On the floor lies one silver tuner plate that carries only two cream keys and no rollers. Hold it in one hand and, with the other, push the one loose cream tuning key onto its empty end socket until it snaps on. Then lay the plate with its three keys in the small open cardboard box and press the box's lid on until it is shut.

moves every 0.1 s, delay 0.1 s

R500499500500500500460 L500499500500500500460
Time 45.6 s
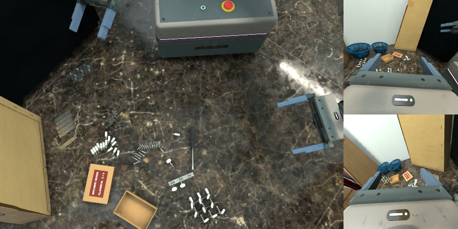C575 R441652345465530411421540545110e441625482 L569663284404517479478495597110e609627381

R500499498500500499460 L499498500499500499460
R501500495499501496460 L498498499497501498460
R502501489499503492500 L496497496493503495500
R502503481498505487460 L494496493489504492460
R503504474498507482460 L491495489485506489460
R503505468497508478460 L489495488482506486460
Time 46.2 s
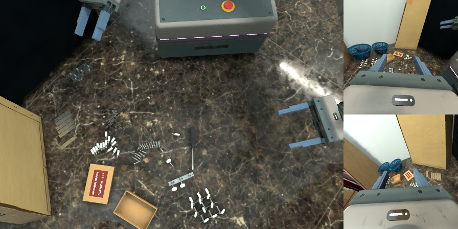C575 R442653341465533412426548547053e443629476 L568663282404521481481503598070e608626379

R504505466497509476460 L488495486480507485460
R505505464497509476476 L488495486480507484460
R505505464497510476500 L489494485479507484468
R505505464497510476500 L489494485479507484500
R504505464497511476500 L489494486479507485500
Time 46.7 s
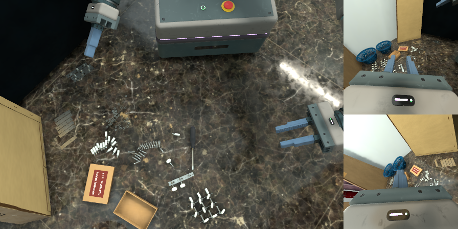C575 R443655328466541415451569553000e447637461 L563661277408536482494531595030e604624375

R505505464497511476500 L489493485480507485500
R505505464497511476500 L489494485480508485500
R505505464497512476500 L488494485480508484500
R504505465497512477500 L489494485479507484500
R504505465497513477500 L489493484479507484500
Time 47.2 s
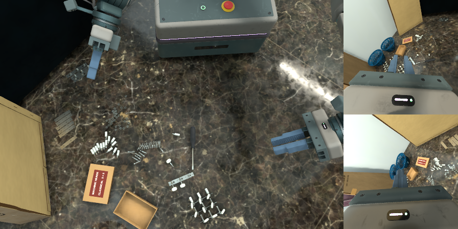C575 R445658315467548418481581555000e450641448 L559660271415548480510553584017e600622372

R505505465497513477500 L489493484479507485500
R505505464498513477500 L489493484480507485500
R505505464498514478500 L489493484480507485500
R504504464498514478500 L489493484480507484500
R504504465498515478500 L490492484479507484500
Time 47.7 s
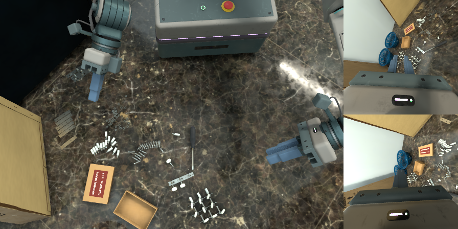C575 R447660301469555423517583553000e454644432 L555658265424559473531570565017e594621370

R505504465498515478500 L489492484479507484500
R505505465498515479500 L489493484479507485500
R505505464498516479500 L489492483480508485500
R505505464498516479500 L489492483480507485500
R505505464499516479500 L490491483480507484500
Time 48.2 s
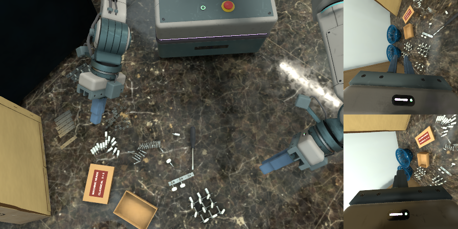C575 R449663286471562427550574544000e458643415 L550655258434565462552575540017e587620369

R505504465499517480500 L489491484479507484500
R505504465499517480500 L489491484479507484500
R505504465499518480500 L489491483479507485500
R505504465499518481500 L489491483480507485500
R505504464499518481500 L490491483480507485500
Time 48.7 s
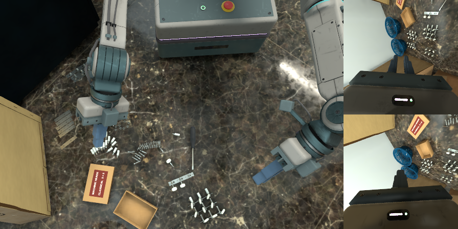C575 R451665272473569433577557528000e462640399 L546653251444567450571569514017e581618369

R505504465499518482500 L490491485481507486500
R504504465499519482500 L492492488484506488500
R505504465499519482500 L494493491488504491500
R505504465499519482500 L496495494492502494500
R505504465499519482500 L498497497496501497500
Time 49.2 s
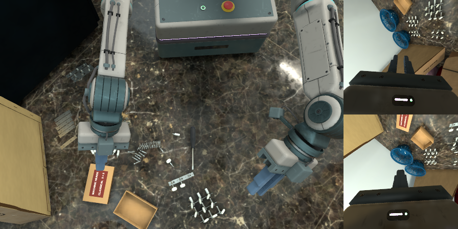C575 R453668258475575439593535506000e465633382 L543650245451563440582556492017e576617369

R505504465500520482500
R505504465500520483500
R505503466500520484500
R505503468500519485500
R504502473500516488500
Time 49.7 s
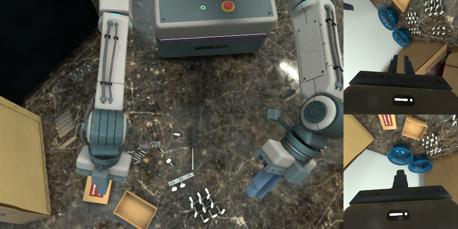C575 R455671244478581445597512480000e467622365 L542650244453562438584553490017e575617369

R503501480500512491500 L500498501
R502500488500508494500
hold
hold
hold
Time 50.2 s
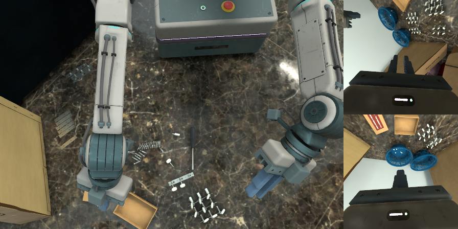C575 R456672236480584449593500464000e469612354 L542650244453562438584553490017e575617369

hold
hold
hold
R500497501 L501498501
R500496501 L501497501
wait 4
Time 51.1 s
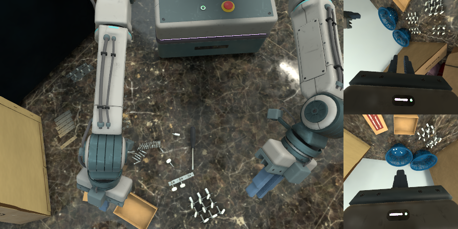C575 R456671236480584449593500463000e469612354 L542649245453562438584553490017e575617369

R500499501 L500499501
R500502501e500502498 L500502501e501503499
R500507501e500507498 L500507501e501508499
R500513501e500514498 L500513501e501514499
R501518501e500519498 L501519501e501520499
R501523501e500523498 L501524501e501524499
R501528501e501525498 L501529500e501526499
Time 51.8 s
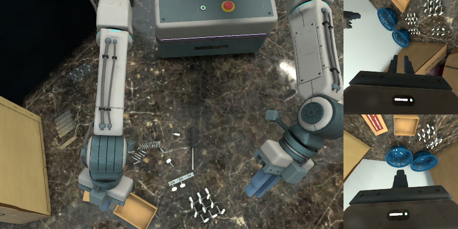C575 R456675236480584449593500463000e469615354 L542653245453562438584553490017e575621369

R500532500e501525497 L500532500e501527498
R500532500e500526497 L500532500e501528498
R500531501e500527497 L500530501e501529499
R500528501e500527498 L501528501e501529499
R500527501e500527498 L501528501e501528499
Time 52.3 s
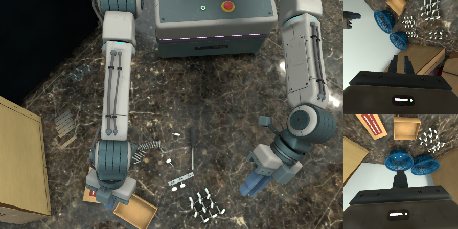C575 R456688236480584449593500463000e469626353 L542665245453562438584553490017e576632369

R500526501e500527498 L500526500e501527499
R500526501e500527498 L500527500e501527498
R500526501e500527499 L500526500e500527498
R500527501e500526498 L500527501e501528499
R500527500e500526498 L500527501e501527499
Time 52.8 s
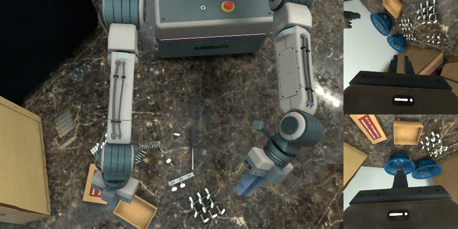C575 R456699236480584449593500463000e469637353 L542677245453562438584553490017e576643369

R500526500e500526498 L500526501e501528499
R501525500e500527499 L500525500e501528499
R501526501e500528499 L500527500e501528499
R501526501e500528499 L501526500e501528499
R500528501e500527499 L501528501e501528499
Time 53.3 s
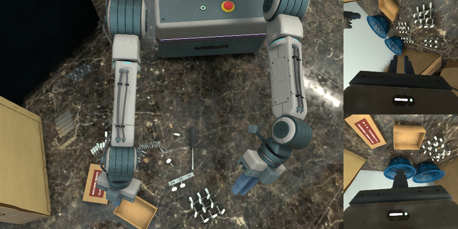C575 R456710236480584449593500463000e469648353 L542688245453562438584553490017e576654369

R500526500e500527498 L501527501e501528499
R500527500e500527498 L500528501e501528499
R500527500e500527498 L500528500e500528499
R500527501e500528499 L500527500e500528499
R500527501e500528499 L500527500e500528499
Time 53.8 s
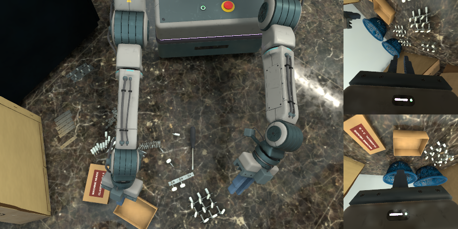C575 R456721236480584449593500463000e469659353 L542699245453562438584553490017e576666369

R500526501e500528499 L500526500e500528499
R500526501e500528499 L500526501e500528499
R500526500e500527499 L500526501e500528499
R500526500e500527499 L500526501e501528499
R500527500e500527499 L500527500e501528499
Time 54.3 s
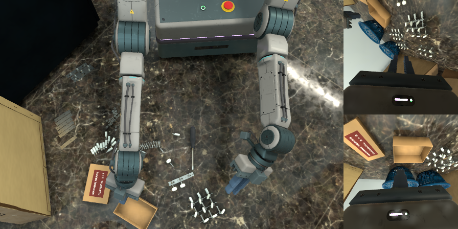C575 R456732236480584449593500463000e469671353 L542710245453562438584553490017e576677369

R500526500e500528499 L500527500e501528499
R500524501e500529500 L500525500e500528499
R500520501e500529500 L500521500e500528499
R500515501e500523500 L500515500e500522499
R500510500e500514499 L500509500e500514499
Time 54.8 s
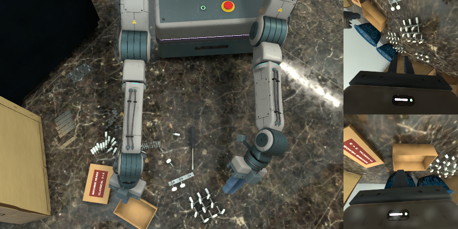C575 R456743236480584449593500463000e469682353 L542721245453562438584553490017e575688369

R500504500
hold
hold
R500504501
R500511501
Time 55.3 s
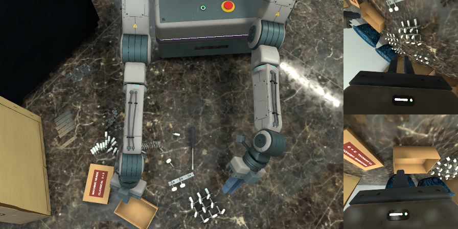C575 R456746236480584449593500463000e469686354 L542723245453562438584553490017e575692369

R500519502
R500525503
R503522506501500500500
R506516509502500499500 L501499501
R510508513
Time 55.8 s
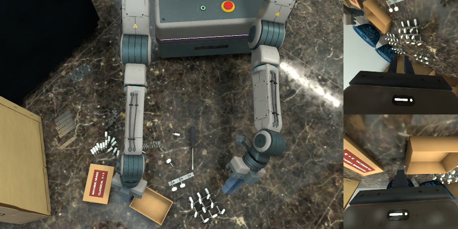C575 R456753237480584449593500463000e469685353 L542724245453562438584553490017e575692369

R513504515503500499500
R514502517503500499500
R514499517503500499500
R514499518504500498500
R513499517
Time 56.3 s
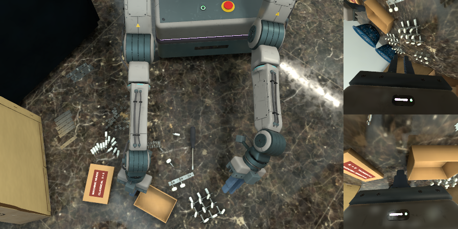C575 R460756242481586453593500463000e471690357 L542724245453562438584553490017e575692369

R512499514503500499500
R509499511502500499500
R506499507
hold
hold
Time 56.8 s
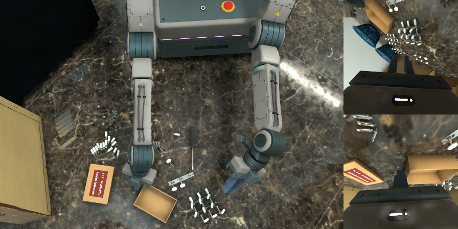C575 R465756248483588456593500463000e473694362 L542724245453562438584553490017e575692369

hold
hold
R500494500500500500514
R500490500
R500483500
R501480500500501500500
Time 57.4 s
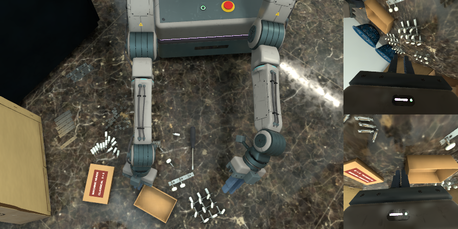C575 R465754248483588456593500463013e473694362 L542724245453562438584553490017e575692369

R505480498499504501500
R510485495498507501500
R512493493497508501500
R512502493497508501500
R508511495498506501500
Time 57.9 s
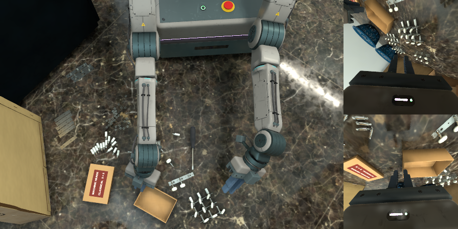C575 R468749247479587456590500457014e475694361 L542724245453562438584553490017e575692369

R505518498
R502518499
R500515500
R500508500
hold
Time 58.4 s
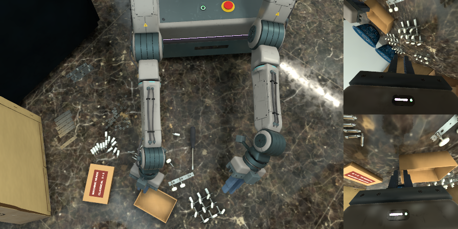C575 R469755246477587456589500454014e478692359 L542724245453562438584553490017e575692369

hold
hold
R499499501500502500495
R499498501500504500500
R497498503500509500500
R496498504500513500500
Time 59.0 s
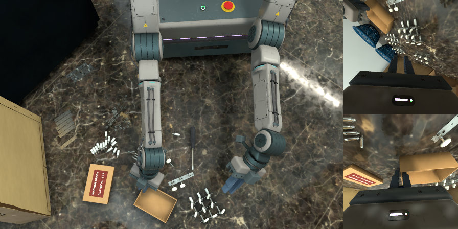C575 R469756246476587456588500452008e478692359 L542724245453562438584553490017e575692369

R495498506500517500500
R494499508500520500500
R494499509500521500500
R494498509500522500500
R494498508500522500500
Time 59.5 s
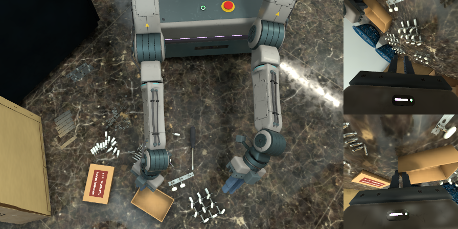C575 R467756248466587463574500432008e479690357 L542724245453562438584553490017e575692369

R494498508500522501497
R494498508500520501500
R495498508500519500500
R496498506500515500500
R497498505500511500507
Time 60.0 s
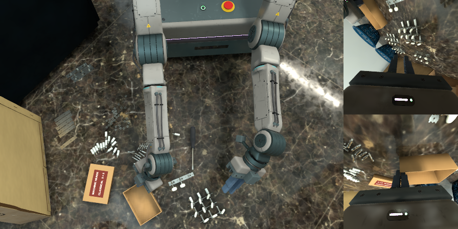C575 R465756251457587474552500415002e481685353 L542724245453562438584553490017e575692369

hold
hold
hold
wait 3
R500494500
R500488500
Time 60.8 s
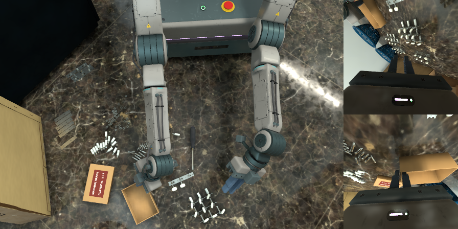C575 R464756252455587477546500411008e482683351 L542724245453562438584553490017e575692369

R502480499500498500500
R504474497500495500540
R509475493500490500540
R514479489500485500540
R519486486500480500540
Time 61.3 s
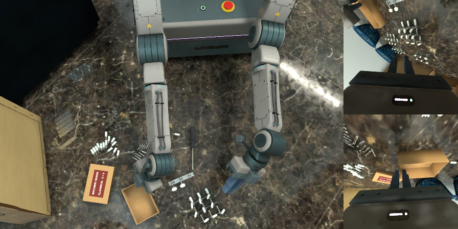C575 R466749251457587474551500414008e482686353 L542724245453562438584553490017e575692369

R522491485500476500540
R524494485500474499535
R525496485500473499500
R525497486500473499500
R525498488500473500500
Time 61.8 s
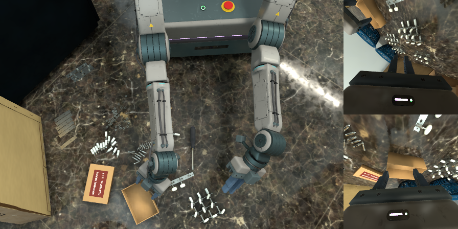C575 R474747245468587463576500435068e483687355 L542724245453562438584553490017e575692369

R525499491500473500500
R525500493500473500500
R525501495501473500500
R525501497501473500500
R525501500501473500500
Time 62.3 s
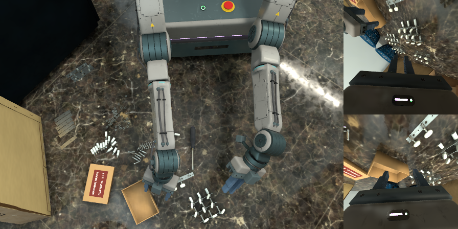C575 R484747242484587454594500467068e484688356 L542724245453562438584553490017e575692369

R525500502500474500500
R525501505500474500500
R525502506500474500500
R525507508500473500500
R524512510501473500500
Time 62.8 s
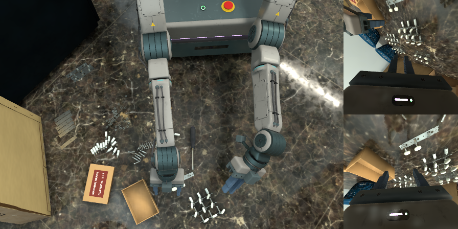C575 R494748243500588452600501502068e485691359 L542724245453562438584553490017e575692369

R523516511501474500500
R521518511501476500500
R517516509500481500500
R512513507500487500500
R507506504
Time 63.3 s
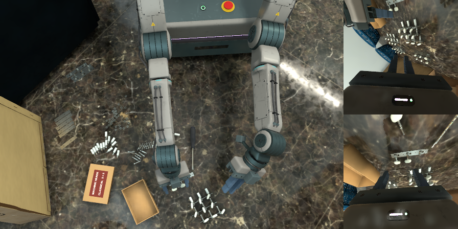C575 R502755247515588456594501534068e485692360 L542724245453562438584553490017e575692369

R504502503500497499500
hold
R500499501
hold
hold
hold
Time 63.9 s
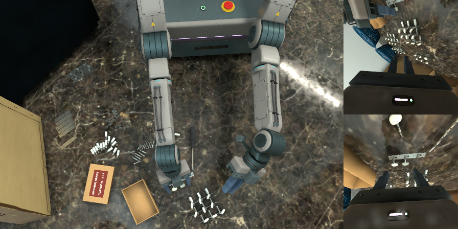C575 R504756248518588456593500537068e485693361 L542724245453562438584553490017e575692369

R500502499
R500507499
R501514497
R501520497
R501519497
R501516498
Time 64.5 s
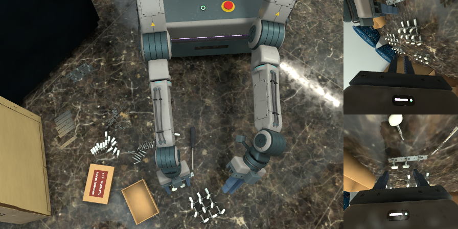C575 R504760247518588456593500537068e485691359 L542724245453562438584553490017e575692369

hold
R500503499
hold
R500499500500500500460
R500499500500500500460
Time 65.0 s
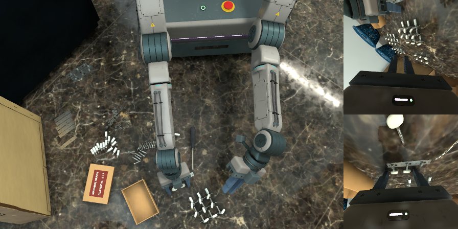C575 R504765246518588456593500537068e485688356 L542724245453562438584553490017e575692369

R500499500500500500460
R500499500500500500460
R501499501500500500460
R501499501500500500460
R501499501500500500460
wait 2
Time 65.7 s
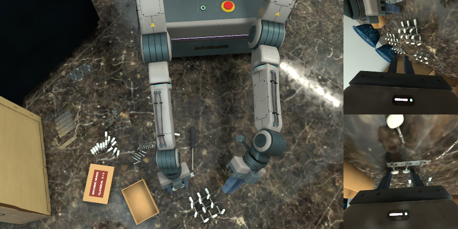C575 R504765246518588456593500537052e485688356 L542724245453562438584553490017e575692369

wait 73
R500494500500500500506
R500489500
R501479500500501499500
R503471500501503497500
R506468500503507494500
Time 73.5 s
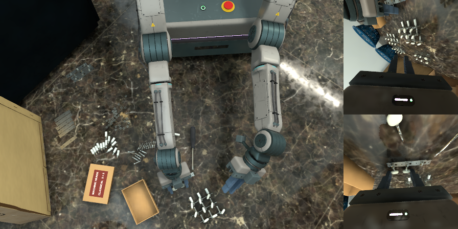C575 R504761247518588457593499537052e485689357 L542724245453562438584553490017e575692369

R509468499505511491500
R512472500507515489500
R513474500508518487500
R515476500509519485500
R515478500509520485500
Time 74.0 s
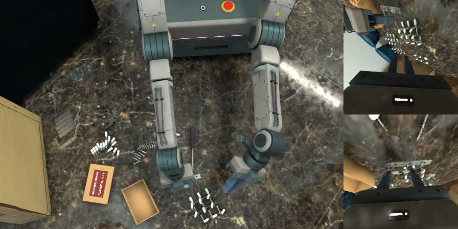C575 R508751247522589460597485520052e486690358 L542724245453562438584553490017e575692369

R516479499509520484500
R515482500509520485500
R515485500509520484500
R515488500509520485500
R515491499509520485500
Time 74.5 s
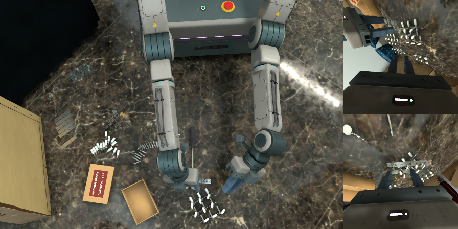C575 R514744246530588464593464490052e487688356 L542724245453562438584553490017e575692369

R516494499509520485500
R515495499509520484500
R515496499509520484500
R515497499509520484500
R515497499508519485500
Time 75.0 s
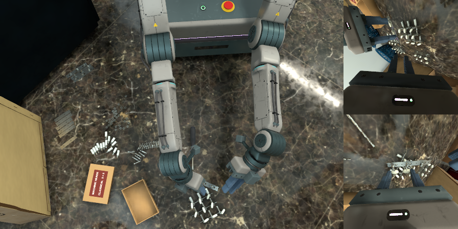C575 R520742246540585466575448458052e488685354 L542724245453562438584553490017e575692369

R515497499508519485500
R515497499508519485500
R515497499509520485500
R515497499509520485500
R514498499509519485500
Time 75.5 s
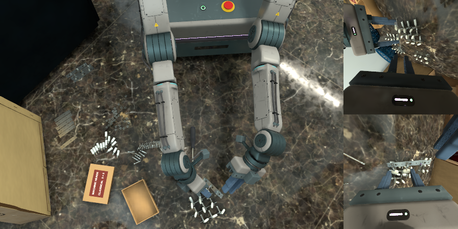C575 R526742245547581464552442437052e488685354 L542724245453562438584553490017e575692369

R513498499508517486500
R511499499506514489500
R508498499504510492500
hold
R502499500501503498500
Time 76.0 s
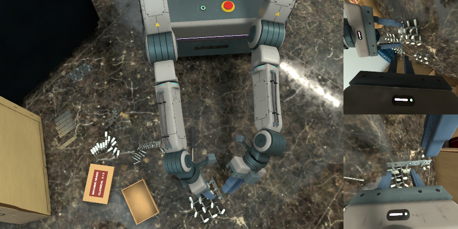C575 R530742245552577462529443423052e489686354 L542724245453562438584553490017e575692369

hold
hold
hold
R500498500
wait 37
L498500499
L497503496500501501500
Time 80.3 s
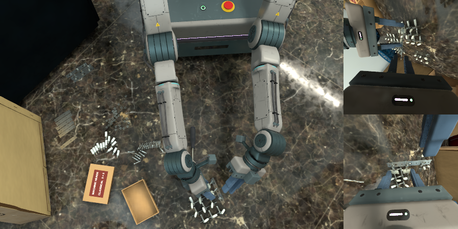C575 R531742245552577462527443422052e490686354 L542724245453562438584553490017e575692369

L494507493500502501500
L492511489500502502500
L490513487
L489513486499501501500
L490511489
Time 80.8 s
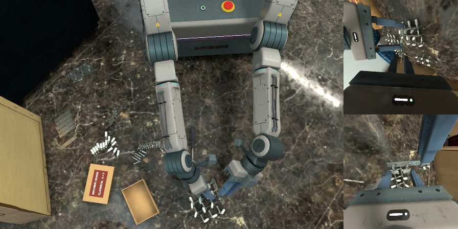C575 R531742245552577462527443422052e490686354 L540727242451562439583555488017e576688365

L492507492
L496504496
L498500498500500500500
hold
L500499500500500500483
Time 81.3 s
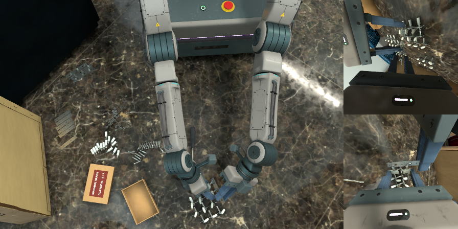C575 R531742245552577462527443422052e490686354 L537731238450561439583555487017e576684361

hold
hold
hold
hold
hold
hold
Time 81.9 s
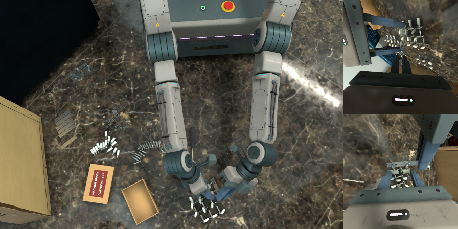C575 R531742245552577462527443422052e490686354 L537731238450561439583555487008e576683361

hold
hold
hold
hold
hold
R500498501500500500514
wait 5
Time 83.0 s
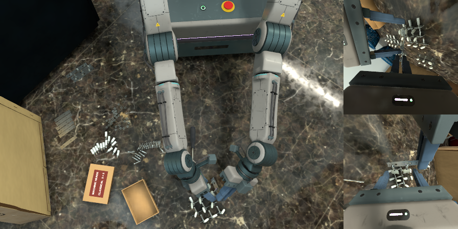C575 R531742245552577462527443422066e490686355 L537731238450561439583555487007e576683361

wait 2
R500497500 L500496500
R500492500e500492499 L500491500e501492498
R500484500e500484499 L500483500e501483498
R500474500e500476499 L500474501e501475499
R500466500e500471500 L500466501e500471499
R500464501e500470500 L500464501e500470500
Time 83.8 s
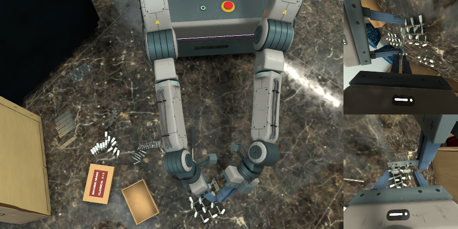C575 R531737245552577462527443422066e490682355 L537726238450561439583555487007e576680361

R500464501e500470500 L500464501e500469499
R500466501e500469499 L500466501e500469499
R500467500e500469499 L500467501e501469499
R500470500e500469498 L500470501e501469498
R500470500e500469498 L500470501e501469498
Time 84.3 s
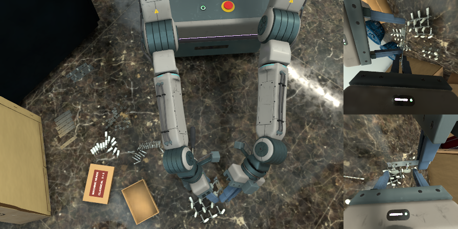C575 R531724245552577462527443422066e490671355 L537713238450561439583555487007e576669361

R500470501e500469499 L500470500e501469498
R500472501e500469498 L500472500e501468498
R500478501e499471498 L500477500e502470497
R500487500
hold
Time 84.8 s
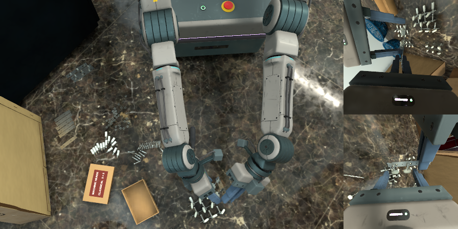C575 R531714245552577462527443422066e490659355 L537702238450561439583555487007e576657361

L501497501
hold
R500497501
hold
hold
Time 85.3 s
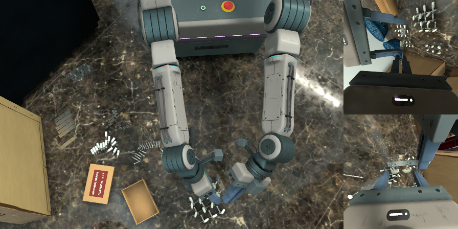C575 R531713245552577462527443422066e490657354 L537702238450561439583555487007e576655361

R497495502
R493492503
R485486505
R479482507499499501500
R475483509497496502500
R474489510495493504500
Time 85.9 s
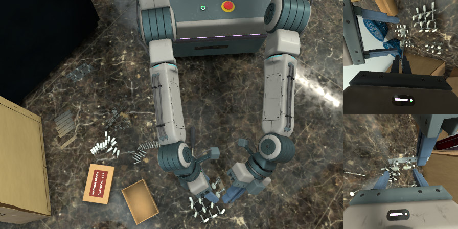C575 R527710246552577462527443422066e488660357 L537702238450561439583555487007e576655361

R477500511492489506500
R481509511489486508500
R483516512487484510500
R484519512486483511472 L500498501
R485520513486482511500 L500498505502501502500
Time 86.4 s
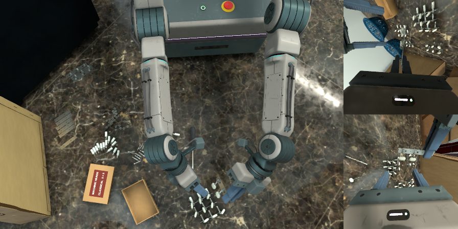C575 R518710250551576461542438434066e483665362 L537702238450561439583555487007e576655361

R485520513486482511500 L501498510504501504500
R484520513486482511500 L502500520507502508500
R484519513486482512500 L503500529510503512500
R484519513486482512500 L504500538513506515500
R485519514487482512500 L505499543516507517500
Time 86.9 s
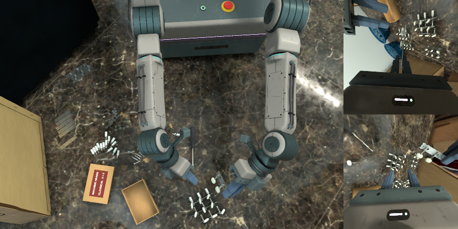C575 R512719255550576458565435459038e479670368 L538702243445561443579561490007e577658364

R485519515487482512500 L505499545518509517500
R485518515487482512500 L506499546518510516500
R485518515487482513500 L505499546519511515500
R485518515487482513500 L506499545519512515500
R486518516487482513500 L505499544519513514500
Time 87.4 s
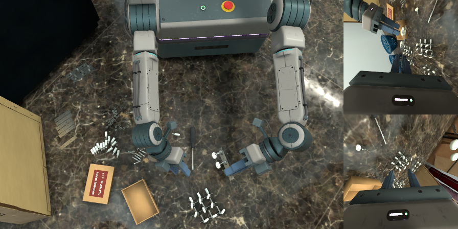C575 R506727260548576456581443489038e476675374 L540702260427558464563578498007e583666370

R485517516487482513500 L506498542519513514500
R485517516487481513500 L505497541520513513500
R485516516487482513500 L505497540520513513500
R485516516488482513500 L506497537519512512500
R486515516488482513500 L505497533517511511500
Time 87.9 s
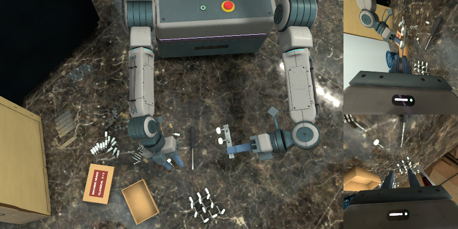C575 R500734266546576454589458519038e472679381 L541702276413548491548587511007e589667371

R486515517488482513500 L504497526513509508500
R486515517488482513500 L503498519510507506500
R485515518488482514500
R485515517488482514500
R487516516489483513500
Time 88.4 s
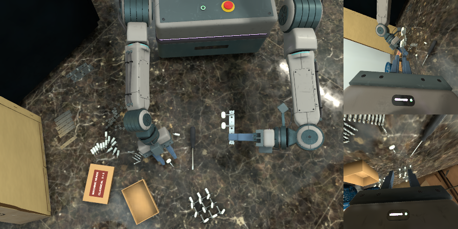C575 R494740272544576453586479546038e469682387 L543702286408538509539590521007e592667370

R489518513490485511500
R493521510493488509500
R496522505495492506500
R499519501
R501515499499498502500
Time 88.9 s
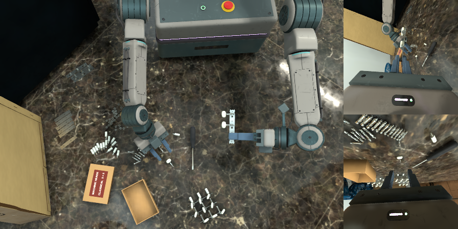C575 R490748277542577451577498564038e467684392 L543702287408538510539590522007e592666370

R501508499 L500498501
hold
hold
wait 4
R501502499
R503506497
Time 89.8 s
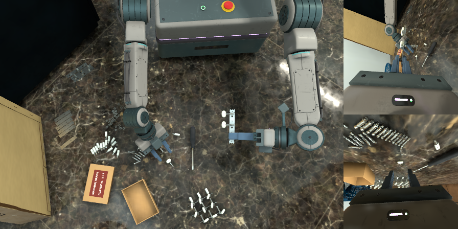C575 R490752277542577452576500565038e467683390 L543702287408538510539590522007e592667370

R505513494
R507518492
R509522490
R509523490
R507520491
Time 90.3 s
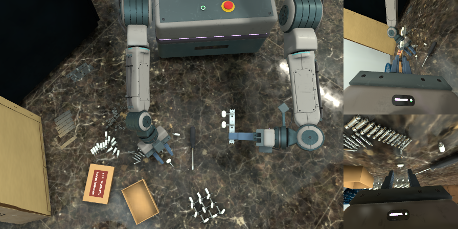C575 R492758275542577452576500565038e469681385 L543702287408538510539590522007e592667370

R505514494
R503507496
hold
hold
R501499500500501500462
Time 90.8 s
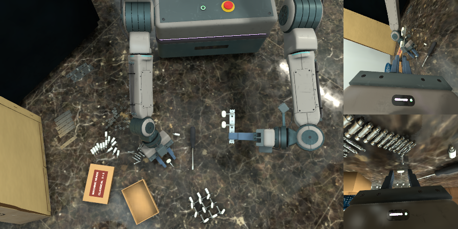C575 R495764272542577451576500565038e472677378 L543702287408538510539590522007e592667370

hold
hold
hold
hold
hold
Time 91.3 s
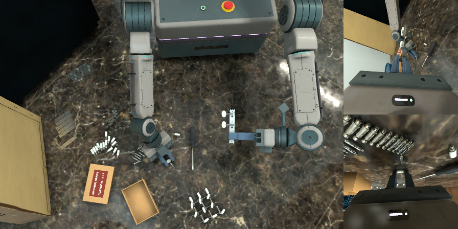C575 R495764272541577451576500565020e472677378 L543702287408538510539590522007e592667370

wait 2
R500494501
R501487500500498499500
R506474499500495497500
R513461497500492495500
R522448496500487492500
R529440496501482489500
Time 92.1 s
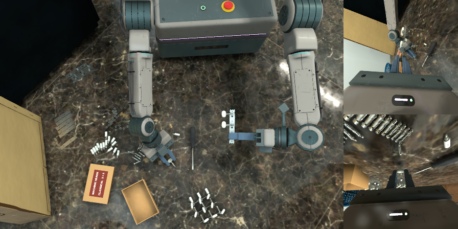C575 R497756272546576454573498568020e471678380 L543702287408538510539590522007e592667370

R533437498501479487500
R535436501501477486500
R535438505501477486500
R535441511501476486500
R534445516501476486500
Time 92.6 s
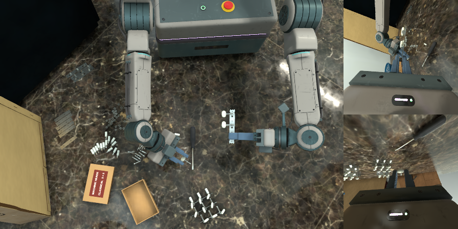C575 R510733272569567471550486586020e471676377 L543702287408538510539590522007e592667370

R534449522501476486500
R533452527501477486500
R533455531501477486500
R532460531502479488500
R530466527501482489500
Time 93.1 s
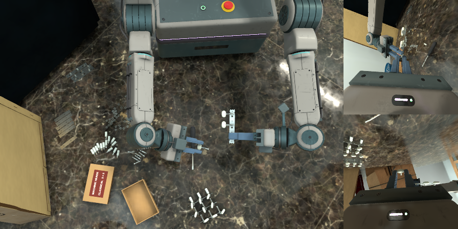C575 R523714281585553496518478596020e473674373 L543702287408538510539590522007e592667370

R527473519501487493500
R524480511501492495500
R519487505
R513492501
R508495500
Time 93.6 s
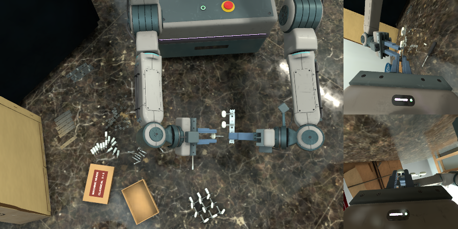C575 R532705287589545510501476597020e478674372 L543702287408538510539590522007e592667370

hold
hold
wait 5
R502498500499500499500
R504497500
R506497500499500498500
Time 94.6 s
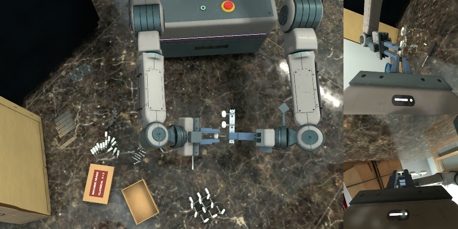C575 R534705287589545510501476597020e479673372 L543702287408538510539590522007e592667370

R506497500500500498500
R504497500500500498500
hold
R501498501
hold
hold
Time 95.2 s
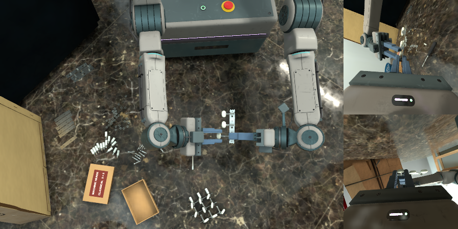C575 R536704287590543510501476597020e480673372 L543702287408538510539590522007e592667370

hold
R501498500
R502497500
R503497500
R503497500
R502497500
R501496499
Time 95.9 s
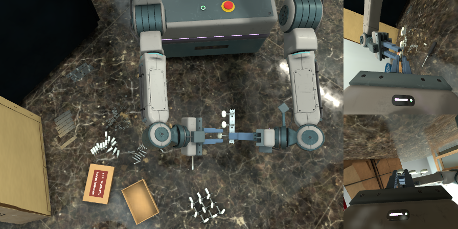C575 R537704287590543510501476597020e481673372 L543702287408538510539590522007e592667370

R501497499
R502498499
R502499500
R502500501
R502499502
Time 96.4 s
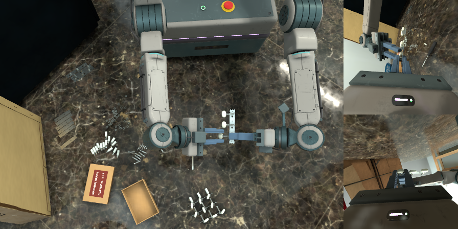C575 R537703287590543510501476597020e481673371 L543702287408538510539590522007e592667370

R501498502
R501496501
R501496500
R501497499
R502498499 L500499500
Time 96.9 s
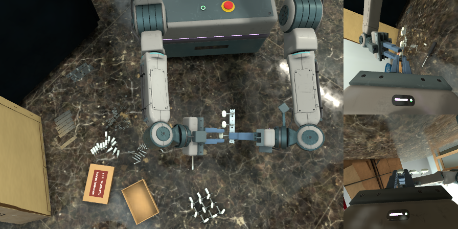C575 R538703287590543510501476597020e481673372 L543702287408538510539590522007e592667370

hold
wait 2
R502498500
R503497500
R506496500
R508495499
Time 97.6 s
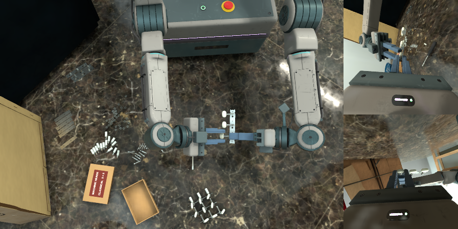C575 R538703287590543510501476597020e482673371 L543702287408538510539590522007e592667370

R510495499
R511494499
R510494500
R508495500
hold
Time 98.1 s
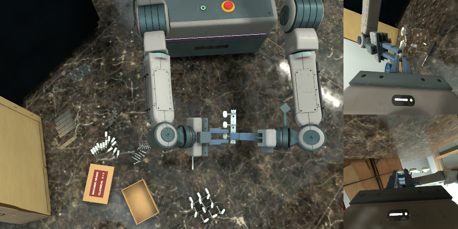C575 R541702287590543510501476597020e483673371 L544702286408538510539590522007e593667370

hold
hold
R506496500
R507495500
R508495500
R509495500
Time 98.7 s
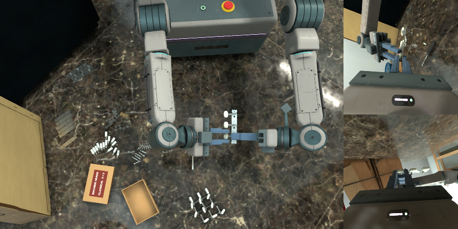C575 R541702287589544510501476597020e484672371 L544702286408538510539589521007e593666370

hold
R508495500
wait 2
R506496500
R505496501
R502497501
R499499501
R497500502
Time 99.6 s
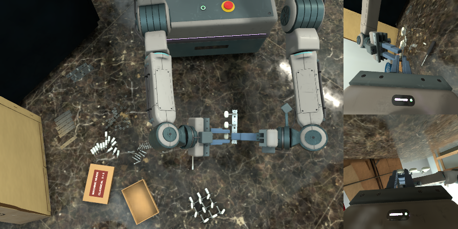C575 R541702287589544510501476597020e484672371 L544701286408538510539589521007e593666370

R496500502
R496500502
R496500501
hold
hold
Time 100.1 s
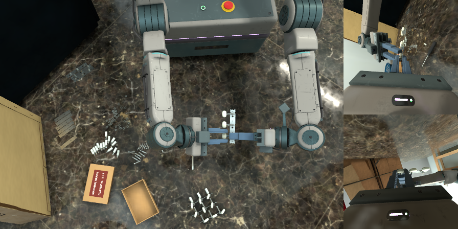C575 R540702287590543510501476597020e483673372 L543702287408538510539590522007e592667370

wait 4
R498499500
hold
hold
hold
R499499501500500500510
R499499501500500500504
hold
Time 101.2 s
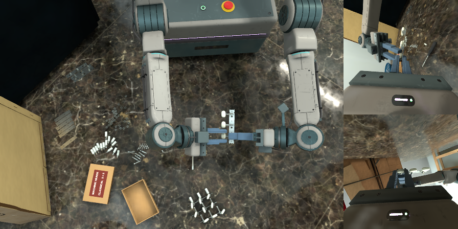C575 R539703287590542510501476597020e482673371 L542702287408538510539590522007e592667370

hold
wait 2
R500498500
R498494499
R497490498
R495486500
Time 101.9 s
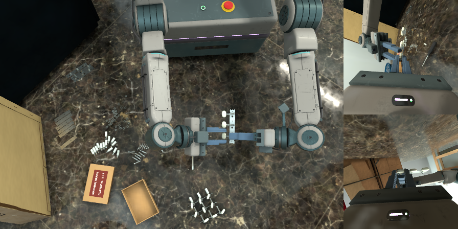C575 R539703287590542510501476597024e482673371 L543702287408538510539590522007e592667370

R495485504
R496484516
R498484528
R500485539
R502487542
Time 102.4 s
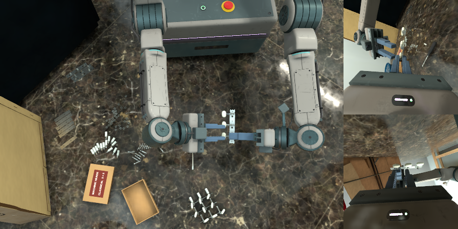C575 R537697290590543510501476597024e481675375 L543702287408538510539590522007e592667370

R503492535
R503497525
R504503515
R504507508
R505509505
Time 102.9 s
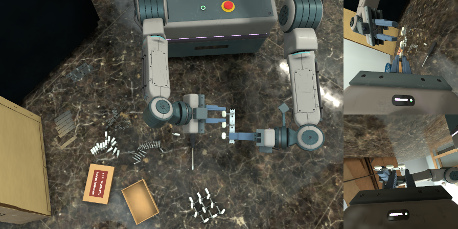C575 R538695303590543510501476597024e482682387 L543702287408538510539590522007e592667370

R505510503
hold
hold
hold
R500500501500500500476
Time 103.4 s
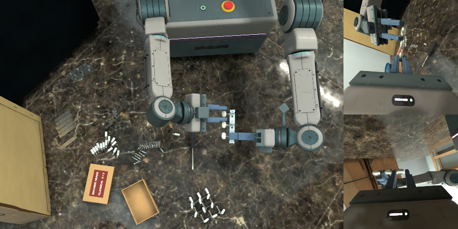C575 R540698304590542510501476597024e483682388 L543702287408538510539590522007e592667370

hold
hold
hold
R500498500
hold
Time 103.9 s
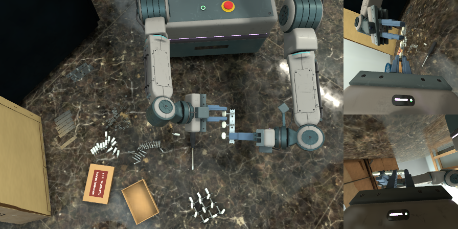C575 R540699304590542510501476597020e483682388 L543702287408538510539590522007e592667370

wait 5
R501498500
hold
hold
R499499500
R498499500
hold
hold
hold
R501498500
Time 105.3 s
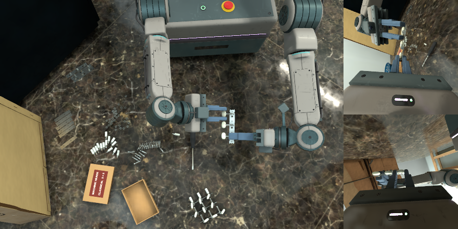C575 R539699304590542510500476597020e483682388 L543702287408538510539590522007e592667370

R502497500
R504497500
R504497500
R504497500
hold
hold
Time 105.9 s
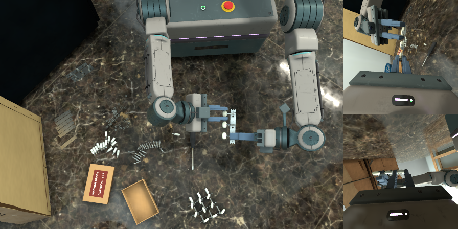C575 R540698304590543510501476597020e484682388 L543702287408537511539589522007e592666370

hold
R500498500
R498499500
R496500501
R495501501
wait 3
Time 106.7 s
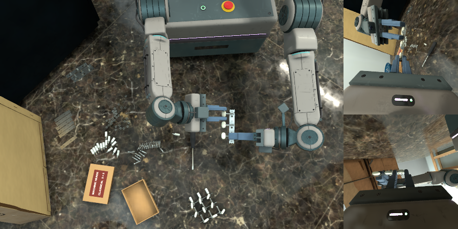C575 R539699304590542510501476597020e483682388 L542702287408538510539589522007e592667371

hold
R498499500500500500510
R498499500500500500506
hold
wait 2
R499499500
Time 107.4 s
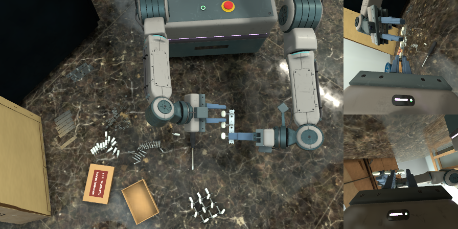C575 R539699304590542510500476597029e482682388 L542702287408538510539590522007e592667371

R498497500
R497495499
R495491497500501501500
R493488495501502501500 L501499499500499500500
R492487493504504501500 L501501498500497499500
R492490490508508502500 L503503497501494497500
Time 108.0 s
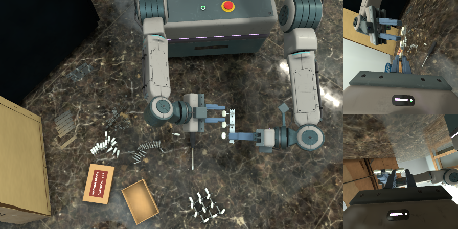C575 R538697303590542510501476597026e482682388 L543702287408538510539590522007e592667370

R494494487511511503524 L504505496501491496500
R496499484514514504500 L505506495501489495500
R498503483516515504500 L505508495501487494500
R499506482517516505500 L506509494501487494500
R500507482517516506500 L506509494501486494500
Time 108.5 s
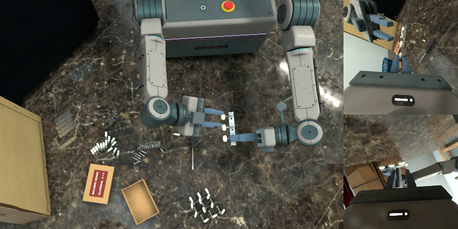C575 R535695298589545503516462591026e480681386 L544705285409542500541587527007e592670375

R501508482517516507500 L506509494501486494500
R502509483517516508500 L506509494501486494500
R503510483517516509500 L506508494501487494500
R504510483517515509500 L507508494501487494500
R505511484517515510500 L507508494501487493500
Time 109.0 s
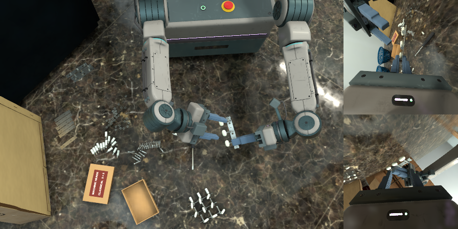C575 R536699291584554496538445574050e483680383 L547709283415550485542583537007e591675381

R507512485517514510500 L507509494500486493500
R508512485517514511500 L507509495501486493500
R508512486516513512500 L507508495501487494500
R508512487515512512500 L506508495501488494500
R508509490512510510500 L505506496500490495500
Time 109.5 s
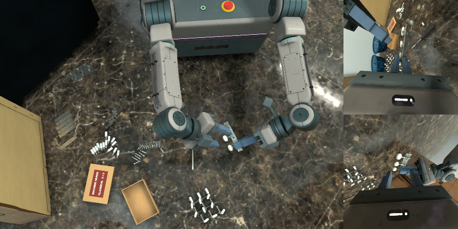C575 R539704285575566495559438551050e488676377 L549713280424558471542578546007e589678387

R506507493509508507500 L504504497500492496500
R504504495506505505500 L503502499500495498500
hold
hold
L500499500
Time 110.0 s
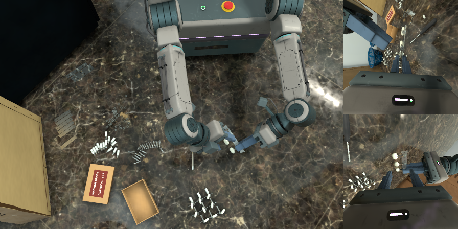C575 R541708282567574496570439537050e493672373 L551715279430561463541576550007e588679390

hold
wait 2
R502501501
R505505502
R510511504
R513516505
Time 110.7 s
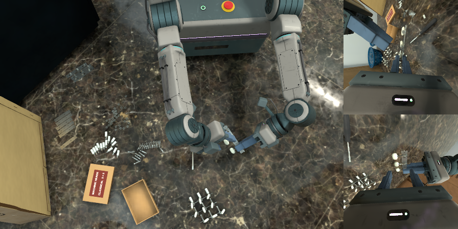C575 R541708282567574496570439537050e493672373 L551715279430561463541576550007e588679390

R513516506
R510513505
R506507503
hold
hold
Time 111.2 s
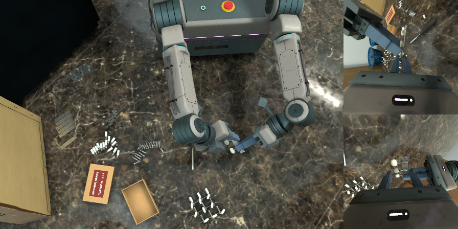C575 R546714284567574496570439537050e496673375 L551715279430561463541576550007e588679390

R500499500500500500460
R500499500500500500460
R500499500500500500460
hold
hold
R499499500500500500461
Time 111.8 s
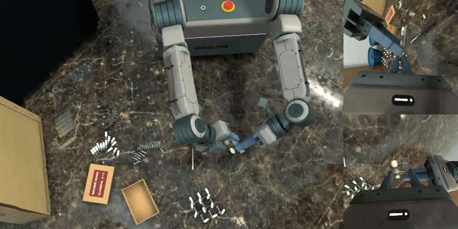C575 R546714284567574497570439537039e496673375 L551715279430561463541576550007e588679390

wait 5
L500498500500500500517
hold
hold
hold
hold
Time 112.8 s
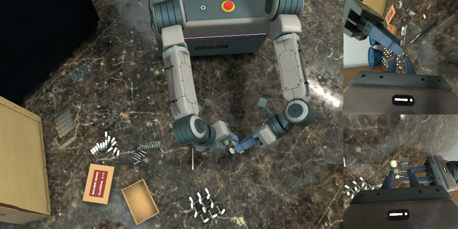C575 R546714283567574497570439536039e496673375 L551715279430561463540576550024e587679390

hold
R499499500 L502497502
R496502498 L505495503
R488504494498501500500 L512491507
R478506488496501501500 L521487511500499500500
R466504480493502502500 L532483518500498500500
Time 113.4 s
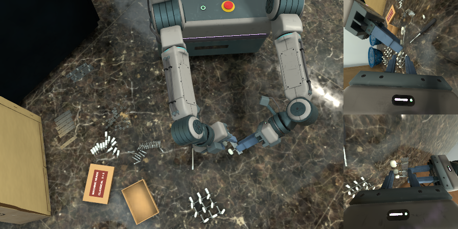C575 R544715282567574496570439537039e495673374 L553714280430561463540576550024e588680390

R454501473490502504500 L542480526500497501500
R445496466487503506500 L548479533500496501500
R439492463484503507500 L550477539499496501500
R437489461483504508500 L548475545
R435489461484504510500 L544473550
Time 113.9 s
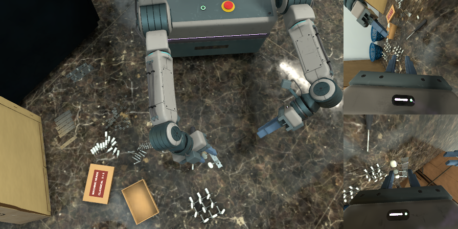C575 R525715271562577482575449543039e485672371 L570706291432561460537577552024e599685401

R435488460485504511500 L537471554
R434488460486503512500 L531470557500502500500
R434488461487503512500 L524470558500503500500
R434488462487503513500 L518471556501505500500
R434487462488503514500 L512475548501505499500
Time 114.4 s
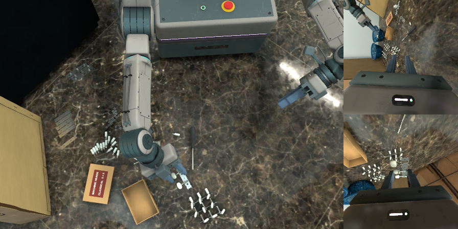C575 R498711253548579463583472548039e470667364 L583694315431561460538577551024e620687423

R434488462490503515500 L507481536
R436488463491503515500 L504488523
R440489466493502514500 L502494513
R449490472494502512500
R462492479496501509500
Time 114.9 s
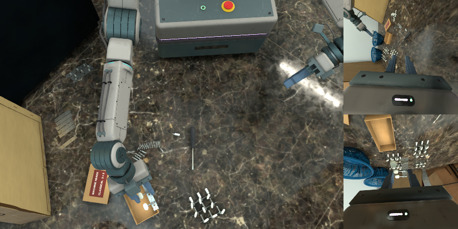C575 R476708240533582453588492547039e463660357 L585689324431562463541576551024e627686430

R476494487497501506500
R487496493
hold
hold
hold
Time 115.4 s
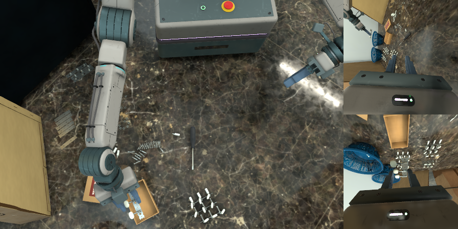C575 R467706235527582450588500547039e460655353 L585689325430562463541576551024e627686430

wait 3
R501502501e501502499 L500502500e499503498
R501507501e501508499 L500508500e499509498
R501516501e501516499 L500516500e499517498
R500524500e501522499 L500524500e499524499
R500531500e501526498 L500531501e498528500
R500531500e501527498 L500532501e498530500
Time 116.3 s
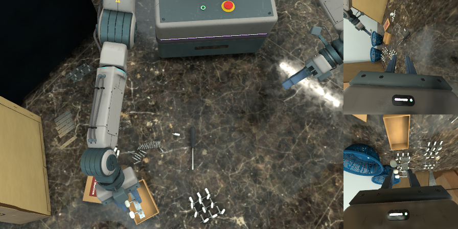C575 R468711235527582450588500547039e460659353 L585694325430562463541576551024e627690430

R500531500e501528499 L500532501e498530500
R500529500e501528499 L500530500e499530499
R500528500e501528499 L500529500e499529499
R500526501e500528499 L500527500e500529498
R500525501e500528499 L500526500e500528499
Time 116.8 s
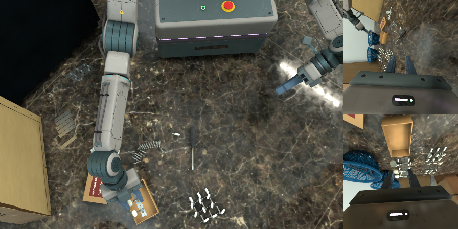C575 R468724235527582450588500547039e460670353 L585707325430562463541576551024e627701430

R500526501e500527499 L500526500e500528499
R500526500e500527499 L500526500e500528499
R500527500e501527499 L500527500e500528499
R500526500e501527499 L500527501e500528499
R500525500e500527499 L500526501e500528499
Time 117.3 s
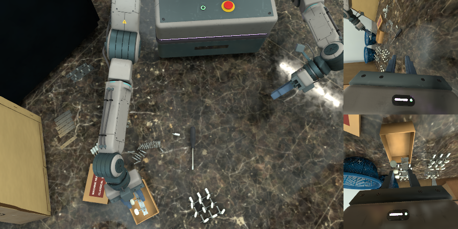C575 R468734235527582450588500547039e460681353 L585717325430562463541576551024e627712430

R500526500e500528499 L500526501e500528499
R500524500e500528500 L500524500e501529498
R500519501e500527500 L500519500e501527496
R500511501e500519500 L500512500e501519497
hold
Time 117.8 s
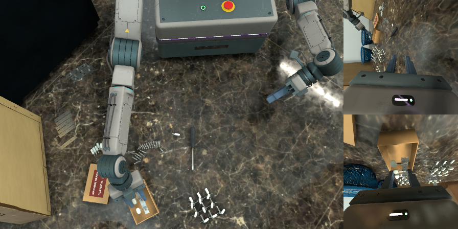C575 R468745235527582450588500547039e460692353 L585728325430562463541576551024e627723430

hold
hold
R500504500501500501500
R500509500
R501518500502500502500
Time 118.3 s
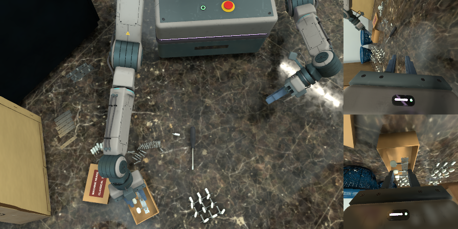C575 R468746235527582450588500547039e460695353 L585729325430562463541576551024e627726430

R500525500
R500531500
R500533501501500501500
R500530501
R500525501
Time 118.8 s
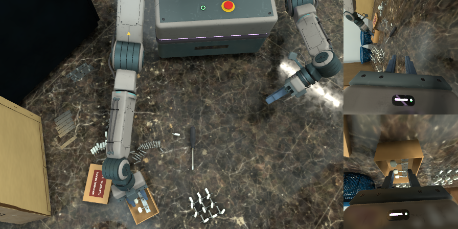C575 R468756235526584451588500547039e462692350 L585729325430562463541576551024e627726430

R500517501
R500510500500500500510
R500505501500500500506
hold
R500500501
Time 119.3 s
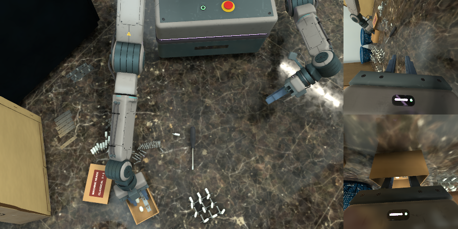C575 R468764235525584452588500547039e463687346 L585729325430562463541576551024e627726430

hold
hold
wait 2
R500495501
R499489501
R499477502
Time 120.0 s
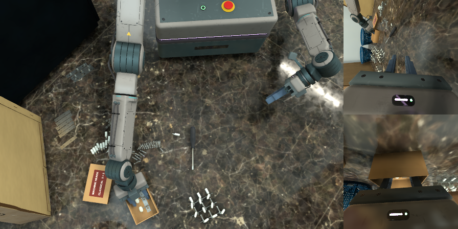C575 R468764235525584452588500547045e463687346 L585729325430562463541576551024e627726430

R497466503
R492459508500503500500
R484457512499506500540
R471464519499512500540
R459473525498517500540
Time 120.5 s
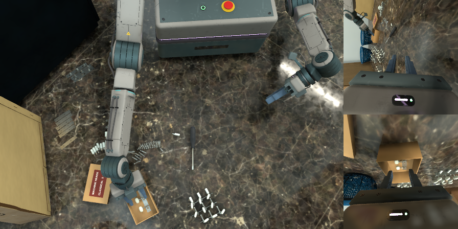C575 R465751238523584451590501544045e459698356 L585729325430562463541576551024e627726430

R448483530498522500540
R442491531497525500540
R440498529496526499525
R441505525494526499500
R444514519493524499500
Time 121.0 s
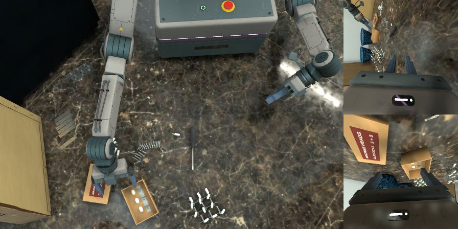C575 R446745247509582444598501518110e449706368 L585729325430562463541576551024e627726430

R450521514493522499500
R460523509494517499500
R473520506496512500500
R484512503497507500500
hold
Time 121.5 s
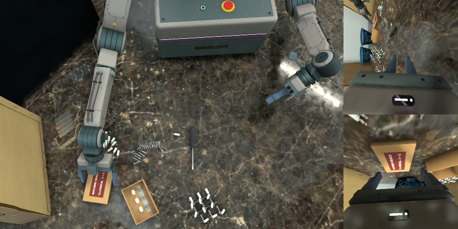C575 R428753252494577437600500490110e442710377 L585729325430562463541576551024e627726430

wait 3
R500499500
hold
hold
R500500499
R500503498
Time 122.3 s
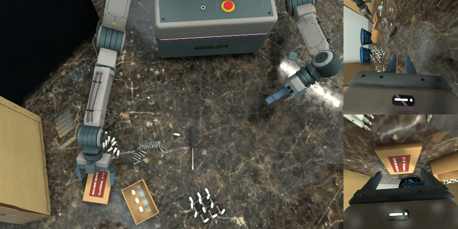C575 R426755253492577436599500487110e442710377 L585729325430562463541576551024e627726430

R499509496
R499514494
R499518493
R499518493
R499514494
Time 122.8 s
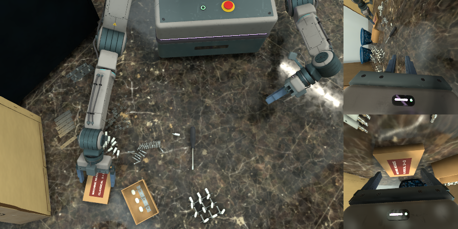C575 R426759251492577436599500487110e443710375 L585729325430562463541576551024e627726430

R500510496
hold
hold
R500499500
R500499500500500500484
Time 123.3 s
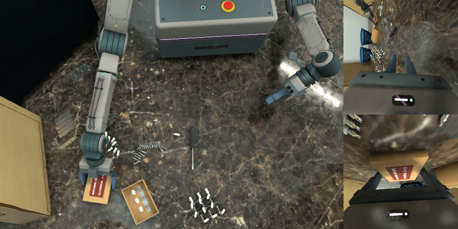C575 R426763250492577436599500487110e444708373 L585729325430562463541576551024e627726430

hold
hold
R500498500
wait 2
R500494500
R500489500
R501479499
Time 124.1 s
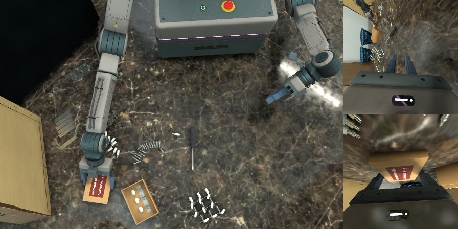C575 R426763250492577436599500487096e444708373 L585729325430562463541576551024e627726430

R504470498500499501500
R512463495500495501500
R522460491500491502500
R536463486501486502500
R547470482501482503500
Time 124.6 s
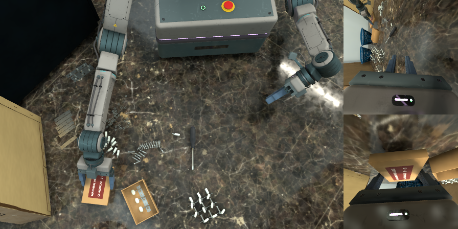C575 R428753248494577436600501491096e444708373 L585729325430562463541576551024e627726430

R555480478501479503500
R558488477501477504500
R560493476501476503500
R560494477502475503500
R557495479502477503500
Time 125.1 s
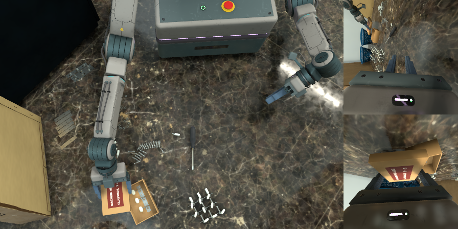C575 R449745241507578437598505518096e453705365 L585729325430562463541576551024e627726430

R552496481502479503500
R541497486501484502500
R529497490501488501500
R517497495
hold
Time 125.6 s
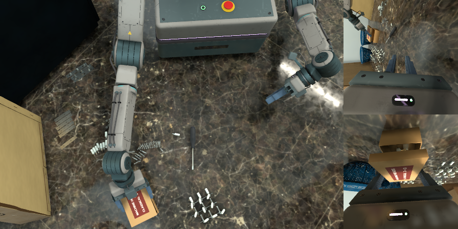C575 R468744234521580443590508544096e462698355 L585729325430562463541576551024e627726430

R502498499
hold
hold
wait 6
R499503500
R499507500
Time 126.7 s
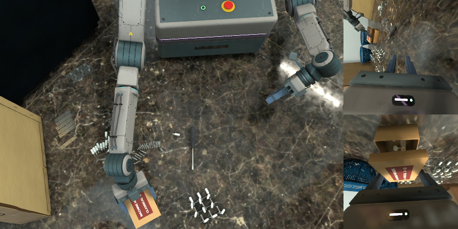C575 R470744233522580444588508546096e463697354 L585729325430562463541576551024e627726430

R499512500
R500513501
R501512501
R500508500
R497504499
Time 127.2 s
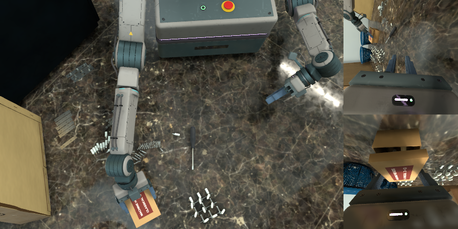C575 R469749233522580444588508546096e463697354 L585729325430562463541576551024e627726430

R494500497
R493499498
R495498500
R496499504
R497499506
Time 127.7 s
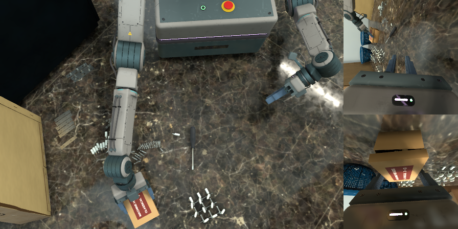C575 R468750233523580444588507546096e462695353 L585729325430562463541576551024e627726430

R497500506500500499500
R498501504499500497500
R499502501499500494500
R500503500499500491500
R500504499
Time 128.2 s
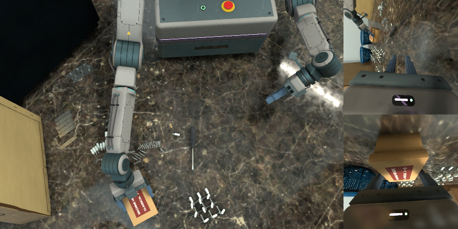C575 R467751234525579444589505546096e461697355 L585729325430562463541576551024e627726430

R500505500499500495500
R500506500
R499506501
hold
R500501500
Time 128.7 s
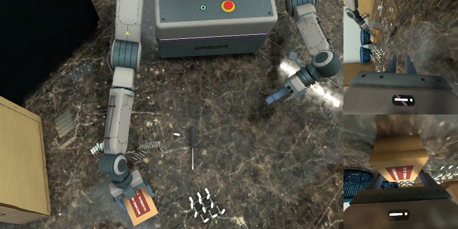C575 R467754234530577443589500546096e459696354 L585729325430562463541576551024e627726430

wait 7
R501498500
hold
hold
R503498500500498500500
R505499500500495500500
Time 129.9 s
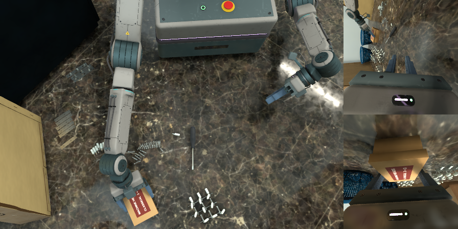C575 R467754234530577443589500546096e460696354 L585729325430562463541576551024e627726430

R510499499500491500500
R513499499500489500500
R513498499500489500500
R510498500500491500510
R506498500500494500500
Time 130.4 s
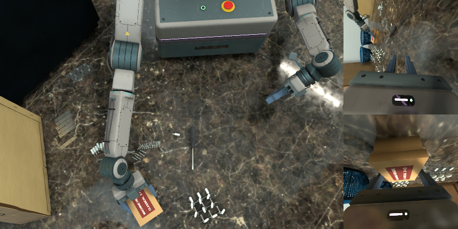C575 R471754234537577447582500557096e460692350 L585729325430562463541576551024e627726430

hold
hold
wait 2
R500498500
R500493500
R500487500
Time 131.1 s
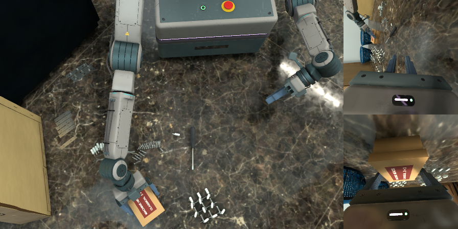C575 R472754234538577449580500559106e461691349 L585729325430562463541576551024e627726430

R500482501
R500482501
R500486501
hold
hold
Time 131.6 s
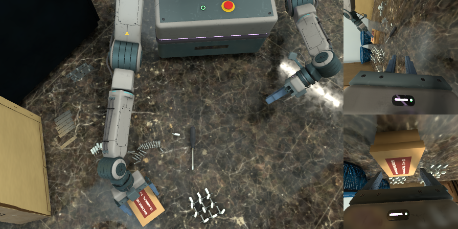C575 R472749234538577449581500559106e460692351 L585729325430562463541576551024e627726430

R500498500500500500464
hold
hold
hold
hold
hold
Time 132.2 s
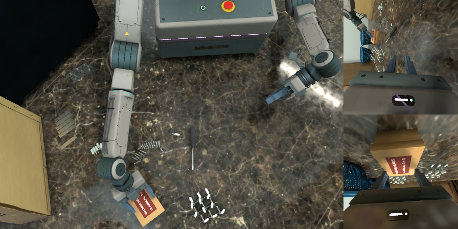C575 R472748234538577449581500559070e460692351 L585729325430562463541576551024e627726430

hold
R501501500
R501503499
R501507499
R500508499
R500510500
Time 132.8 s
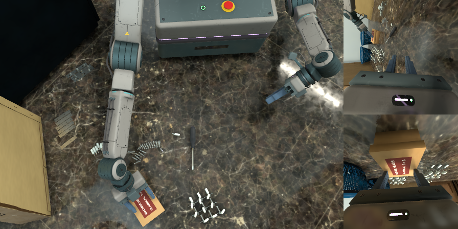C575 R472750233538577449581500559070e460692350 L585729325430562463541576551024e627726430

R500510501
R500512501
R500512501
hold
hold
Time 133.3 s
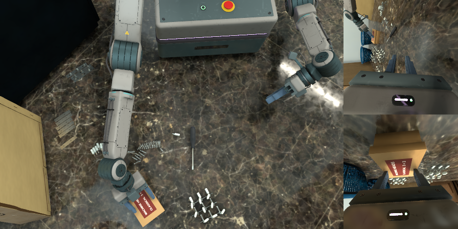C575 R472751233539576448580500559070e460691349 L585729325430561463541576550024e627726430

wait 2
R500510502
R500506502
R500499503
R498489505
R495476510
R491462514
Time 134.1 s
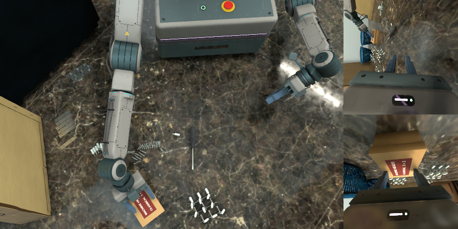C575 R472750233538577448580500559070e460692350 L585730325430562463541576551024e627726430

R488453517
R487455519
R489463517 L500499500
R492472513
R495484508
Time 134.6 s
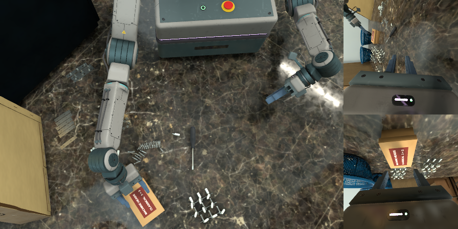C575 R468735239538577448581500559070e455699357 L585729325430562463541576551024e627726430

hold
hold
hold
hold
hold
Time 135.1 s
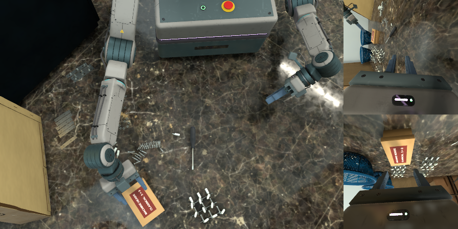C575 R466732241538577449581500559070e453699359 L585729325430562463541576551024e627726430

hold
hold
hold
hold
hold
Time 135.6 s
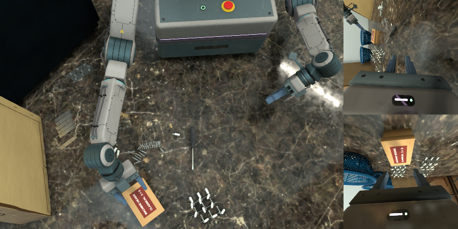C575 R466732241538577449581500559070e453699359 L585729325430562463541576551024e627726430

hold
hold
hold
hold
hold
hold
hold
hold
hold
hold
hold
hold
hold
hold
hold
hold
hold
hold
hold
hold
hold
hold
hold
hold
hold
hold
hold
R500498500
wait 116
done
